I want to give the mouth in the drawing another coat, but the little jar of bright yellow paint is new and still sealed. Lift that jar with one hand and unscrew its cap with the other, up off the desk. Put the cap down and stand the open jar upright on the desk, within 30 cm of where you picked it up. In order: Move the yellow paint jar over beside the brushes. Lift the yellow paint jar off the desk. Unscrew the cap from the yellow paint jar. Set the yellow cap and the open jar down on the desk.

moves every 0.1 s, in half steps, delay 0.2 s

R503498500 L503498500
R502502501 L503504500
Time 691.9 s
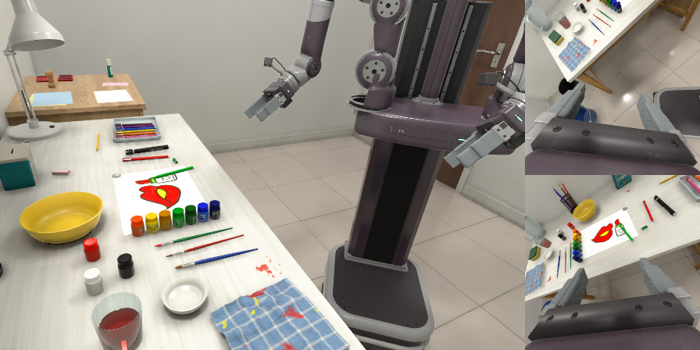C528 R497577485432560459466524591094e551475503 L599565397434575491534540585094e659469439

R500514500e500516500 L503514500e500516500
R501528498e501530498 L500528500e502530501
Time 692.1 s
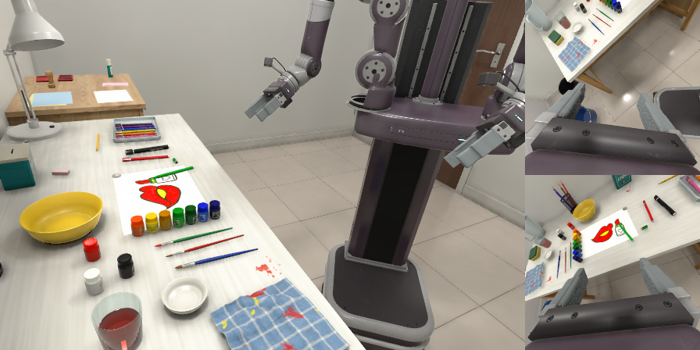C528 R497577485432560459466524591094e551475503 L599565397434575491534540585094e659469439

R503540500e500542500 L500540500e500542500
R503550500e492550504 L503550500e497548495
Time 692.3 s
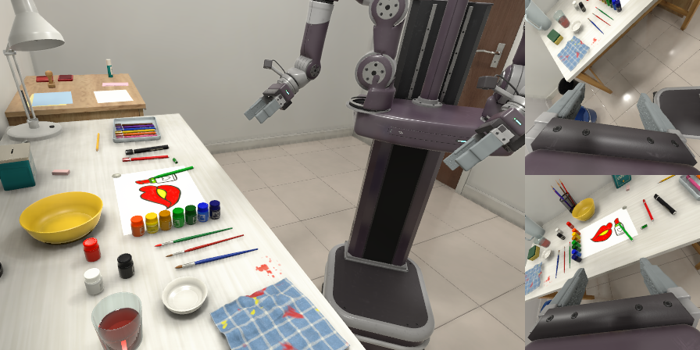C528 R497580484432561459466524591094e551478503 L599568397434575491534540585094e659472439

R503550500e493550502 L503552500e498548496
R500544500e500546500 L500546500e498546499
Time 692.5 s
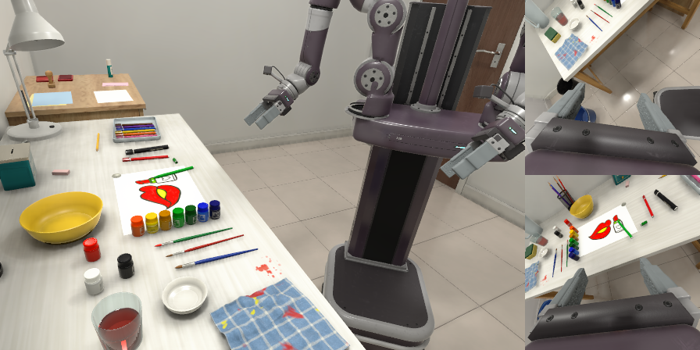C528 R497586485432560459466524591094e550484504 L599574397434575491534540585094e659478439

R502542501e501544498 L502544501e500544500
R503542500e500544500 L503544500e500544500
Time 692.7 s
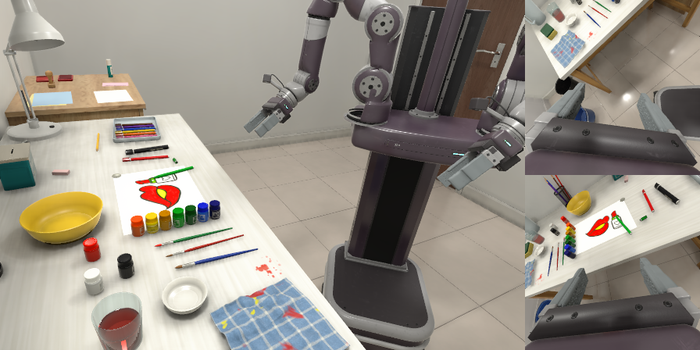C528 R497591485432560459466524591094e550489504 L599579397434575491534540585094e658483438

R503540500e500544500 L503542500e502544501
R501542498e501544498 L502540501e502544501
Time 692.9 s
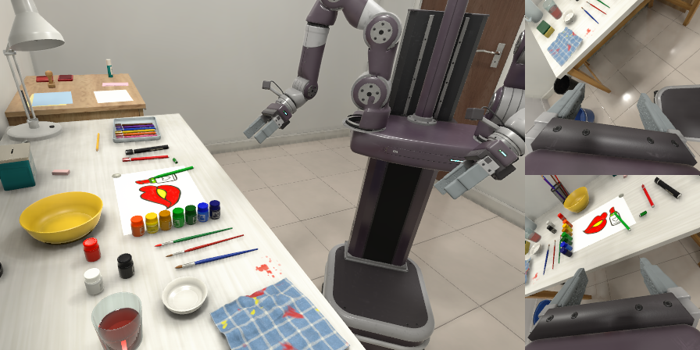C528 R497596485432560459466524591094e550493504 L599584397434575491534540585094e658487438

R502542501e500544500 L502542501e502544501
R502536501e504540498 L501536498e500542503
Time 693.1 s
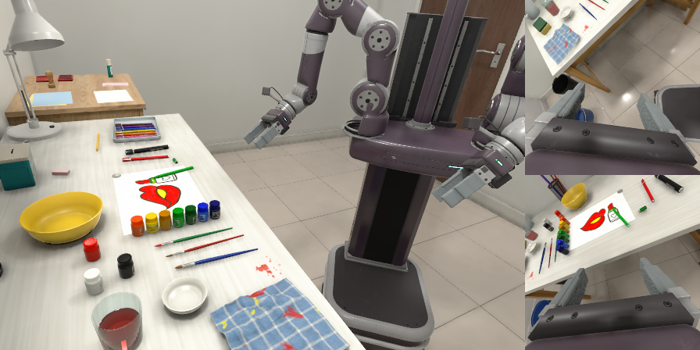C528 R497601484432560459466524591094e550498504 L599589397434575491534540585094e659492438

R503526500e511530496 L501526498e503534505
Re511514496
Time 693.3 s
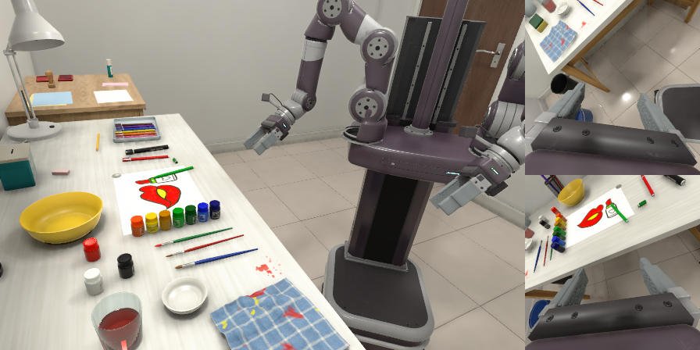C528 R497605485432560459466524591094e550503504 L599593397434575491534540585094e659497439

hold
hold
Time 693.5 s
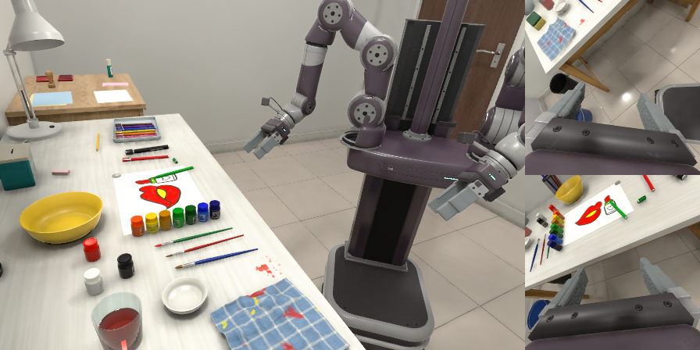C528 R497607484432560459466524591094e552505503 L599595397434575491534540585094e659499439

R500500500
R500500500
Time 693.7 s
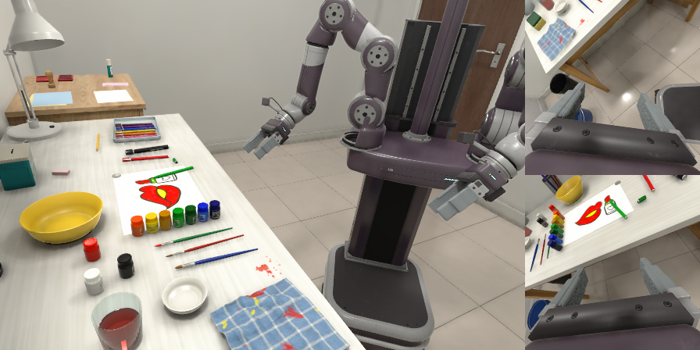C528 R497606485432560459466524591094e552504503 L599594397434575491534540585094e659499439

hold
R500498497 L500500500501500498500
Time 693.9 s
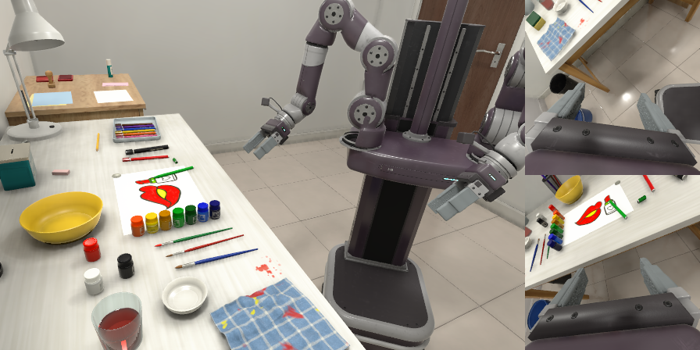C528 R497607484432560459466524591094e552505503 L599595397434575491534540585094e659499439

R495496491 L494502501503498497500
R485488472502496501500 L484504500506492492500
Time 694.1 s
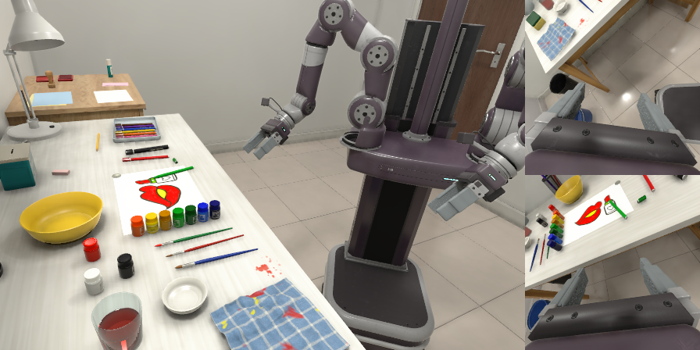C528 R497607484432560459466524591094e551505503 L599595397435575491534540585094e659499439

R474482453502492504500 L472506500512488486500
R461476434503492505500 L462508499514482483500
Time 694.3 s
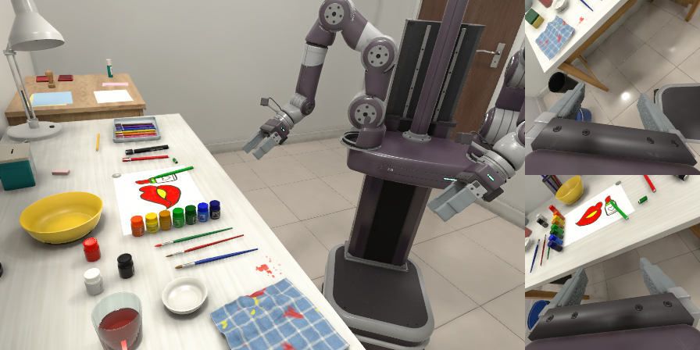C528 R495606482432560458465523591094e551504501 L597595397437577491533537587094e657499439

R452472421505490507460 L454508496513478482460
R449470411505488507460 L450506495507474485460
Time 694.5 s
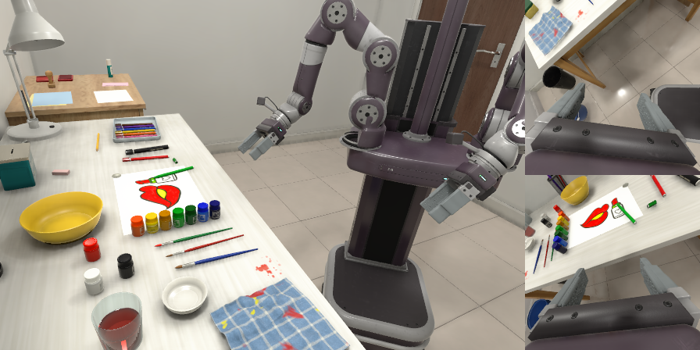C528 R491603475432560457462521590094e551503496 L593596397442581491530531590094e654498438

R449472408505488507471 L448504493502468488460
R448476410505488507500 L450504495498466496500
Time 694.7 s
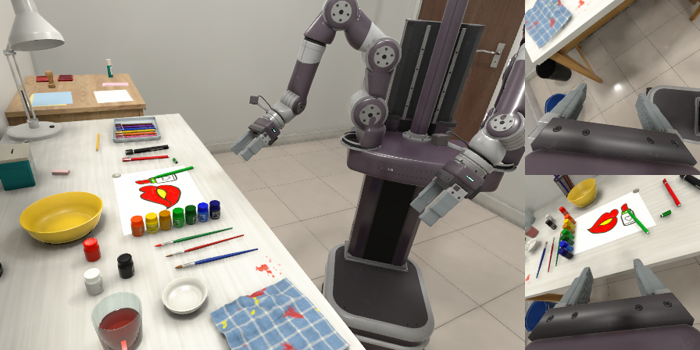C528 R485600465433559455457518589054e551503491 L587597396448585488523527594058e649499438

R448478410504488508500 L448502493496466502500
R448484410504488508500 L445500494495466509500
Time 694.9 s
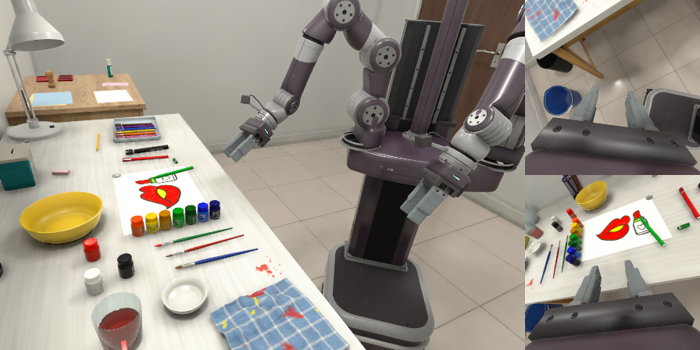C528 R479598456434559454453516587044e549503486 L582597396452586482511527596049e645499439

R448488412505488507500 L444500492494466516500
R454494420503488505500 L450498492495468519500
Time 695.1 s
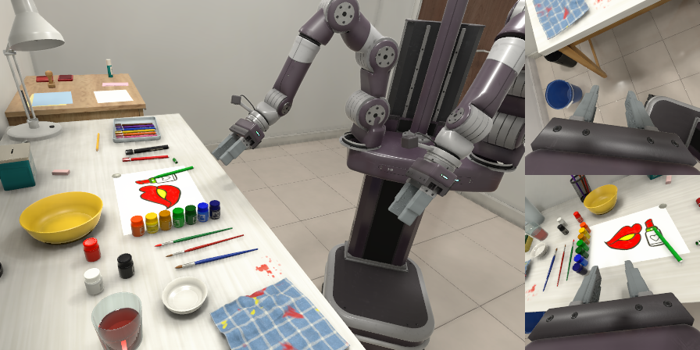C528 R473597446434558452449513585044e547504482 L575597395452584474499529596049e640500439

R461498431503490505500 L457496493496472520500
R463498438503492505500 L461496496498476522500
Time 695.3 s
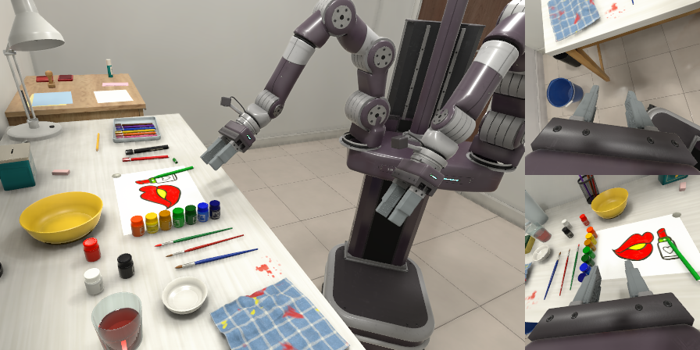C528 R467596437435558450445511583044e543507478 L569598394450580467485530594049e637503441

R459502430502490507500 L457498495498474527500
R453506422504490508500 L451498493499472536500
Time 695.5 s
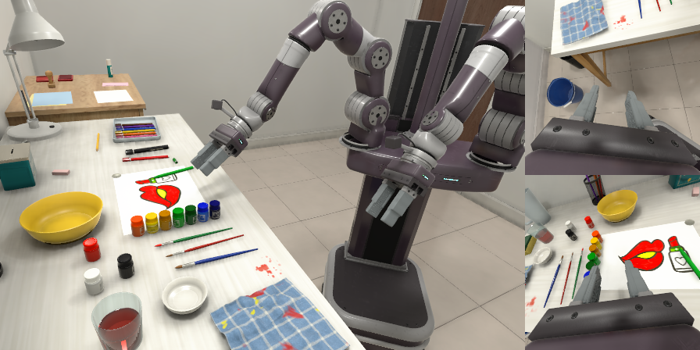C528 R463596430436558449443508582044e540509475 L565597393447576461474529592049e637507442

R450510417505490507500 L447498495501472543500
R450512417505488507500 L446496496506474546500
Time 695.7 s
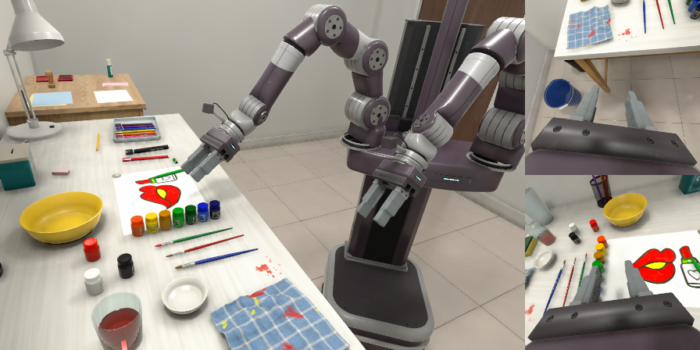C528 R457597421437557447439506579044e536513470 L559597393443569456462525589049e638515445

R456512427505490507500e475526477 L453496497507478545500e512590517
R465510442503492505500e467534468 L462496499506484539500e507574511
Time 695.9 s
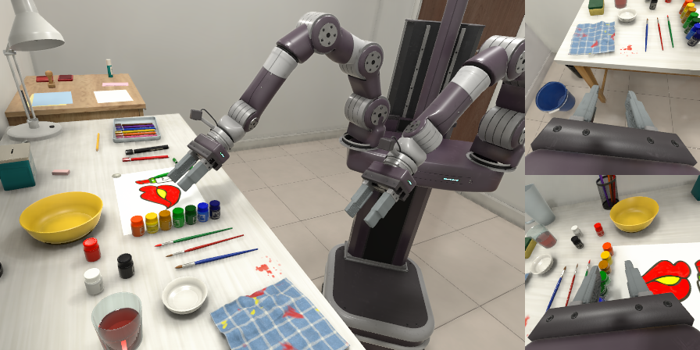C528 R452599412438557446436503577044e532517466 L552597392436560451450516585049e640525448

R478506464e482516485 L477496499505492528500e505550507
R488500483500498503500e489508491 L490496499503496515500e505528504
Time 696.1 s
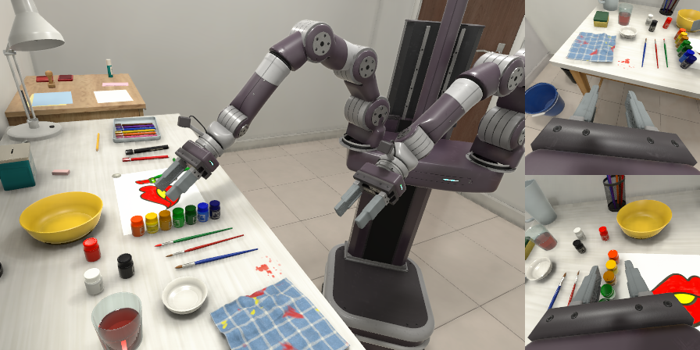C528 R448600405439557445434501575044e529521462 L547597392431551449443505582049e640533449

R495498496 Le502512501
L502498501
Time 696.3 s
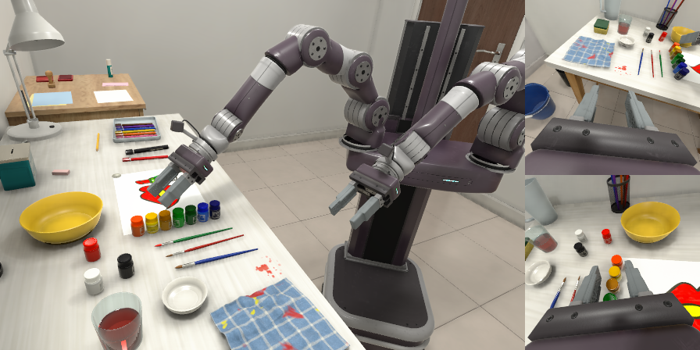C528 R446601403439557445433500574044e527522460 L546596392429548448442501581049e641536449

R502498501
hold
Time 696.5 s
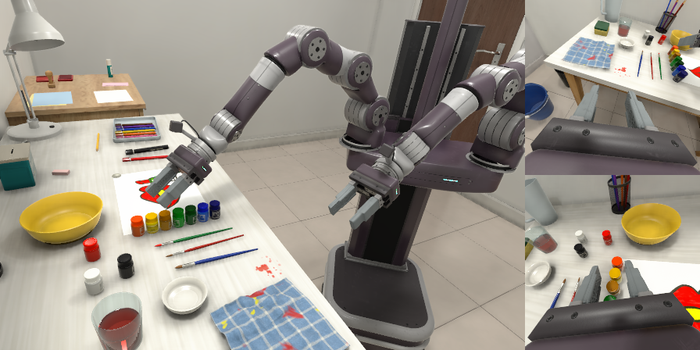C528 R446601403439556445433500574044e527522460 L546596392429547448441500581049e641536449

hold
hold
R502498501
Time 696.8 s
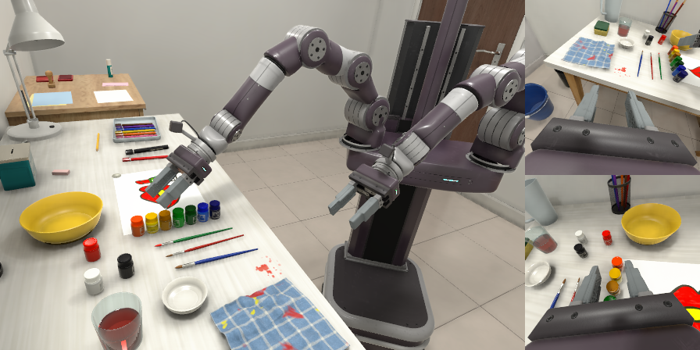C528 R446601402439556445433500574044e527522460 L545596392429547448441500581049e641536449

hold
R503496503 L503498503
L505496504
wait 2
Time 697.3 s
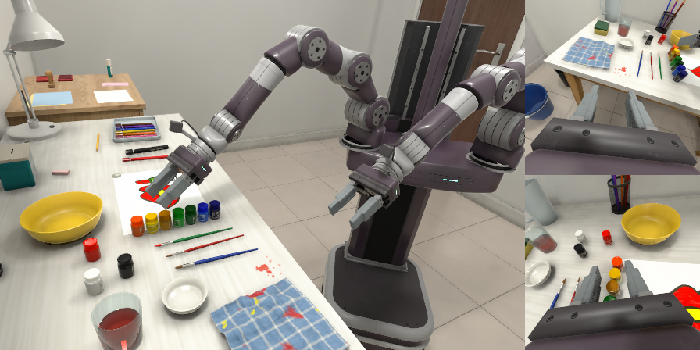C528 R446601403439556445433500574044e527522460 L546596392429547448441500581049e641536449

hold
R500500500
R495504496
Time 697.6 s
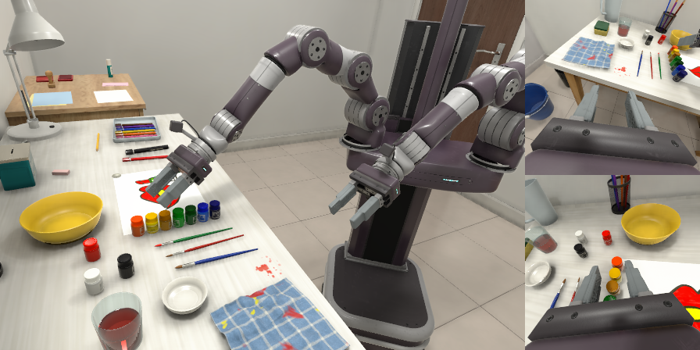C528 R446601403439556445433500574044e527522460 L546596392429547448441500581049e641536450

R488514490
R484522484
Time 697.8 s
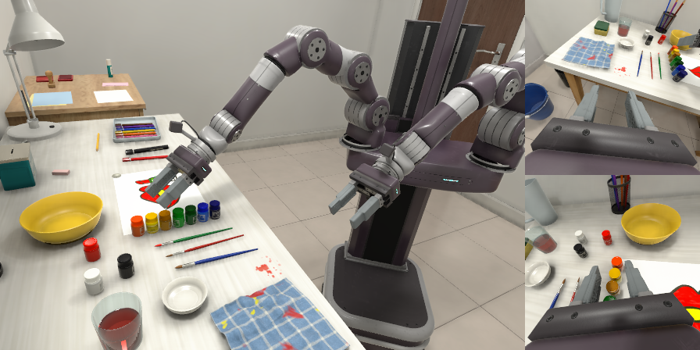C528 R445602402439556445433500574044e527523460 L546596392429547448441500581049e641536450

R486524486
R489522491
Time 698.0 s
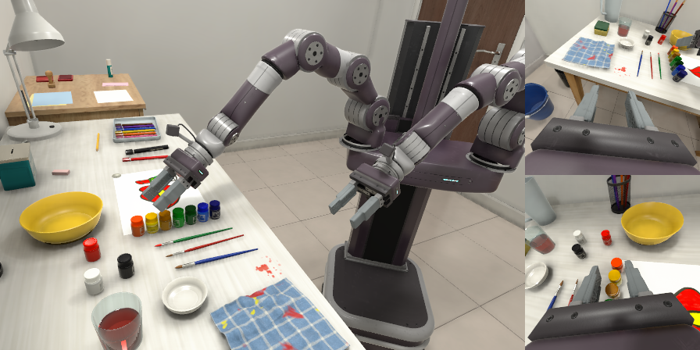C528 R443604400439556445433500574044e525526459 L546596392429547448441500581049e641536450

R497518497
R502512501
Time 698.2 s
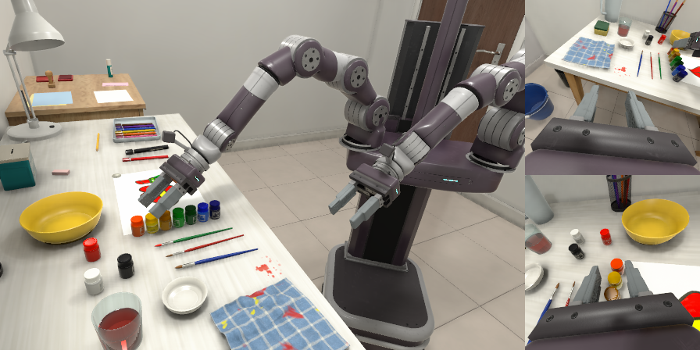C528 R442607399439556445433500574044e523529458 L546596392429547448441500581049e641536450

R502506501
R502504501
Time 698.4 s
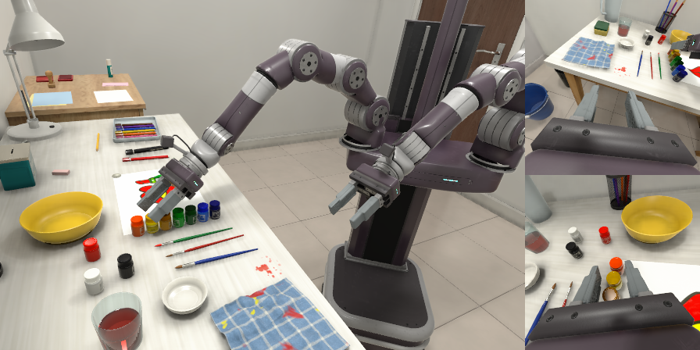C528 R442609399439556445433500574044e523530457 L546596392429547448441500581049e641536450

hold
hold
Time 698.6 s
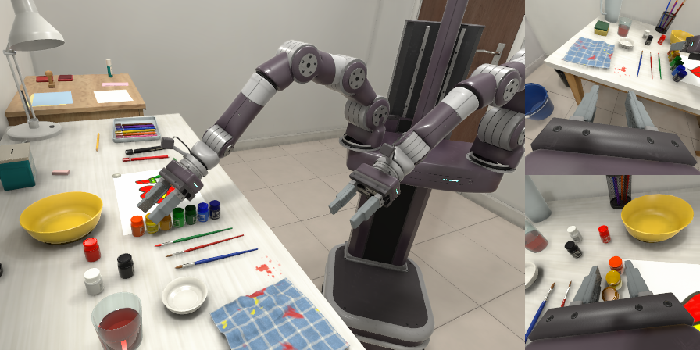C528 R442610399439556445433500574044e523531457 L546596392429547448441500581049e641536450

hold
R503496500500500500475
hold
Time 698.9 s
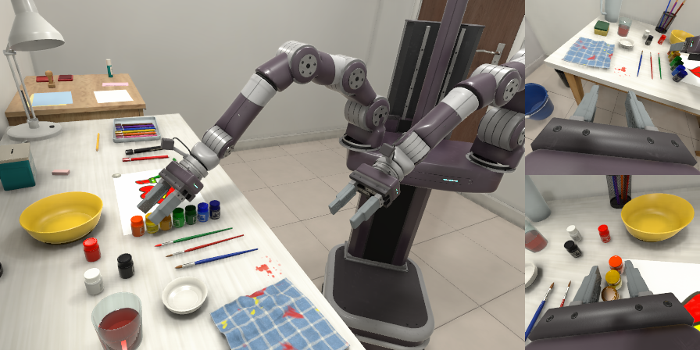C528 R442610399439556445433500574044e523531457 L546596392429547448441500581049e641536450

hold
hold
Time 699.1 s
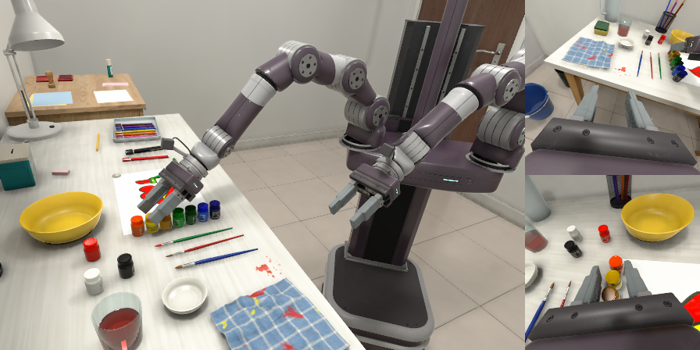C528 R442610399439556445433500574025e523531457 L546596392429547448441500581049e641536450

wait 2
R503492503499500502490
R503484503
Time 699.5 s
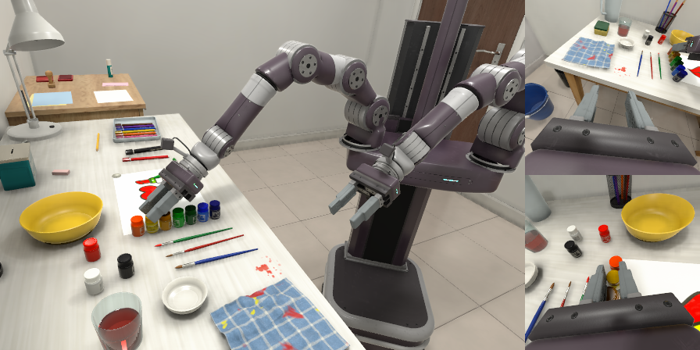C528 R442610399439556445433500574025e523531457 L546596392429547448441500581049e641536450

R502468501
R502454501
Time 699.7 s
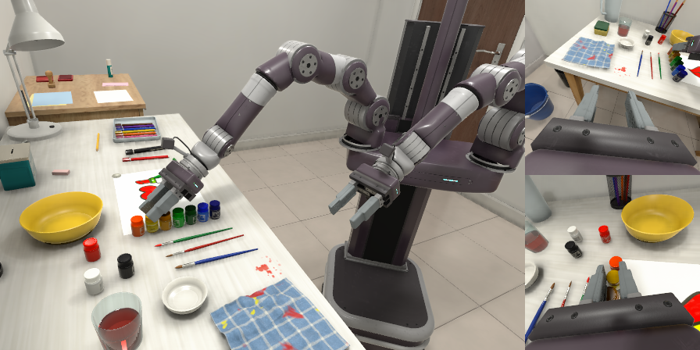C528 R442608399438556444433500574024e523530457 L546596392429547448441500581049e641536450

R504444501
R509446502500498500500
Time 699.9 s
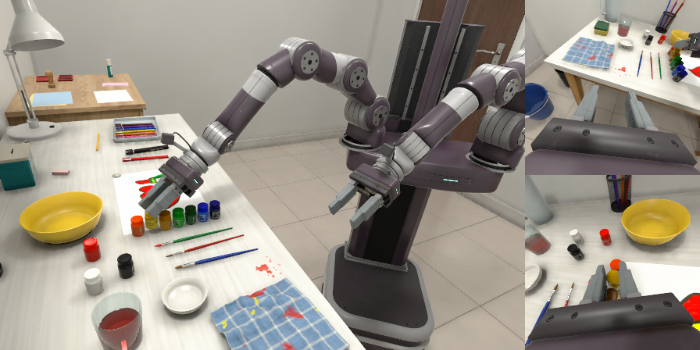C528 R442604399438556444433500574024e524527458 L546596392429547448441500581049e641536450

R526460503500494500500
R546478507500492500500
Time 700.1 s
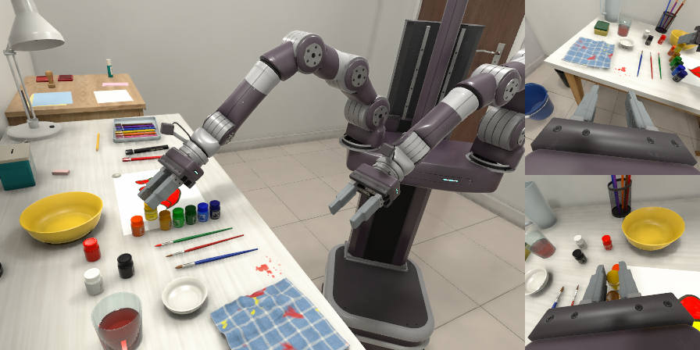C528 R442598399439556444433500574024e526523459 L546596392429547448441500581049e641536450

R570492509500486500500
R593502510500482500500
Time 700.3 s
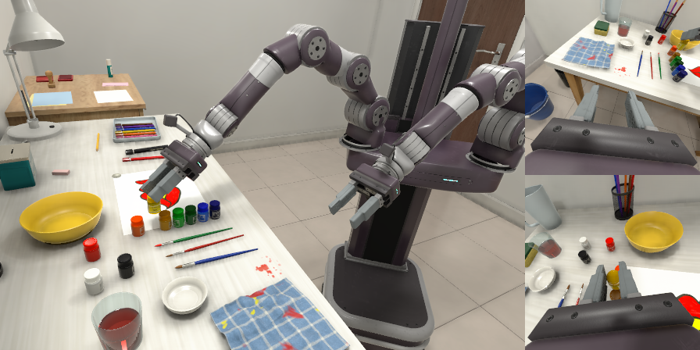C528 R447596400440556442431500572024e528520460 L546596392429547448441500581049e641536450

R606508513500480500500
R611508514501478498500
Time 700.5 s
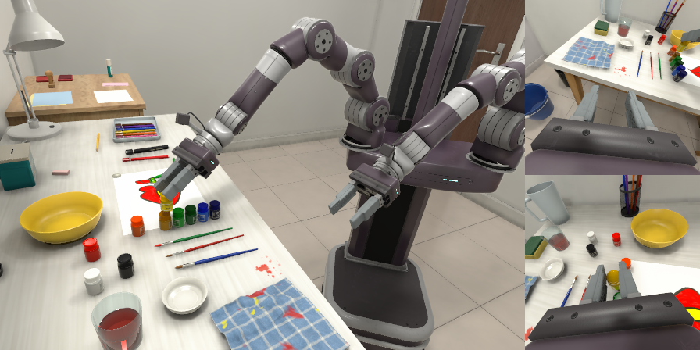C528 R456596401444555439426500567024e533516462 L546596392429547448441500581049e641536449

R612508512501478498500
R613510514498478499500
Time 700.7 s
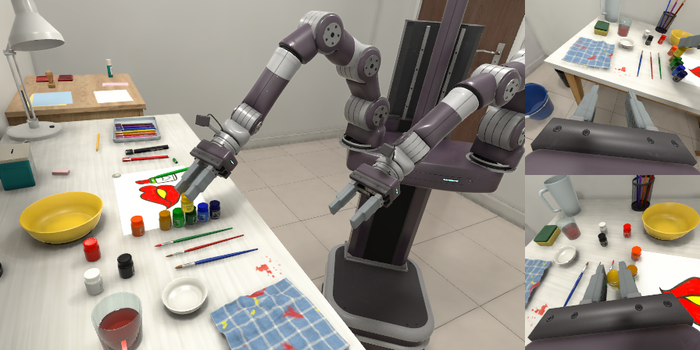C528 R468597402448556435421499562024e537513464 L546596392429547448441500581049e641536449

R609512513498478499500
R603514513501480498500
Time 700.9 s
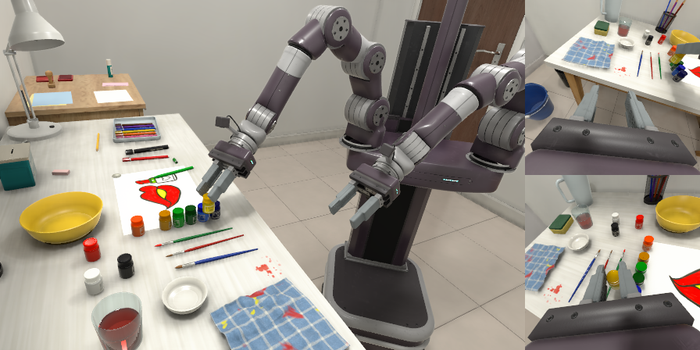C528 R480598403454556431417500556024e541510465 L546596392429547448441500581049e641536449

R582522511501484498500
R559530507500488500500
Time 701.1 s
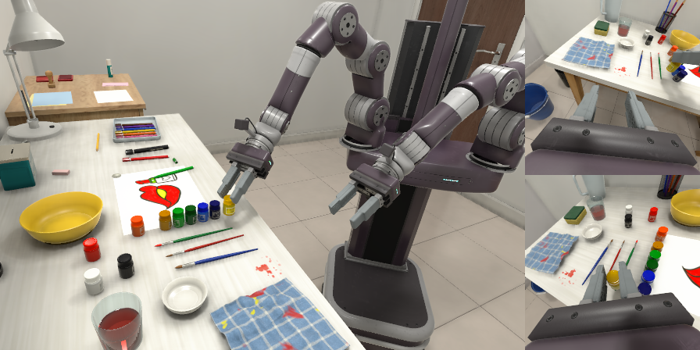C528 R491599405459556428413500549024e545508466 L546596392429547448441500581049e641536449

R533536504500492500500
R514534502
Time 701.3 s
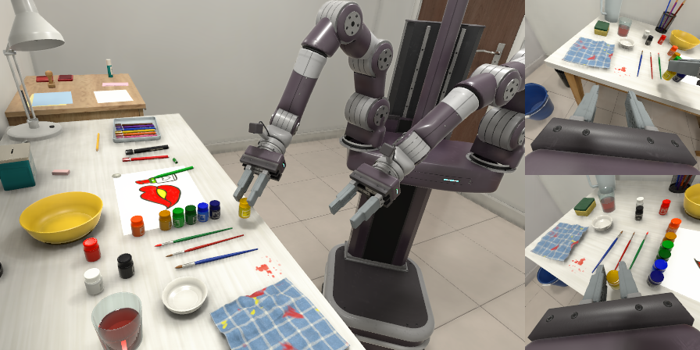C528 R497603405462556426411500546024e546509466 L546596392429547448441500581049e641536449

R504526501
R503518503
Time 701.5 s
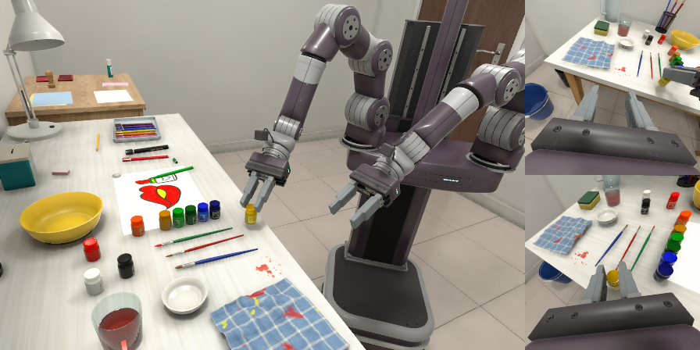C528 R499607405463556426410500544024e544511465 L546596392429547448441500581049e641536449

R503508503
hold
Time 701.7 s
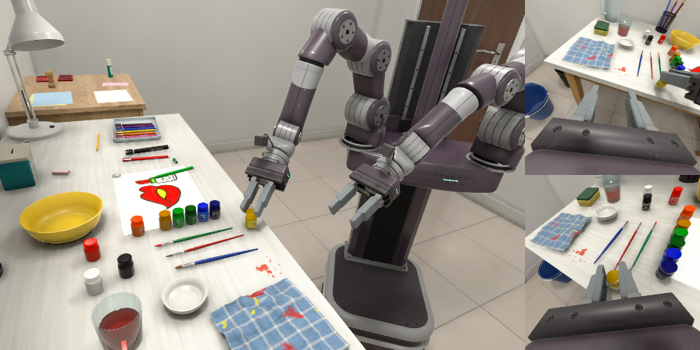C528 R499609405463556426410500544024e543513464 L546596392429547448441500581049e641536449

hold
R502498501
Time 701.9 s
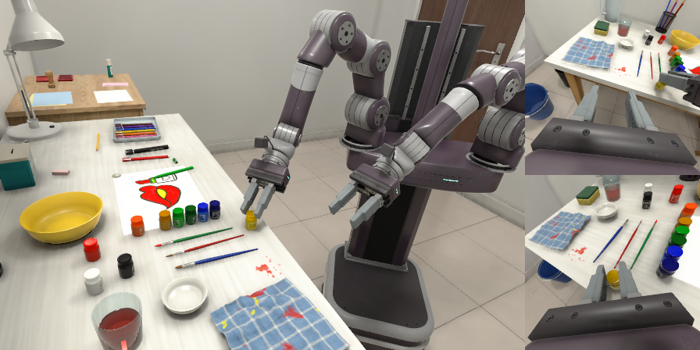C528 R499610406463556426410500544024e542513464 L546596392429547448441500581049e641536449

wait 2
R502500501
R502500501500500500520
hold
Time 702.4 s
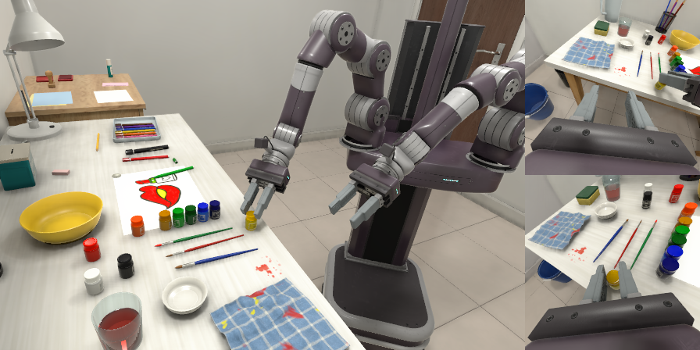C528 R499610406463556426410500544024e542513464 L546596392429547448441500581049e641536449

R502500501
hold
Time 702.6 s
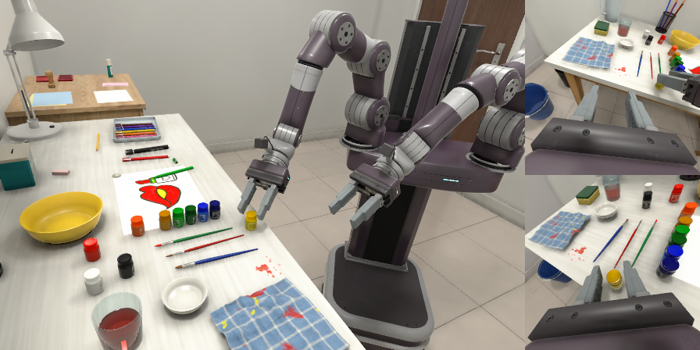C528 R499610406463556426410500544044e542514464 L546596392429547448441500581049e641536449

hold
R503492500
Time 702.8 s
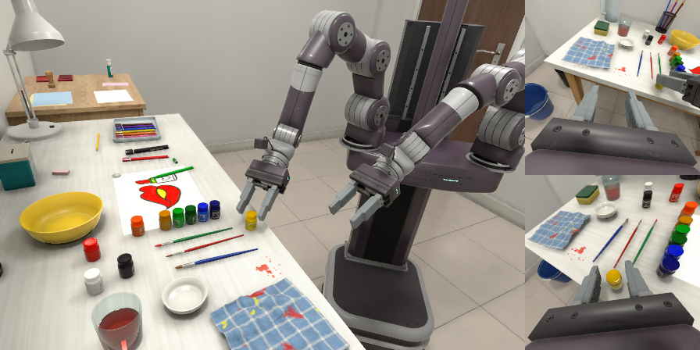C528 R499610406463556426410500544044e542514464 L546596392429547448441500581049e641536449

R502486501
R502474501499506502500 L500500503
R500460503500514500500 L496502505500500503500e496502499
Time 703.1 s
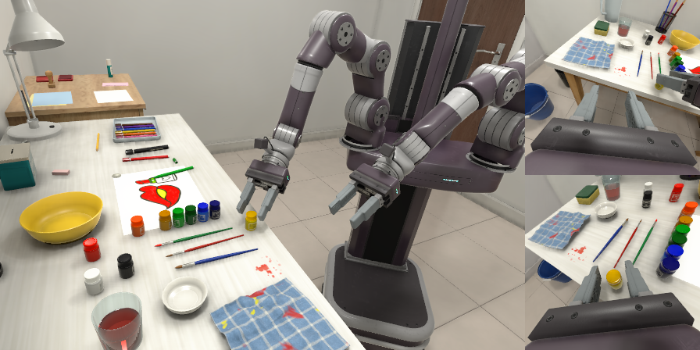C528 R499609405463556426410500544044e543513464 L546596392429547448441500581049e641536449

R501450506501522496500 L488504508498500506500e492510501
R501446508502532488500 L479510516494502508500e486520504
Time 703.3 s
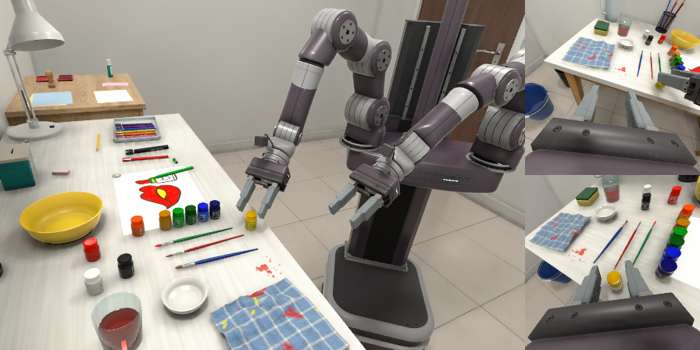C528 R499606406461556427412500547044e546510465 L545596392429547448441500581049e640536449

R504450511499546470500 L467516524490504512500
R505452512492562454500 L453520531489506517500
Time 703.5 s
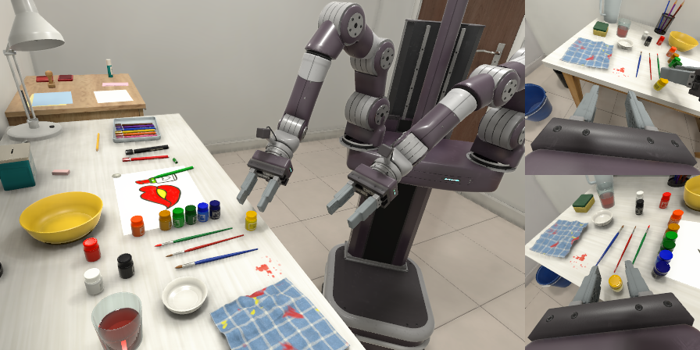C528 R498601406456557431417502555044e552505466 L543597393427545448442500581049e639538450

R507458514483574442500 L445524535487506518500
R508464512479576438500e524484509 L442526538487506518500e442524498
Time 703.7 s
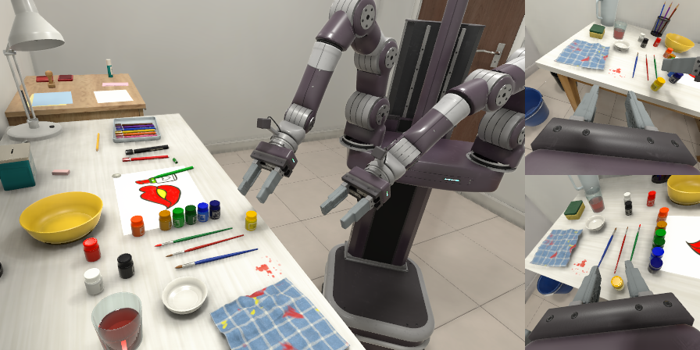C528 R499596408451563440430513570044e558501468 L539599396424539448443500582049e636544450

R506474508483554455500e521488512 L459518531490504515500
R506486505492528475500e509496508 L479508519495504509500
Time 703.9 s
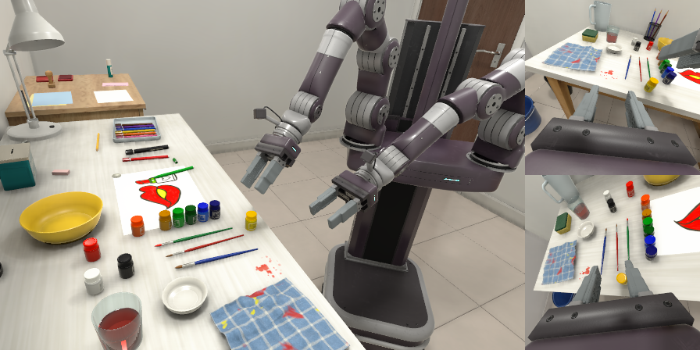C528 R499592409450570449457531585044e562498470 L533602400421532448445500583049e631547451

R505492504496516486500e505498504 L490504509498502506500
R503490503496514489500 L488502508498502506500
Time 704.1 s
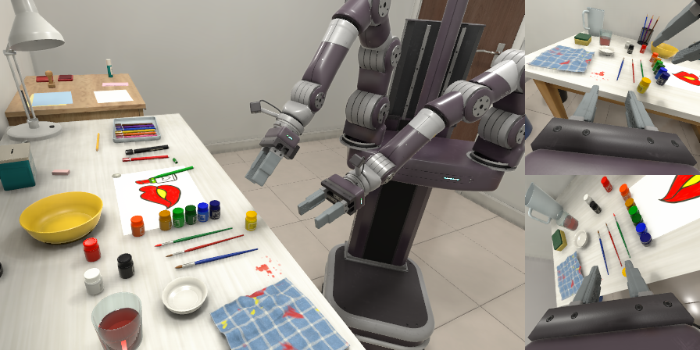C528 R500590410452574453478541588044e563497471 L528604403419526448446499584049e628549451

R503494503496514489500 L488504508496502505500
R503494503495514488500 L490504509496502505500
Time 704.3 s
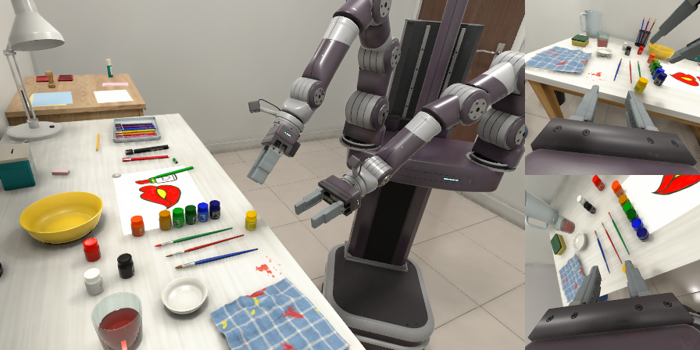C528 R500589410453576454484544589044e563497471 L527605404418524449447499585049e627550451

R504492501495516488500 L490502509
R504490501496514489500 L490504509497500503500
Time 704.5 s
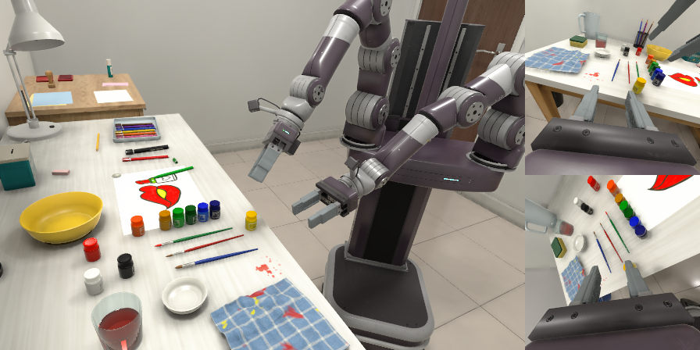C528 R500589410454577456491546588044e563496471 L526605405417522449447499585049e626552451

R506494502497514487500 L490504509496502505500
R507496504496518486500 L487504510496502507500
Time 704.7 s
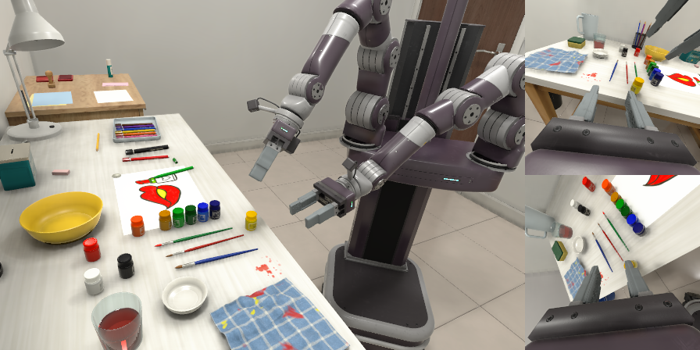C528 R501588410456578456498548588044e563495471 L524606406417521449448499585049e625553452

R506492505492536475500 L472510515495502509500
R509488508489554463500 L455518523491504511500
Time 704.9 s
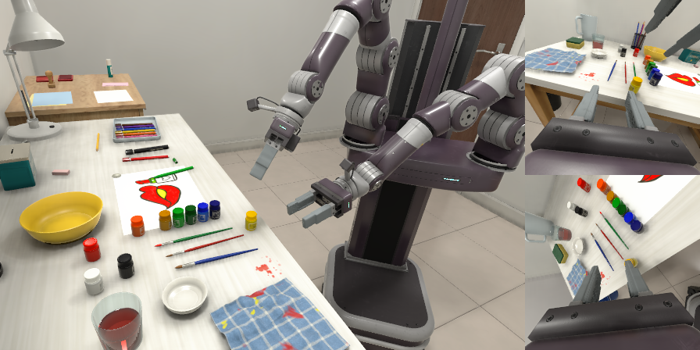C528 R501588410457580458506549587044e563495471 L523606407416519449448499586049e624555452

R509490510487566456500 L448522522488504514500
R512494510486576452500 L449522517491504514500
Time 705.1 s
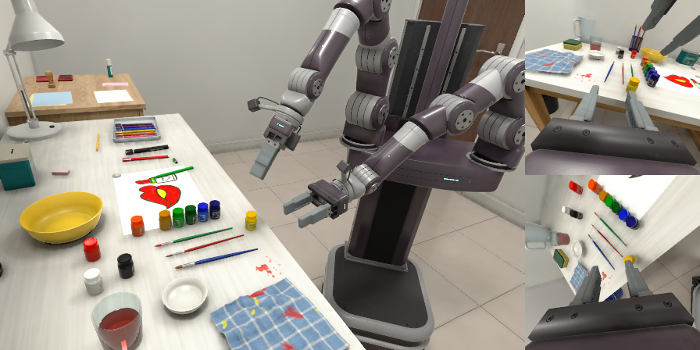C528 R502587411460583461525550583044e563494471 L519608409415515450449499586049e620560452

R512496510488582451500 L455518510494504511500e463548498
R514498512492584454500 L466512500e468532494
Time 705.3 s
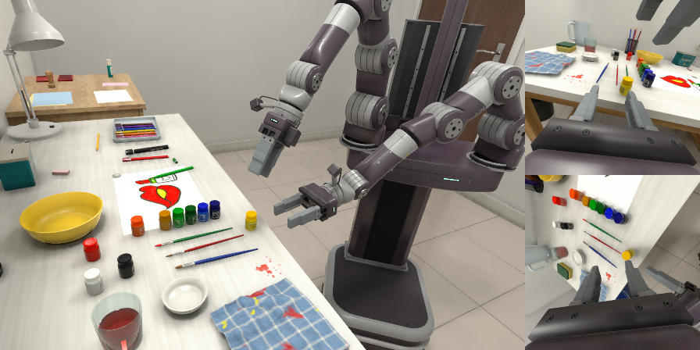C528 R503586412465588467554548570044e562494470 L513611411414508450450500587049e616567453

R512500510493586458500 L477508496497502503500e480524493
R511500509495584465500 L485504496
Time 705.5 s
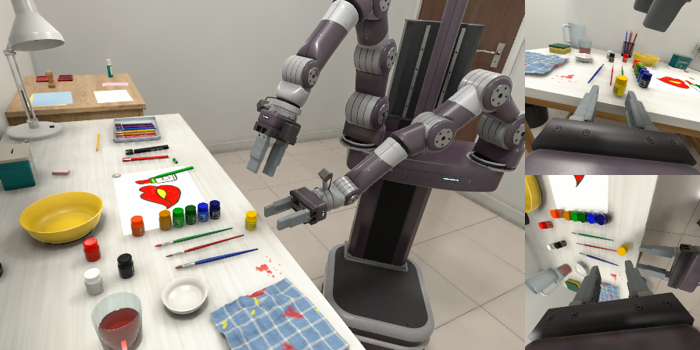C528 R504586413472592473580538547044e561494469 L508613411413505451451500587049e613571452

R508498506495568475500 L491500495
R506500505496540486500
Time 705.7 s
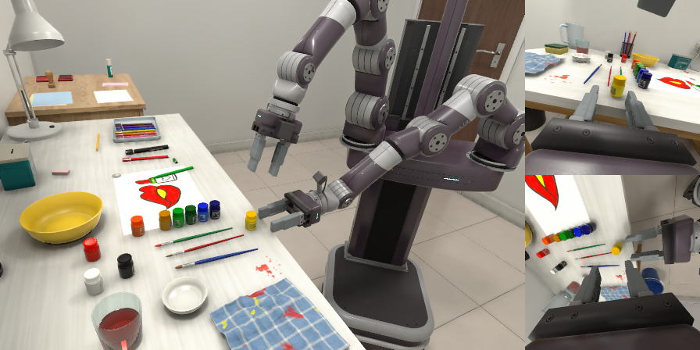C528 R505586414478595479595525517044e559495467 L505614411413504452452500587049e611573452

R505498504498520493500 L500496500
R503498503500508497500
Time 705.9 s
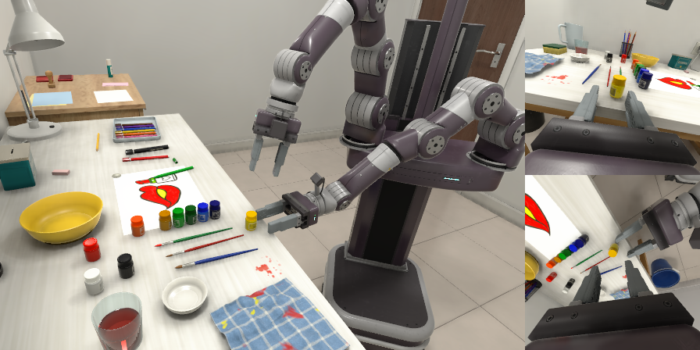C528 R505586415482597482598518495044e559495467 L504614410413504452452500588049e611573451

hold
hold
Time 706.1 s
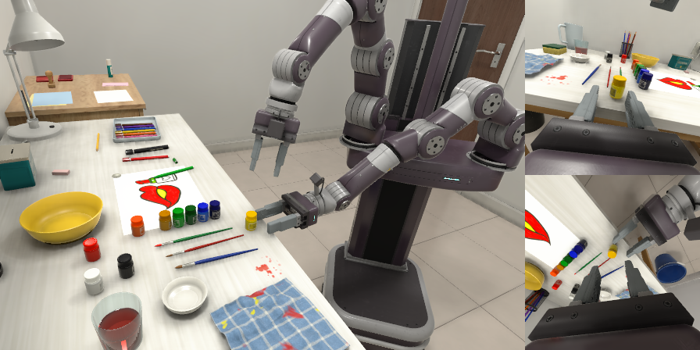C528 R506586415483597483598516489044e559495467 L504614410412504452452500588049e611574451

R503498500500500500500
hold
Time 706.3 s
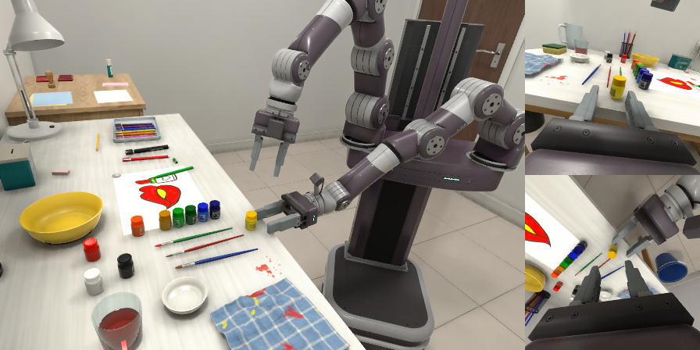C528 R506586415483597483598516489044e559495467 L504614410412504452452500588049e611574451

hold
hold
R502496501498512499500 L496498502
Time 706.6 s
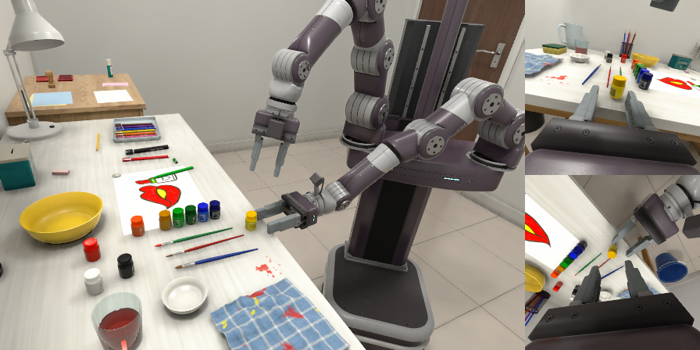C528 R506586415483597483598515489044e558495467 L504614410412504452452500588049e611574451

R502496501495526496500 L487498503e486502498
R502498501491550492500e500500500 L480498502e480504499
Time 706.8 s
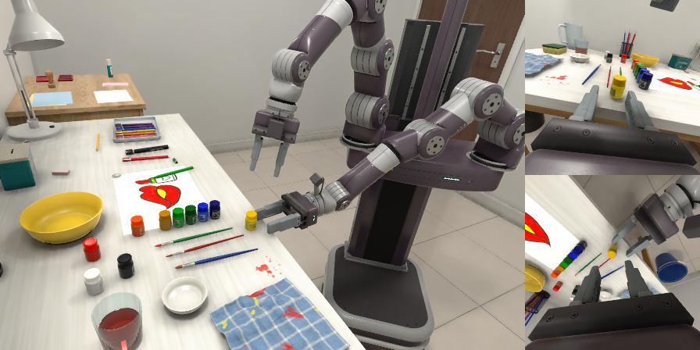C528 R506586415483597483598515486044e558495467 L504614410413504452452500588049e611574451

R503498503487572487500e497500497 L474498500e481514497
R503498503484584484500e498500496 L474498494e484520497
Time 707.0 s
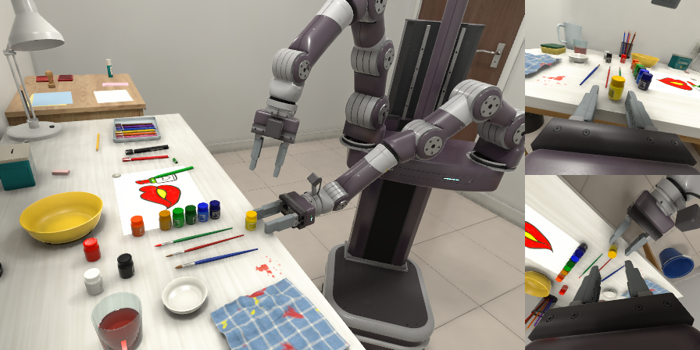C528 R506586415482597483594512469044e559495467 L502614410413504452452500587049e608574451

R502498501484588484500 L481498492
R502498501483590483500 L489498494
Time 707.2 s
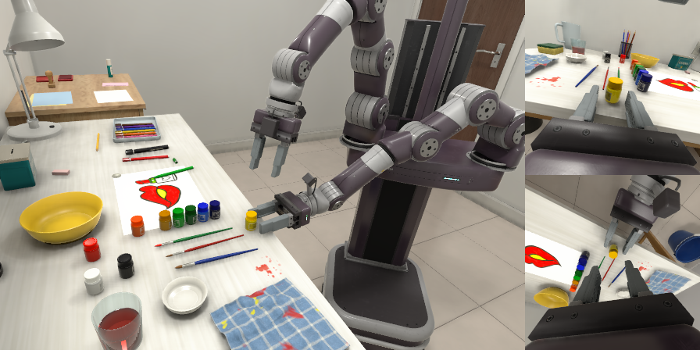C528 R506586415483597483580504441044e559495467 L498614410413504452452500587049e607576451

R503498503482590485500 L495498496500500500473
R503496503483588486500
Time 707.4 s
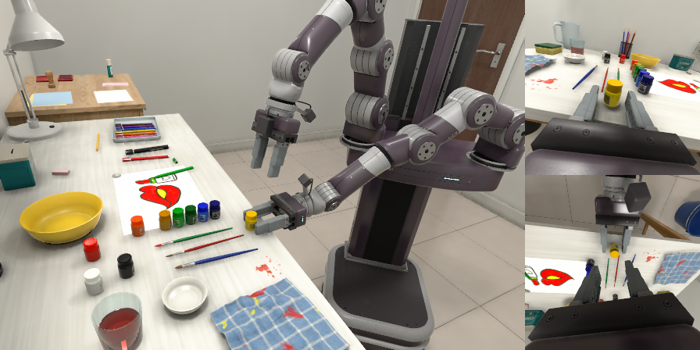C528 R506586415483597483556495417044e558495467 L497614409413504452452500587049e606578450

R503496500484588484500 L502496501
R503498500484588484500 L502494501
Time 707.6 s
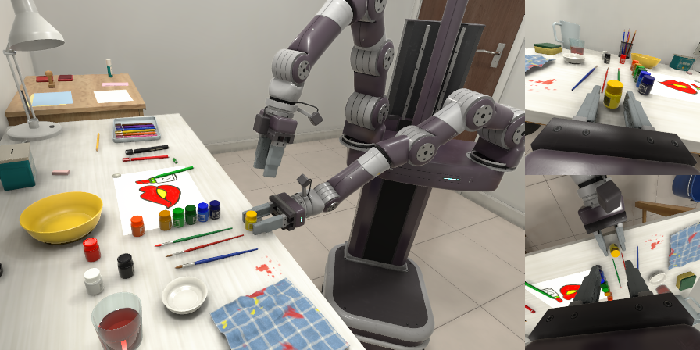C528 R506586415482597483525488404044e559495467 L496614409413504451451500587027e606578450

R502498501484588484500 L502490501
R502498501484588484500 L502480501500500500492
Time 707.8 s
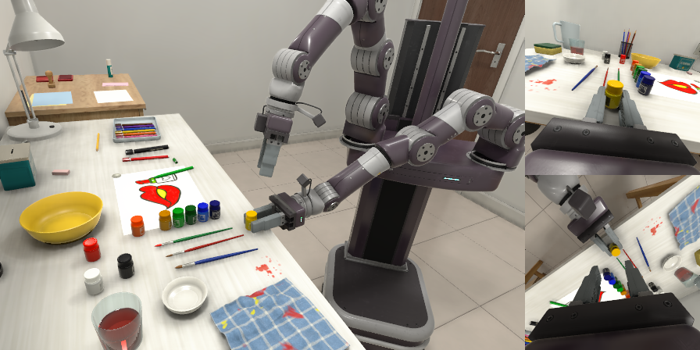C528 R506586415483597483491481402044e559495467 L496614409413504451451500587027e606578450

R502498501483588483500 L503468503
R502498501483588486500 L503458503497500503500
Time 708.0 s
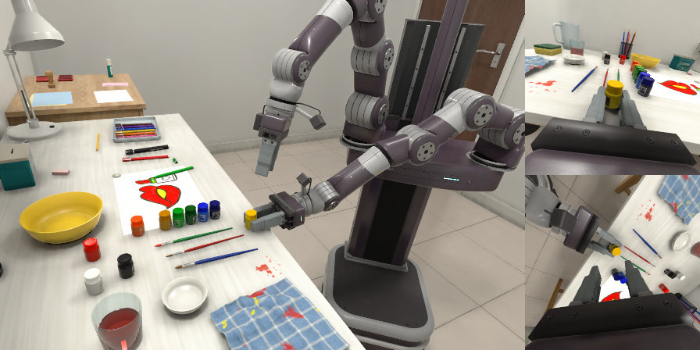C528 R506586415483597484458478412044e559495467 L496612409413504452451500587027e606576450

R503496503483588486500 L503454505496500505500
R504496501484588484500 L506454508492500509500
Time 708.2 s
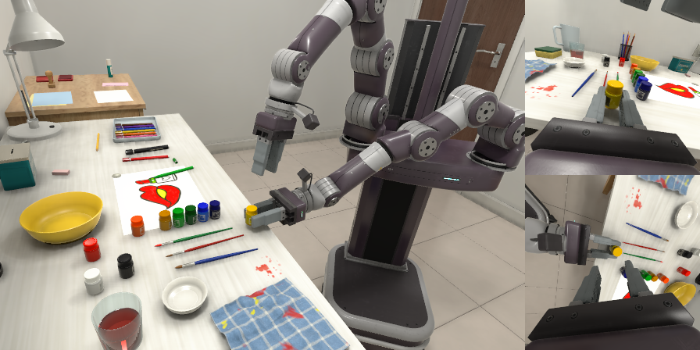C528 R505586415483597483431476432044e558495467 L496608409413503452452500587027e606573450

R502498501484588484500 L511458512487500513500
R502498501484588484500 L511464515484500516500
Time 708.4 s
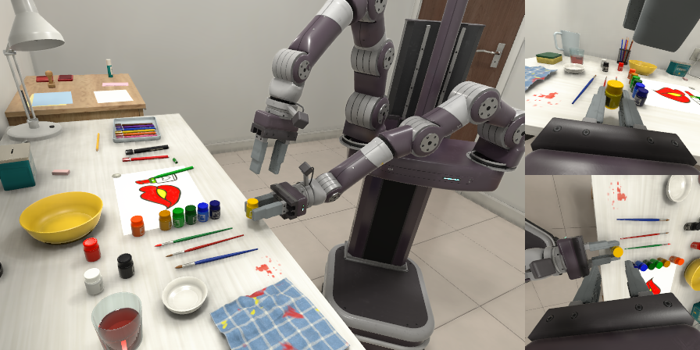C528 R506586415483597483411477460044e559495467 L497603410413499452452501587027e607571451

R502498501484590484500 L513468516484500516500
R502498501483588486500 L513470513486500514500
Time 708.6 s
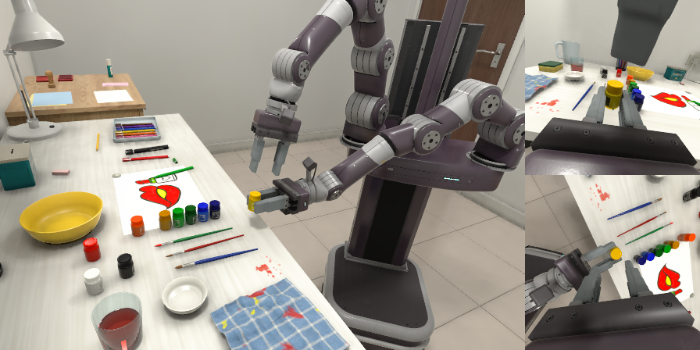C528 R506586415483597483402481493044e558495467 L498600411413492452452503587027e608571452

R503498500485582487500 L509476510488500511500
R504496501488558490500 L508486506494500508500
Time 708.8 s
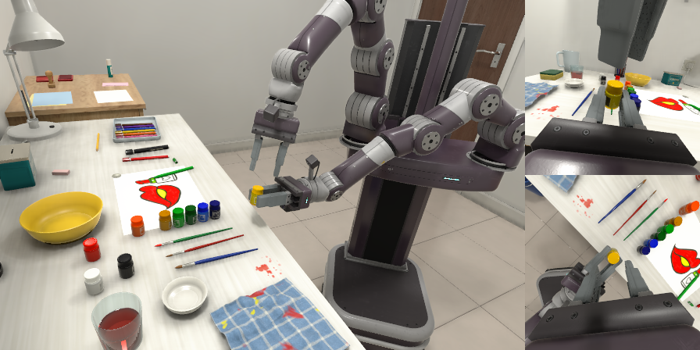C528 R506586415483597483404487526044e559495467 L499597413413485453451505587027e608571452

R502496501492534494500 L505494504497500503500
R502498501497516497500 L503496503499500502500
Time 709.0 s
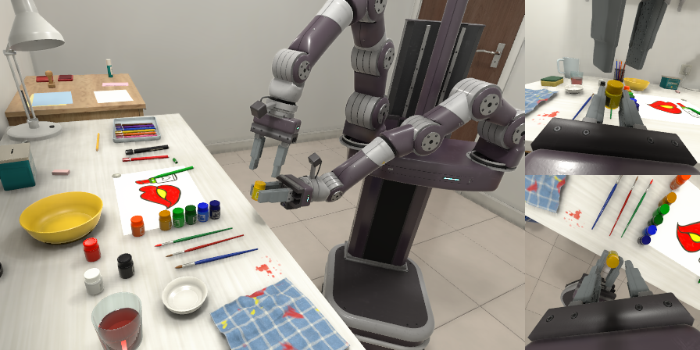C528 R506586415483597483413493549044e559495467 L500595413414481453451506587027e608572453

R502498501500506500500
R503498503500502500500
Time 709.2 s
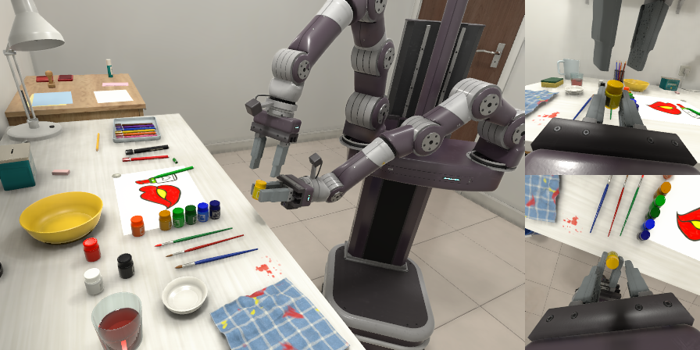C528 R506586415483597483417495555044e559495467 L500595413414480453451506587027e608572453

L503496500
hold
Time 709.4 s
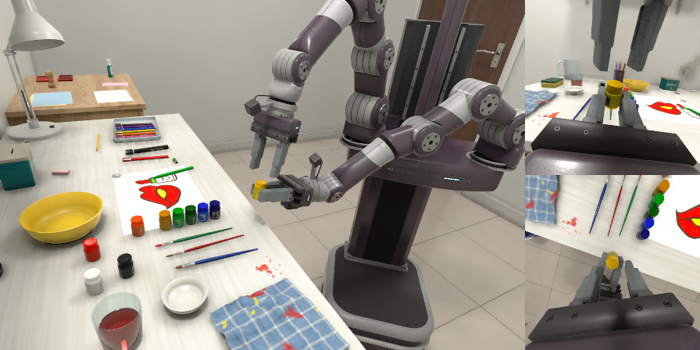C528 R506586415483597483417495556044e559495467 L500595413414480453451506587027e608572453

hold
hold
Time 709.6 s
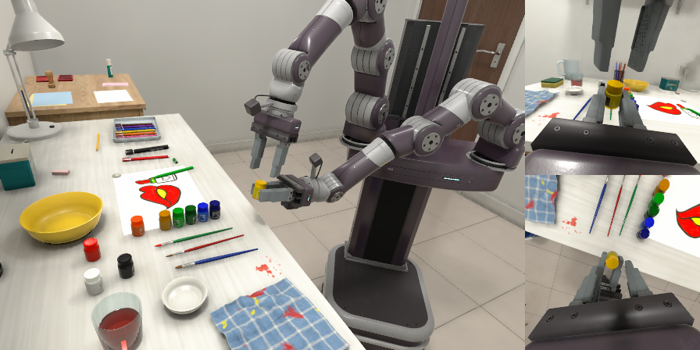C528 R506586415483597483417495556044e559495467 L500595413414480453451506587027e608572453

R500500500
R500506500500500500493
R500514497
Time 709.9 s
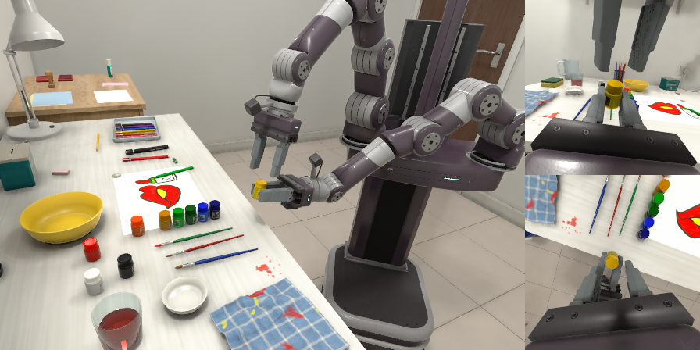C528 R506586415483597483417495556044e558495467 L500595413414480453451506587027e608572453

R498520496
R498522496
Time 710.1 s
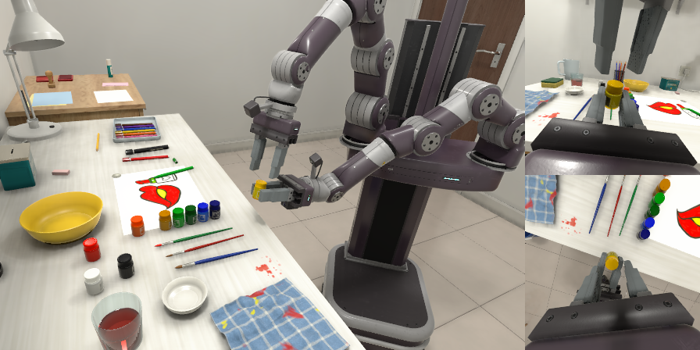C528 R505588414483597483417495556037e558496466 L500595413414480453451506587027e608572453

R497520497
R498514499
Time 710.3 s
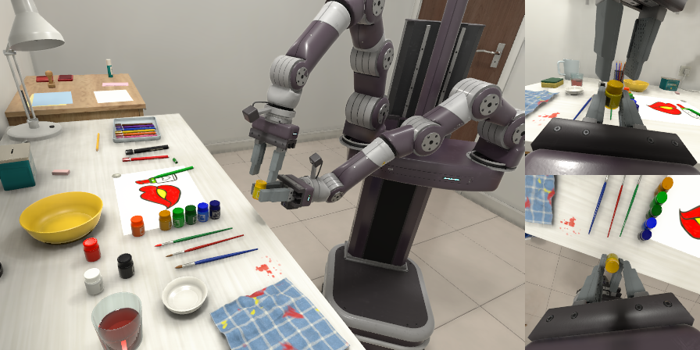C528 R505591414483597483417495556037e556497465 L500595413414480453451506587027e608572453

R500508500
R502504501
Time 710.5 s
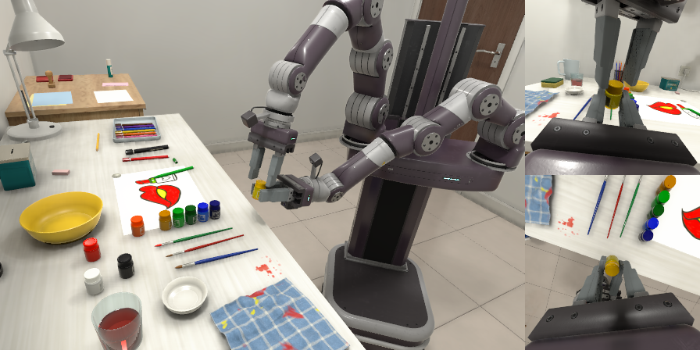C528 R504593414483597483417495556037e555498464 L500595413414480453451506587027e608572453

hold
hold
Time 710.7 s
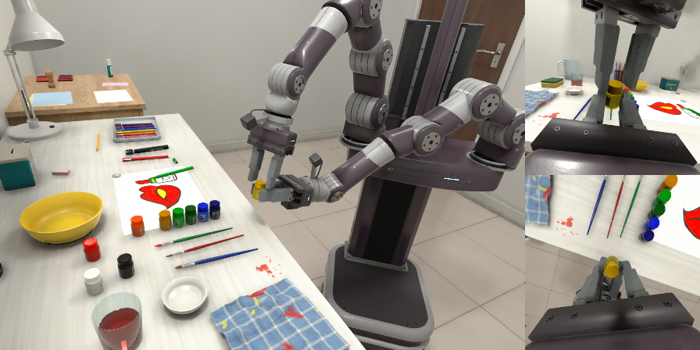C528 R504594413483597483417495556037e555498463 L500595413414480453451506587027e608572453

R503498500500500500482
hold
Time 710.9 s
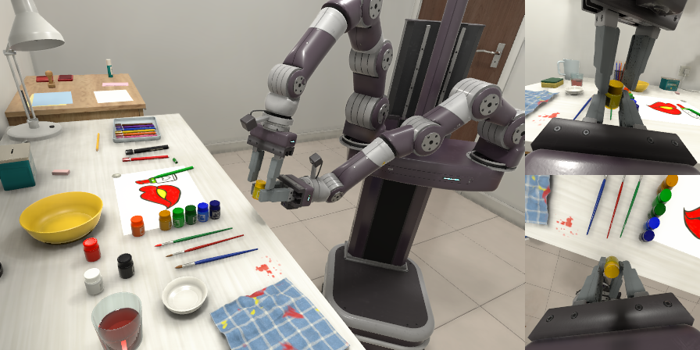C528 R504594414483597483417495556037e555498463 L500595413414480453451506587027e608572453

hold
hold
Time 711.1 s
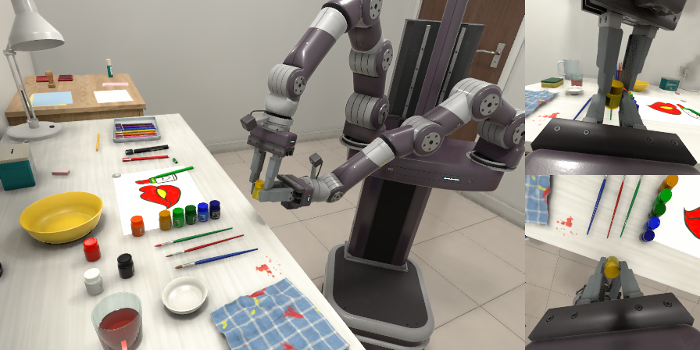C528 R504594413483597483417495556025e555498463 L500595413414481453451506587027e608572453

R502496501499498502500
R502496501502488504492
R502496501505470507500
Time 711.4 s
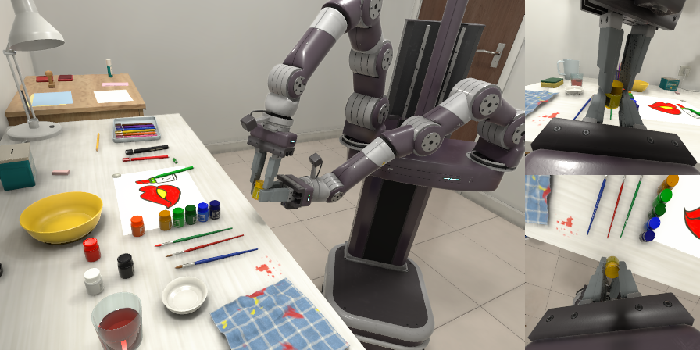C528 R504594413483597483417495555025e555498463 L500595413414481453451506587027e608572453

R502498501509440510500
R502498501516414516500
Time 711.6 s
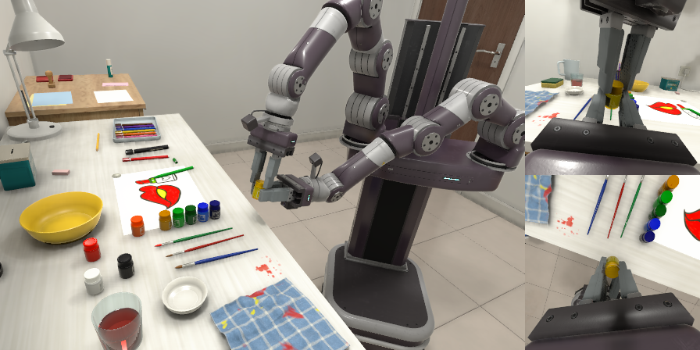C528 R504594413483597483414493550025e555498463 L500595413414480453451506587027e608572453

R502496501519402518500
R502496501519398518500
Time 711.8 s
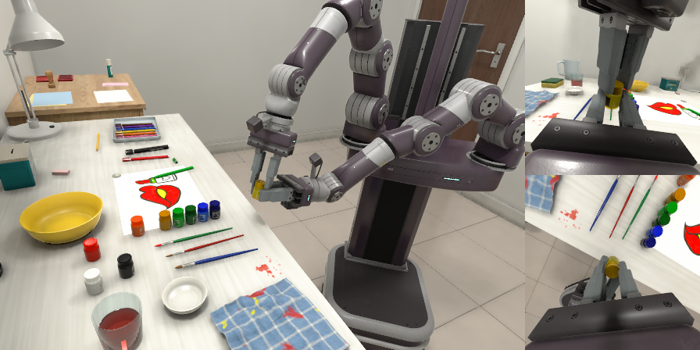C528 R504594413483597483404487525025e555498463 L500595413414480453451506587027e608572453

R502496501519396518500
R502496501519396518500
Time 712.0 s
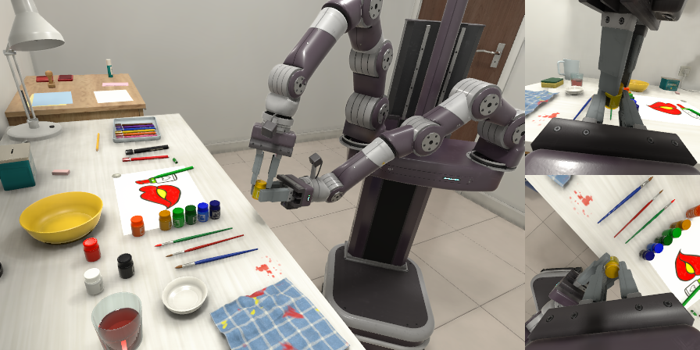C528 R504594413483597483403481487025e555498463 L500595413414480453451506587027e608572453

R502496501517396520500
R502498501517396520500
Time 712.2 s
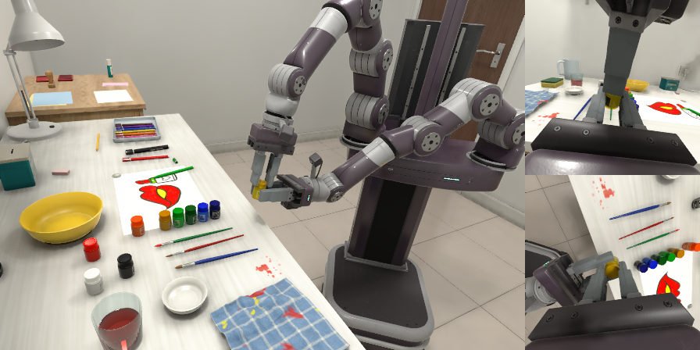C528 R504594413483597483417477449025e555498463 L500595413414481453451506587027e608572453

R500498503520396519500 L503498503
R500496503520396519500
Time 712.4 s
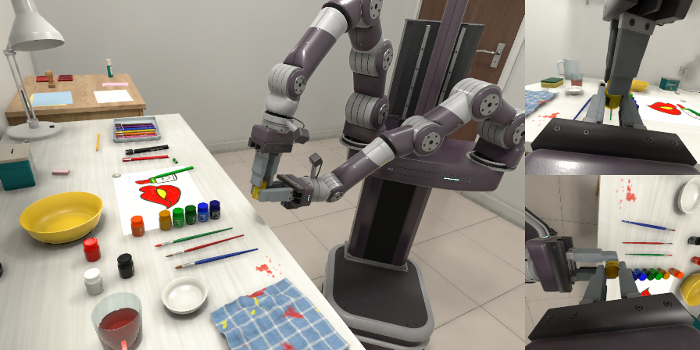C528 R504593413483597483444476420025e555498464 L500595413414480453451506587027e608572453

R502496501519396518500
R502496501519396521500
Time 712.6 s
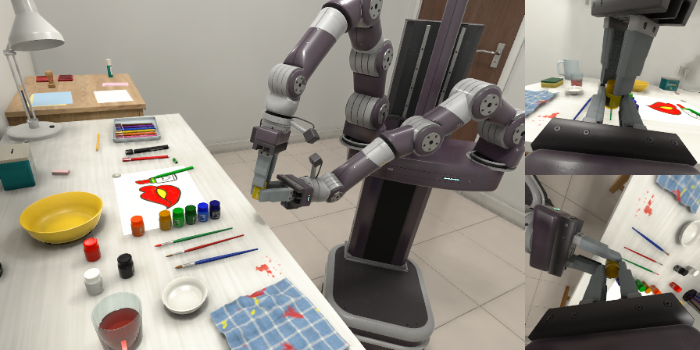C528 R504594413483597483481480404025e555498464 L500595413414481453451506587027e608572453

R502498501519396521500
R502496501520396519500
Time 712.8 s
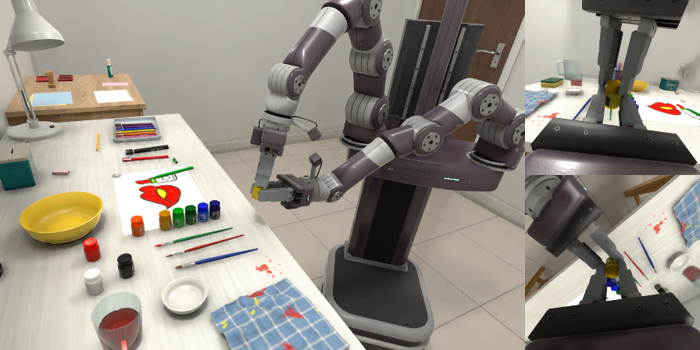C528 R504593413483597483521486403025e555498464 L500595413414481453451506587027e608572453

R502496501520396519500
R502498501517396520500
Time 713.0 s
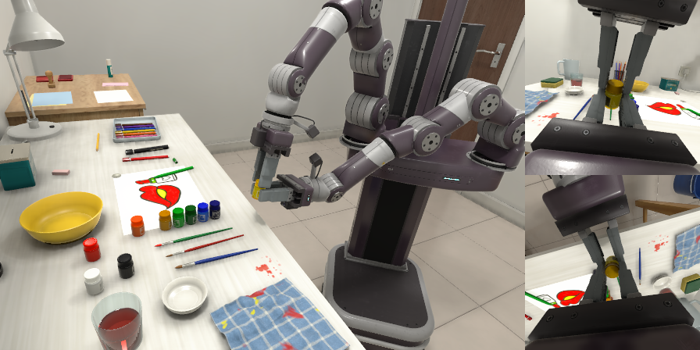C528 R504593413483597483557495418025e555498464 L500595413414480453451506587027e608572453

R502498501517396520500
R502496501519396521500
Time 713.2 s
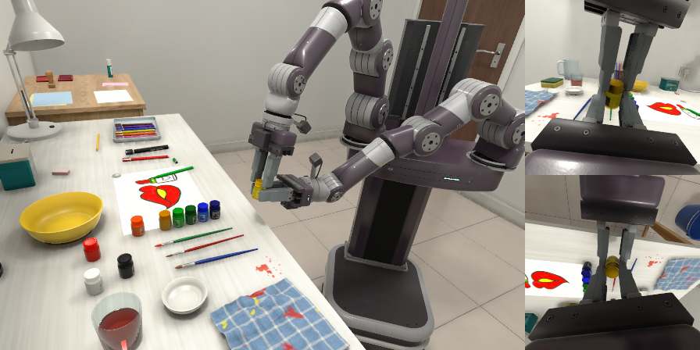C528 R504593413483597483584505446025e555498464 L500595413414480453451506587027e608572453

R502496501519396521500
R502496501519396521500
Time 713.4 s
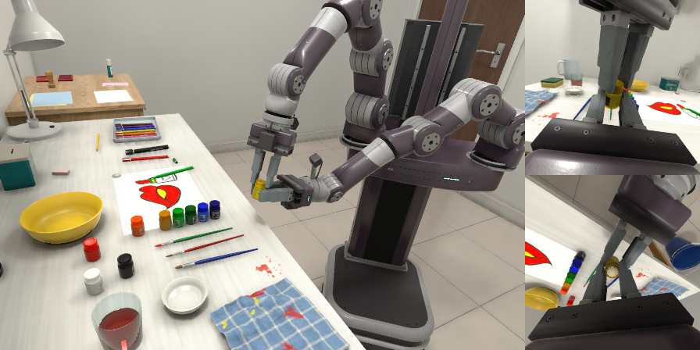C528 R504593413483597483597514482025e555498464 L500595413414480453451506587027e608572453

R502496501517396520500
R502496501517396520500
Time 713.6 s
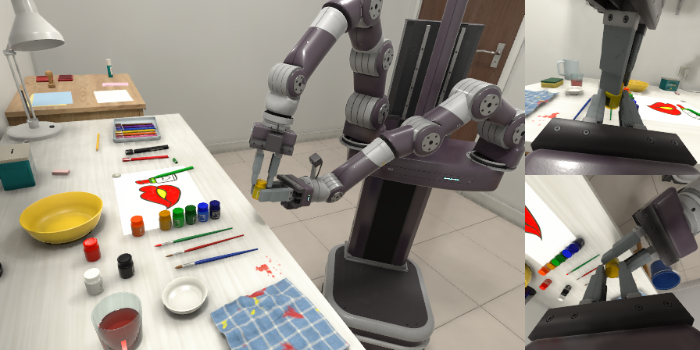C528 R504593413483597483595520522025e555498464 L500595413414480453451506587027e608572453

R502498501519396521500
R502498501519394521500
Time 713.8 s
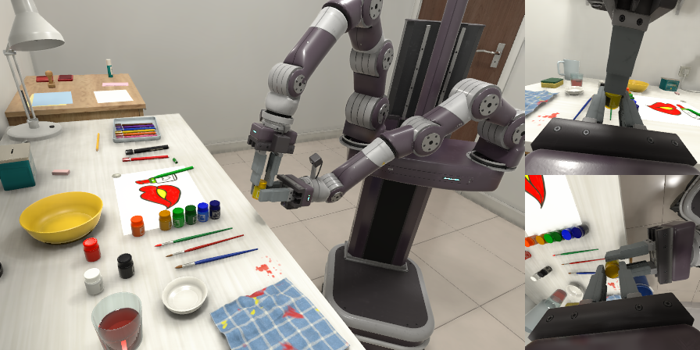C528 R504593413483597483578524558025e555498464 L500595413414480453451506587027e608572453

R502496501517396520500
R502496501517396520500
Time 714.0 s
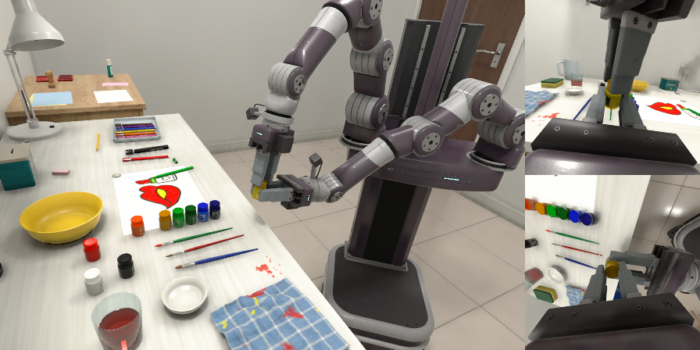C528 R504593414483597483547523585025e555498464 L500595413414480453451506587027e608572453

R502496501517398520500
R502496501516404518500
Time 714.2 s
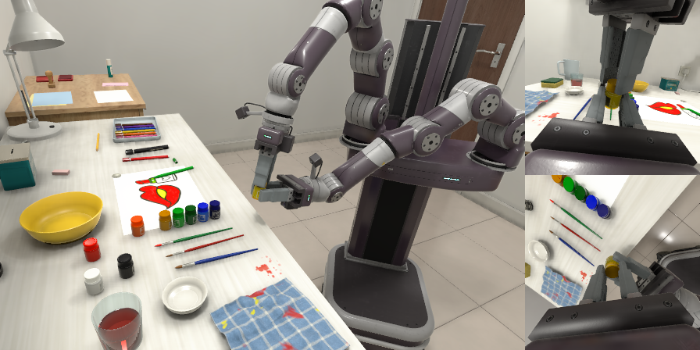C528 R504593414483597483510519598025e556498464 L500595413414480453451506587027e608572453

R502498501513430513500
R502498501506458508500
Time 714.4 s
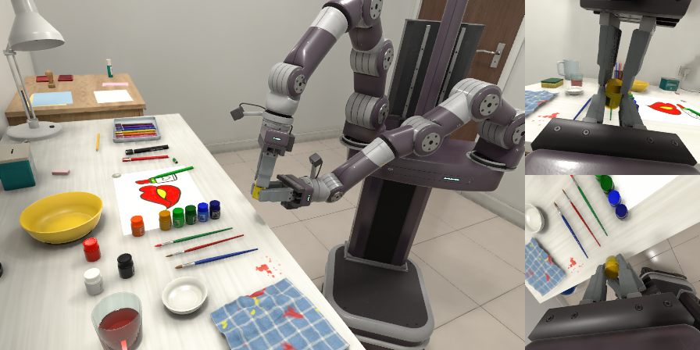C528 R504593414483597483472511595025e556498464 L500595413414480453451506587027e608572453

R502498501503480505500
hold
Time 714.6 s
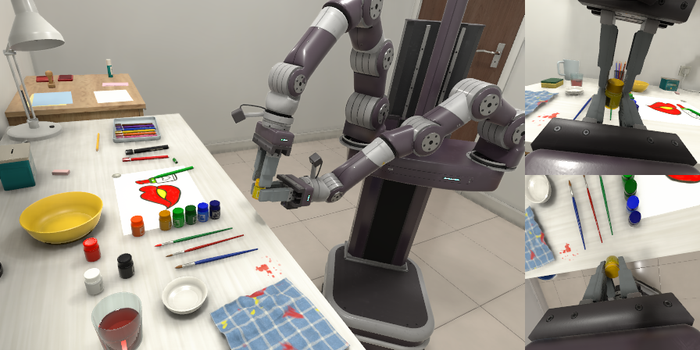C528 R504593414483597483450506587025e556498464 L500595413414480453451506587027e608572453

hold
R502496501500500500510
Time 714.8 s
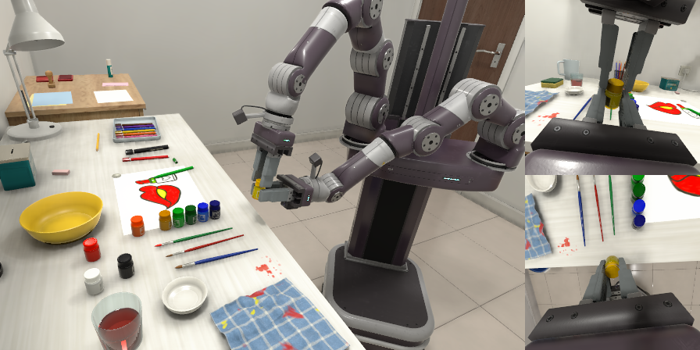C528 R504593414483597483446505584025e556498464 L500595413414480453451506587027e608572453

R502496501500500500509
R502498501
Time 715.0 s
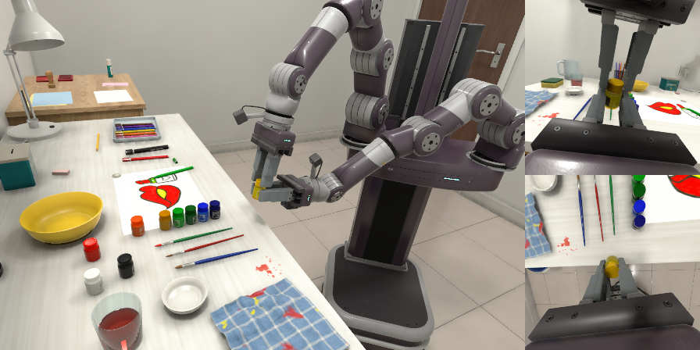C528 R504593414483597483446505584026e556498464 L500595413414480453451506587027e608572453

hold
R502498501498504499500
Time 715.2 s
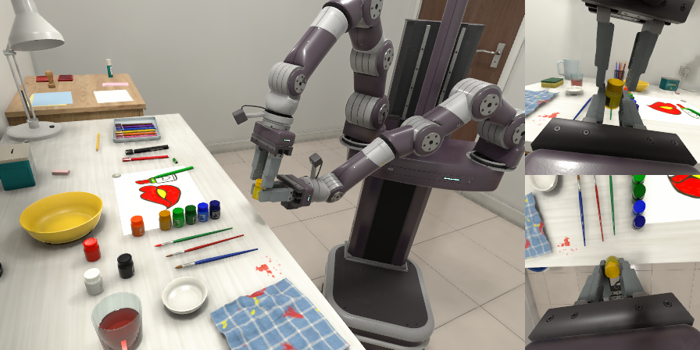C528 R504593413483597483446505584034e556498464 L500595413414480453451506587027e608572453

R502498501495522496500
R503498503491544492500
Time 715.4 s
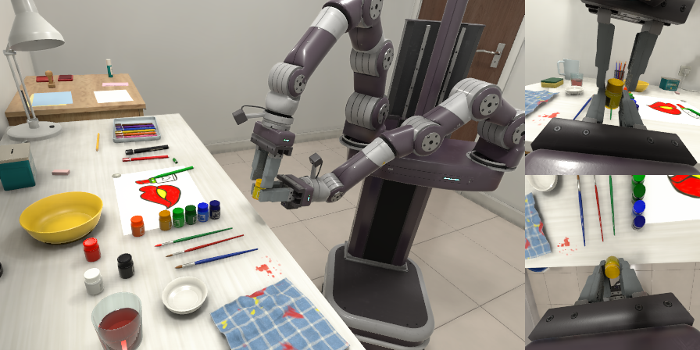C528 R504593413483597483447505584034e555498464 L500595413414480453451506587027e608572453

R504498501486572488500
R503498500483594483500
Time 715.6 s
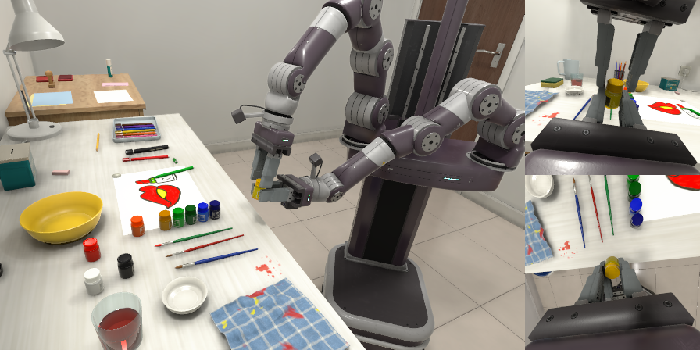C528 R504593414483597483461509591034e556498464 L500595413414480453451506587027e608572453

R502498501481604482500
R502498501481604482500
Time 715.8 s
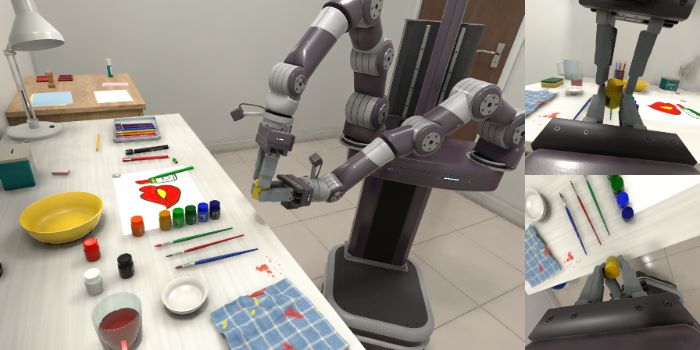C528 R504593413483597483495517598034e556498464 L500595413414480453451506587027e608572453

R502496501481606482500
R502496501481604482500
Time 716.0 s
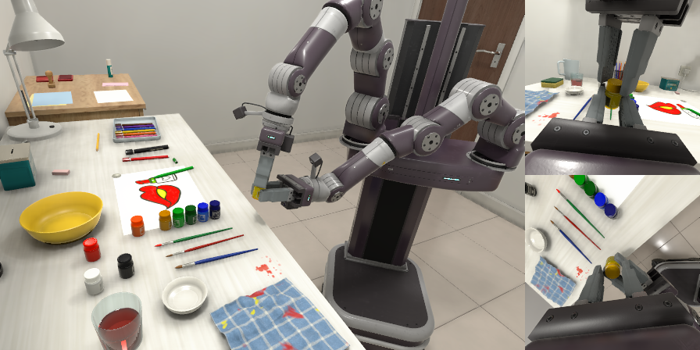C528 R504593414482597483534522591034e556498464 L500595413414480453451506587027e608572453

R502498501480606481500
R502500501481602482500
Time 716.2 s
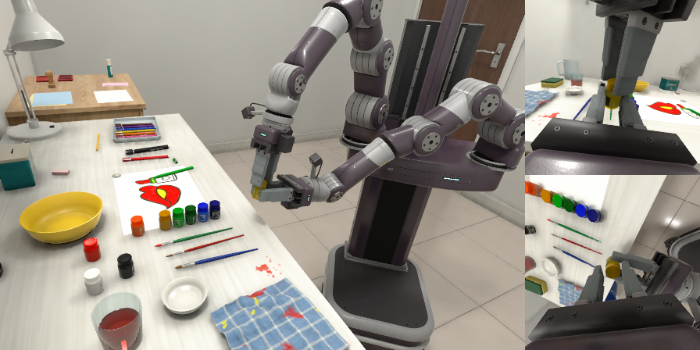C528 R504593413482597483568525569034e556498464 L500595413414480453451506587027e608572453

R502498501486582486500
R504498501489560488500
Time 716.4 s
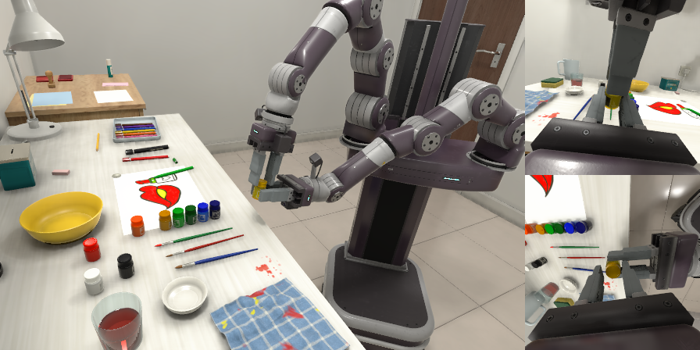C528 R504593414482597483590523537034e556498464 L500595413414480453451506587027e608572453

R504498501494532495500
R502498501498510499500
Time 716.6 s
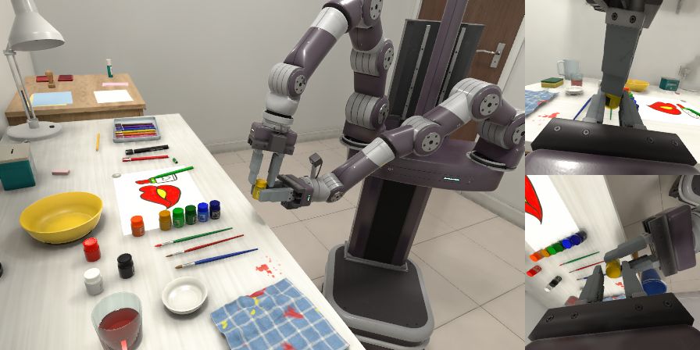C528 R504593413483597483597520513034e556498464 L500595413414480453451506587027e608572453

R502496501
R502496501500500500486
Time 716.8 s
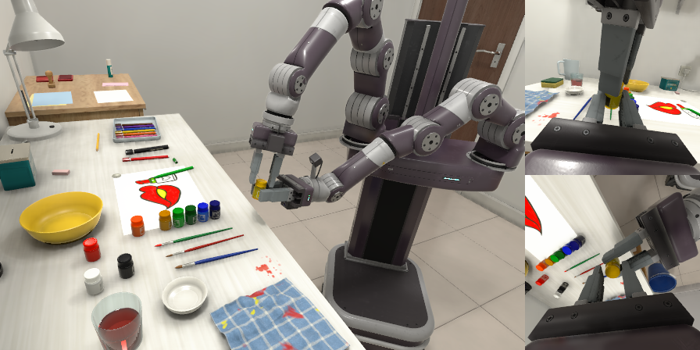C528 R504593413482597483598519508034e556499464 L500595413414480453451506587027e608572453

hold
hold
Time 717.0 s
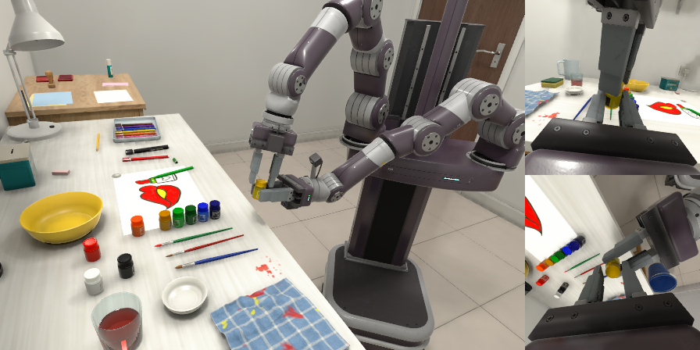C528 R504593413483597483598519508025e556498464 L500595413414481453451506587027e608572453

R502498501
R502498501500498500492
R502498501502488501500
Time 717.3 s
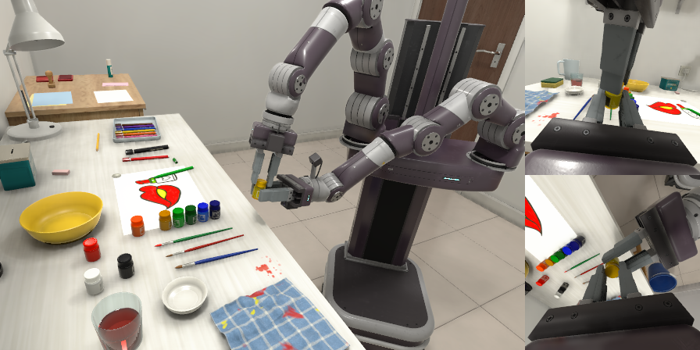C528 R504593413483597483598519508025e556498464 L500595413414481453451506587027e608572453

R502498501503472505500
R502496501509446510500
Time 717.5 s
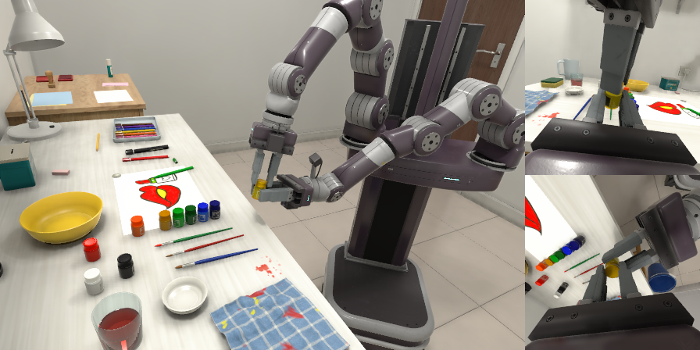C528 R504593413483597483597519512025e555499464 L500595413414481453451506587027e608572453

R502496501514422514500
R502496501517410517500
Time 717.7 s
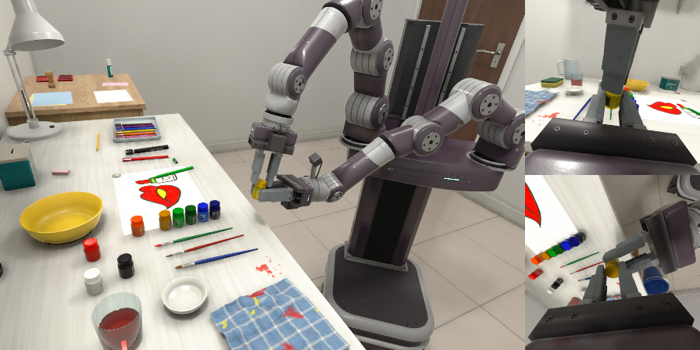C528 R504593413483597483592522531025e556498464 L500595413414481453451506587027e608572453

R502496501517408517500
R503496503517406517500
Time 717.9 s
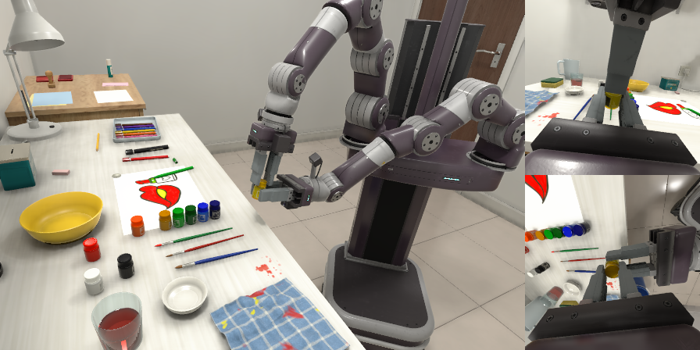C528 R504593413483597483575524561025e556498464 L500595413414481453451506587027e608572453

R503494503516404518500
R503494503516404518500
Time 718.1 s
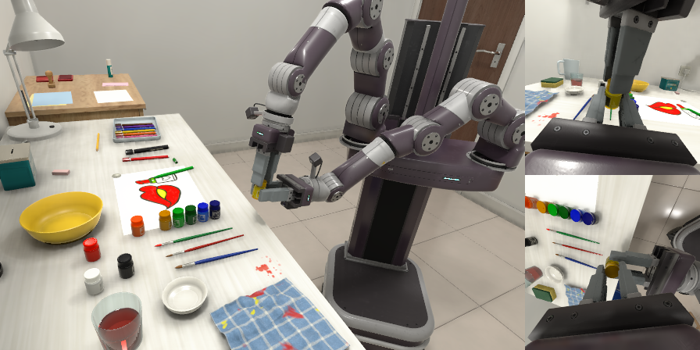C528 R504593413483597483548523585025e556498464 L500595413414481453451506587027e608572453

R502496501517406517500
R502496501517406517500
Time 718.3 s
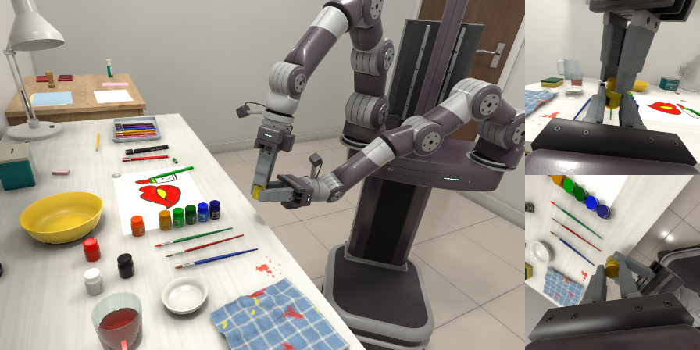C528 R505592414483597483513520597025e556498464 L500595413414480453451506587027e608572453

R502496501516412516500
R502496501511436512500
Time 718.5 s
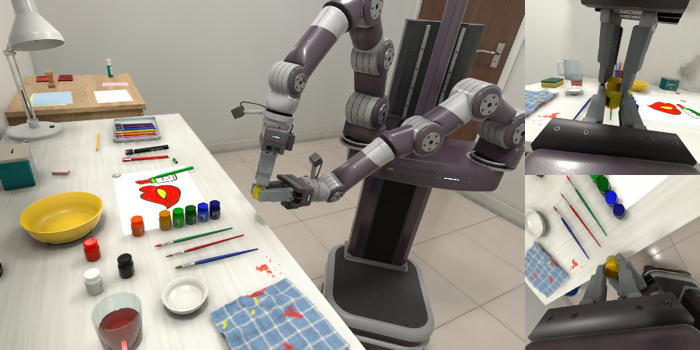C528 R505592414483597483477513597025e556498464 L500595413414481453451506587027e608572453

R502498501506462508500
R502498501503482505500
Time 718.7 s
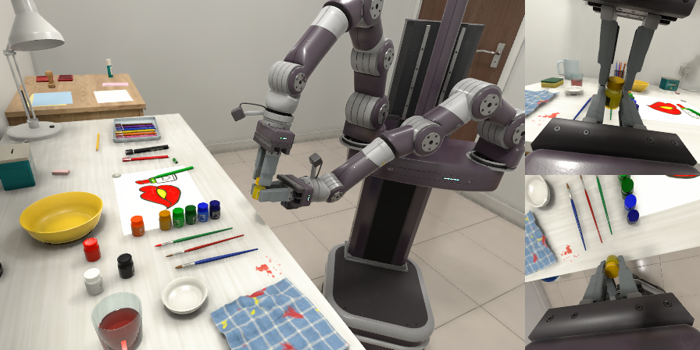C528 R505592414483597483453507588025e556498464 L500595413414480453451506587027e608572453

hold
hold
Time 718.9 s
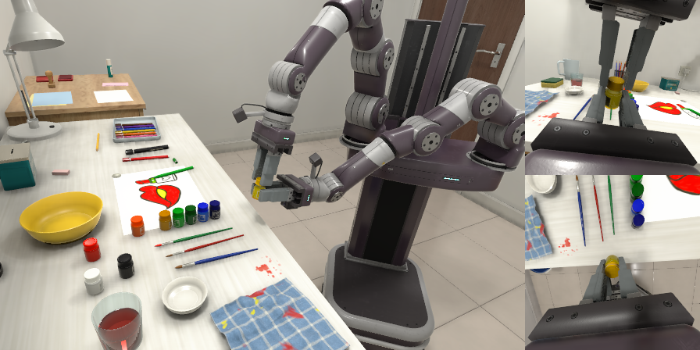C528 R505592414483597483446505584025e556498464 L500595413414480453451506587027e608572453

R502494501
R503490503
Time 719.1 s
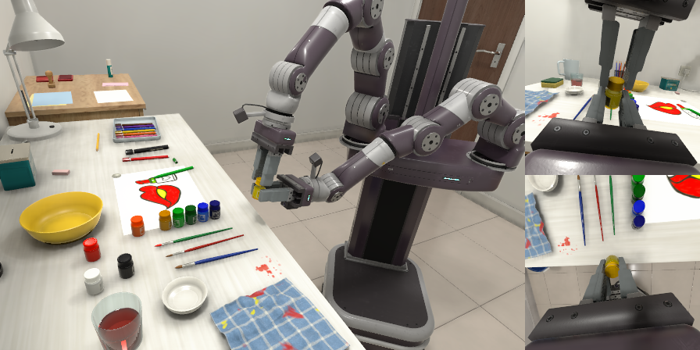C528 R505592414483597483446505584025e556498464 L500595413414480453451506587027e608572453

R505484504
R505478504
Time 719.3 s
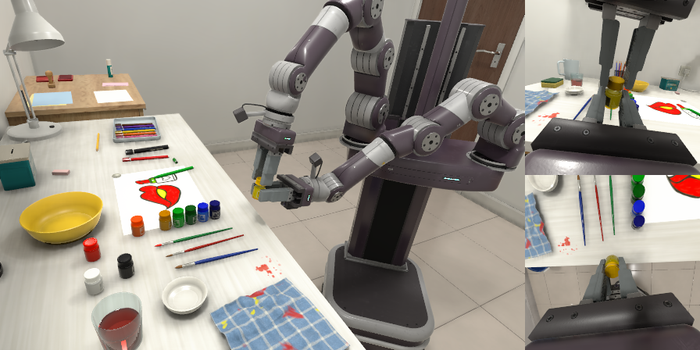C528 R505592414483597483446505584025e556498464 L500595413414480453451506587027e608572453

R503482505
R499490510500502500500
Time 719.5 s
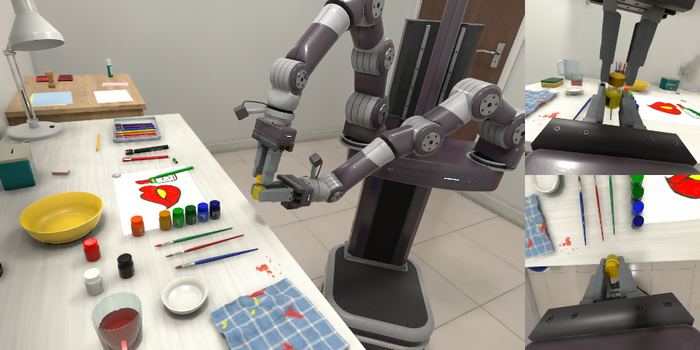C528 R505589414482597483446505584025e557497465 L500595413414480453451506587027e608572453

R486498523498510499500 L502500501
R472502537498520499500 L500502500501500498500
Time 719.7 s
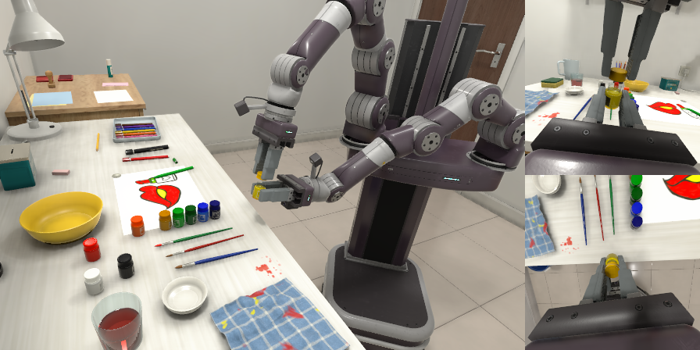C528 R505588415482597483446505584025e558497466 L500595413414480453451506587027e608572453

R458504554498528499500 L498508496504500495500
R450506563498534499500 L498514493508500494500
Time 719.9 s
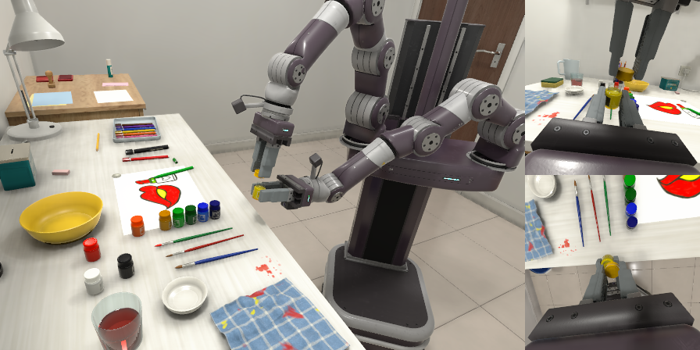C528 R502589419482597484453506588025e557497467 L500596413414481453451506587027e608572453

R448512566500536497500 L495524491512500489500
R450522560501534496500 L492530488514500486500
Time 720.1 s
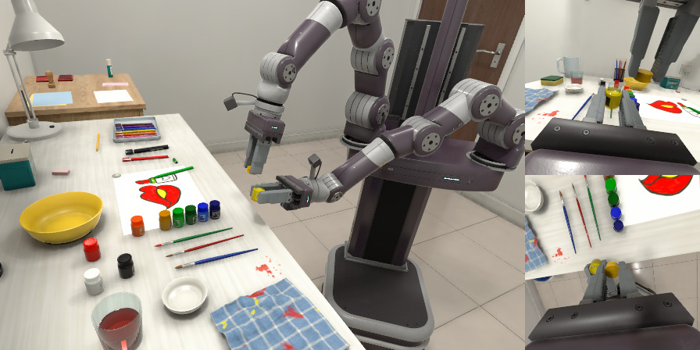C528 R496590425481597485464507593025e554497469 L499597412413484453451505587027e608572452

R463544542505524491500 L492534488514500486500
R477566525509514486500 L493532489514500486500
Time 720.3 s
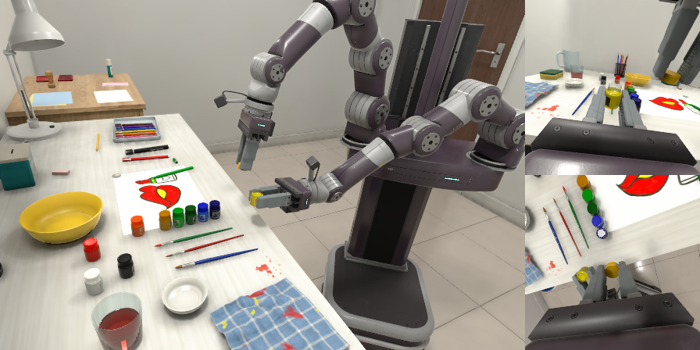C528 R491592432481597487476508597025e551498470 L498601411413492452452503587027e607572452

R488584511513508482500 L494532492512500489500
R495590503514502480500 L497532495508500494500
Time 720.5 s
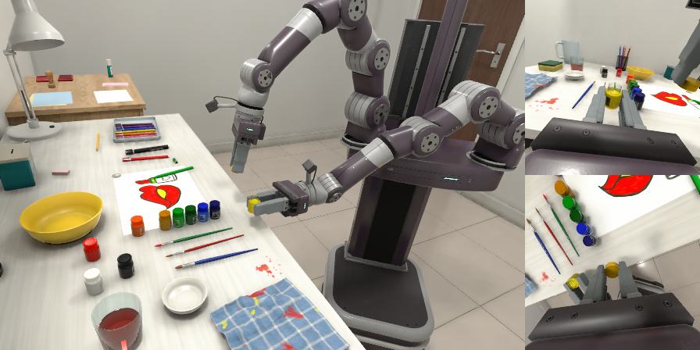C528 R488599435486599491482506598025e545502468 L497605410412499452452501588027e607572451

R497578500511500483500 L500530497503500497500
R500558500506500489500 L503526500
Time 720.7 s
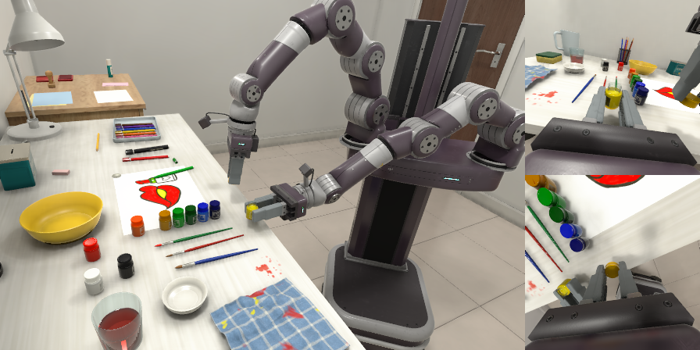C528 R487609435494600497483502599025e537509464 L496609409413503452452500587027e606574450

R502536501502500494500 L503518503
R503518503 L503512503
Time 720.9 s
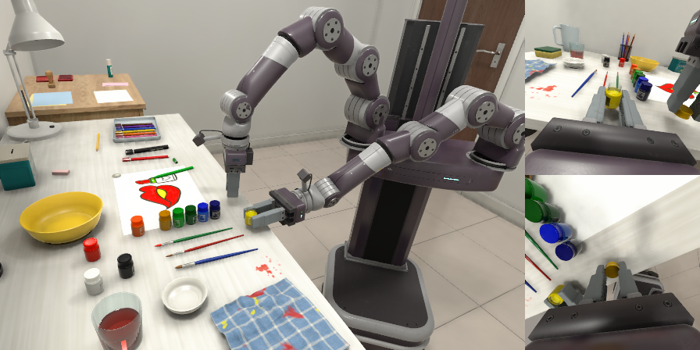C528 R486616435499600500484500599025e533514462 L496612408413504452452500588027e606576450

R503506500 L503506503
R503502500
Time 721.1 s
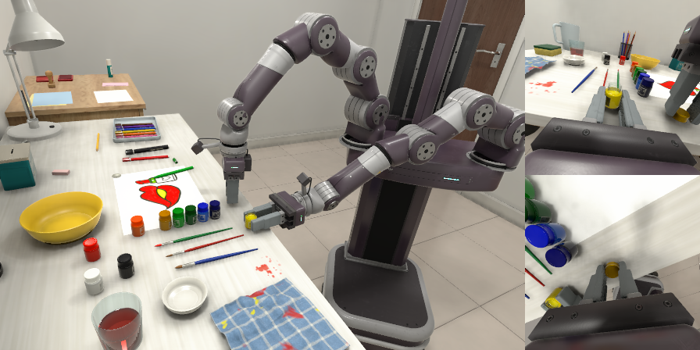C528 R486619435500600500484500599025e532516461 L496613409413503452452500588027e606578450

hold
L502498501
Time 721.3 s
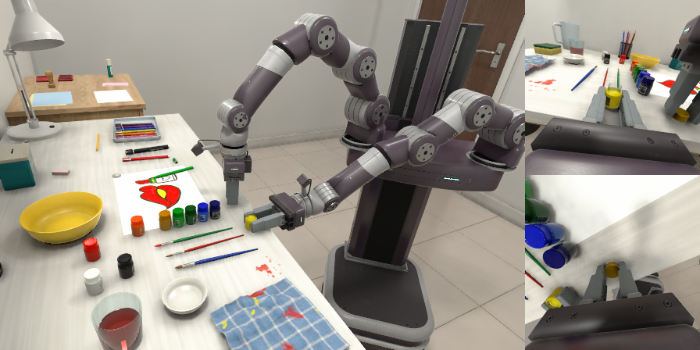C528 R487619435500600500484500599025e532516461 L496614409413503452452500588027e606578450

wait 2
R502500501
R502502501500500500513 L503498500500500500521
hold
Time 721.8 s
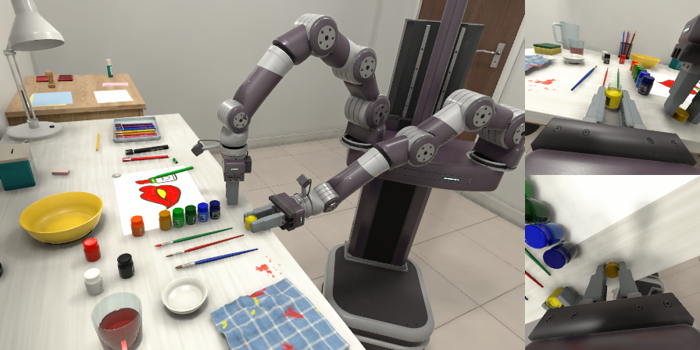C528 R486619435500600500484500599025e532516461 L496614409413503452452500588027e606578450

hold
hold
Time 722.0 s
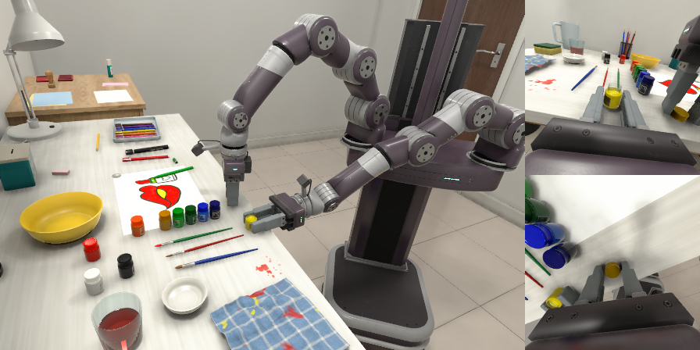C528 R486620435500600500484500599038e531516461 L496614408413503452452500588047e606578450

hold
R502494501499500502500 L503496503501500498500
R502488501497500503500 L505494504503500497500
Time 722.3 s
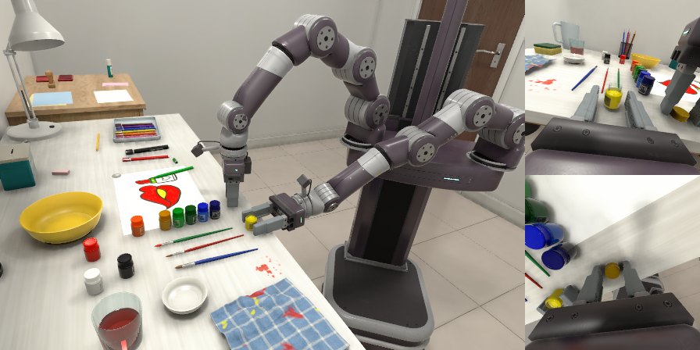C528 R486620435500600500484500599038e531516461 L496614408413503452452500588047e606578450

R502472501496500507500 L512484507504500493500
R502454504495500512500 L518474513506500489500
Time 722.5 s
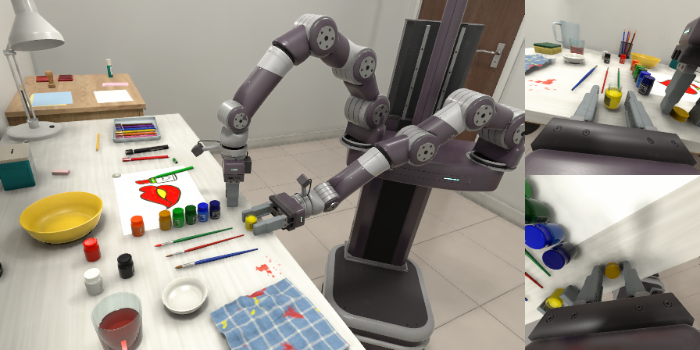C528 R486619435499600499484501599038e532515461 L496614409413505452452500587048e606577450

R504438514490502518500 L526462516511500483500
R504426524486506523500 L532454518514500477500
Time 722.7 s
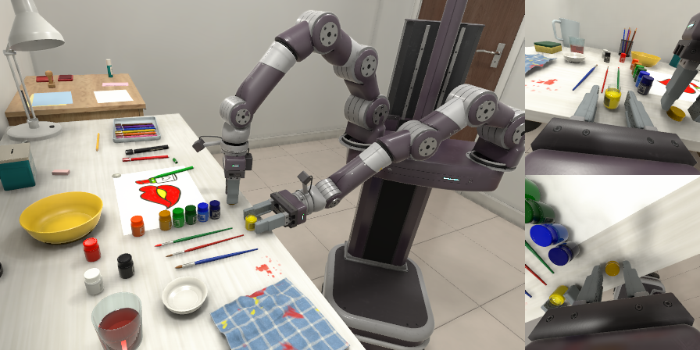C528 R486615435495600497483502599038e535512463 L498612410413509452452500588048e607571451

R506426536487508525500 L535450521513500475500
R507434542488510524500e555446546 L535452521515500476500e511444506
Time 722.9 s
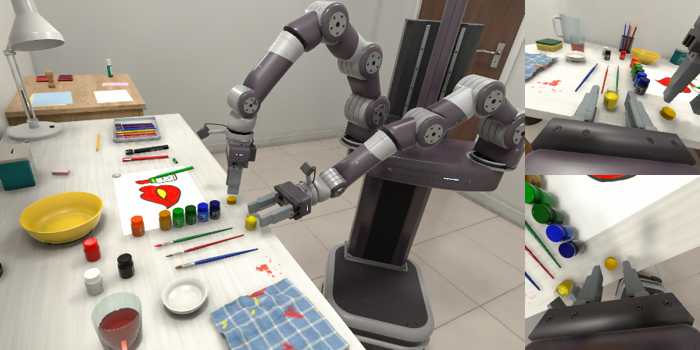C528 R486607437486599493485505599038e541505468 L502607412414519453452500588048e609560452

R506448539489508519500 L529460519511500481500
R506464531493506515500 L523468516510502485500
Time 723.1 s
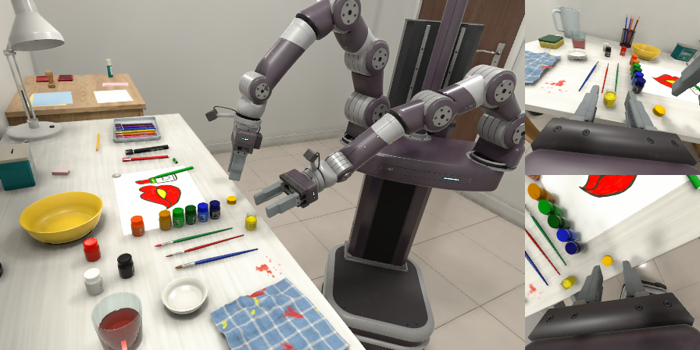C528 R487600442477597488488509599038e548499473 L505602413416529453451500587048e612552453

R505480519496504507500 L516482508506500489500
R502488510499502504500 L509490502504500495500
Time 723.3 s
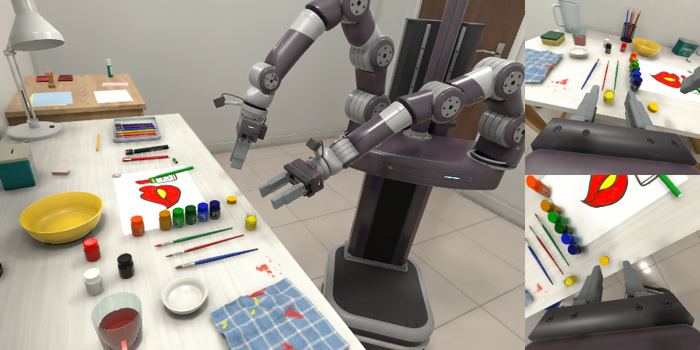C528 R488596445471595486490511599038e553496476 L508599415418535455452500588048e615546454

L503496500501500498500
hold
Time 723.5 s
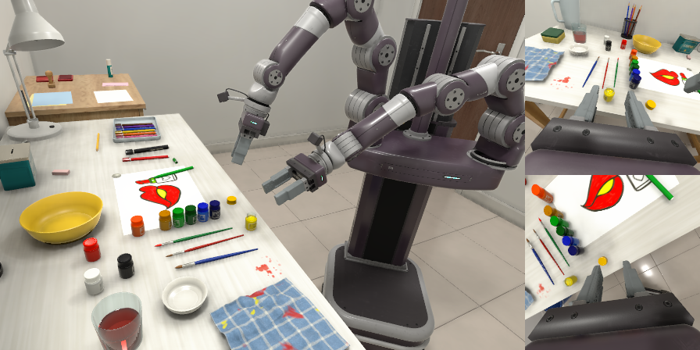C528 R488595446469594486490512599038e554495477 L509598416419537455452500588048e615544454

hold
hold
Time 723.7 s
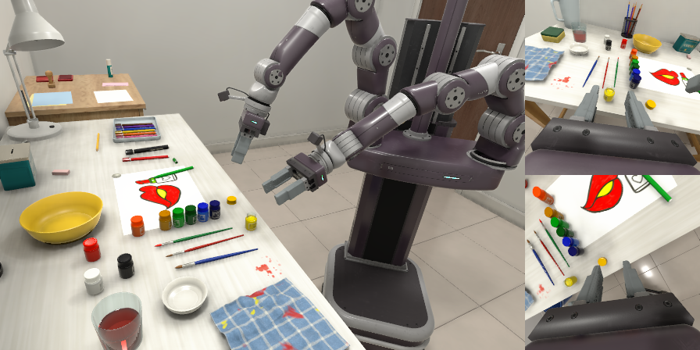C528 R488595446469594486490512599038e554495477 L509598415419537455452500588048e615543454

hold
hold
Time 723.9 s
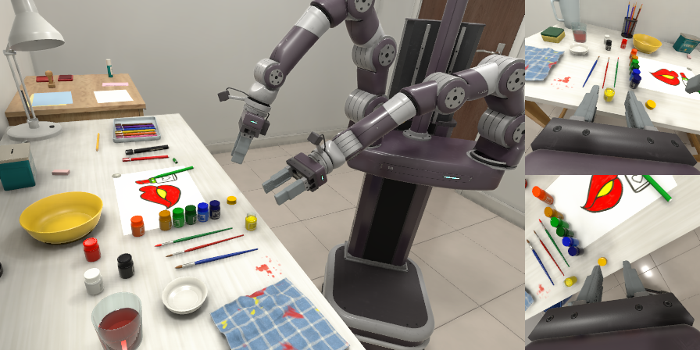C528 R488595446469594486490512599038e554495477 L509598415419538455452500588048e615543454

hold
hold
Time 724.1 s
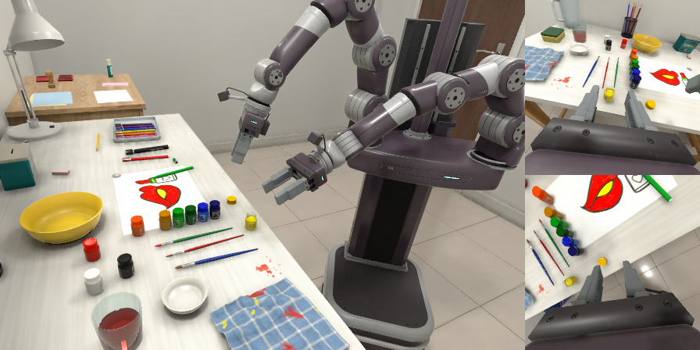C528 R488595446469594486490512599038e554495477 L509598415419537455452500588048e615543454

hold
hold
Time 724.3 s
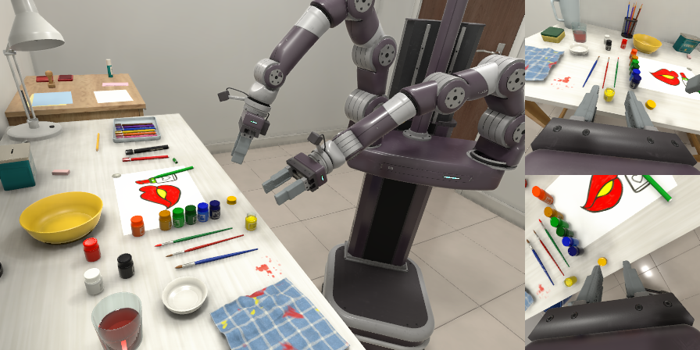C528 R488595446469594486490512599038e554495477 L509598415419537455452500587048e615543454

hold
hold
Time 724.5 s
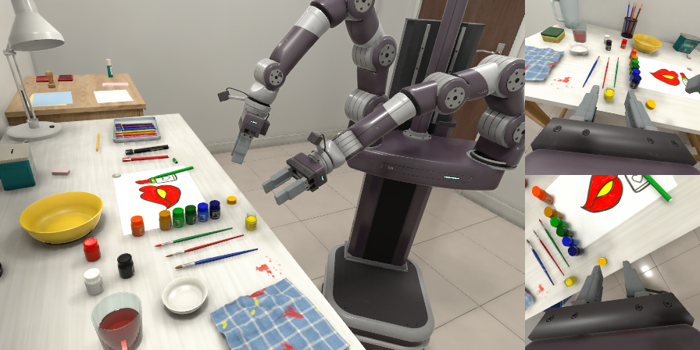C528 R488595446469594486490512599038e554495477 L509598415419537455452500587048e615543454

done
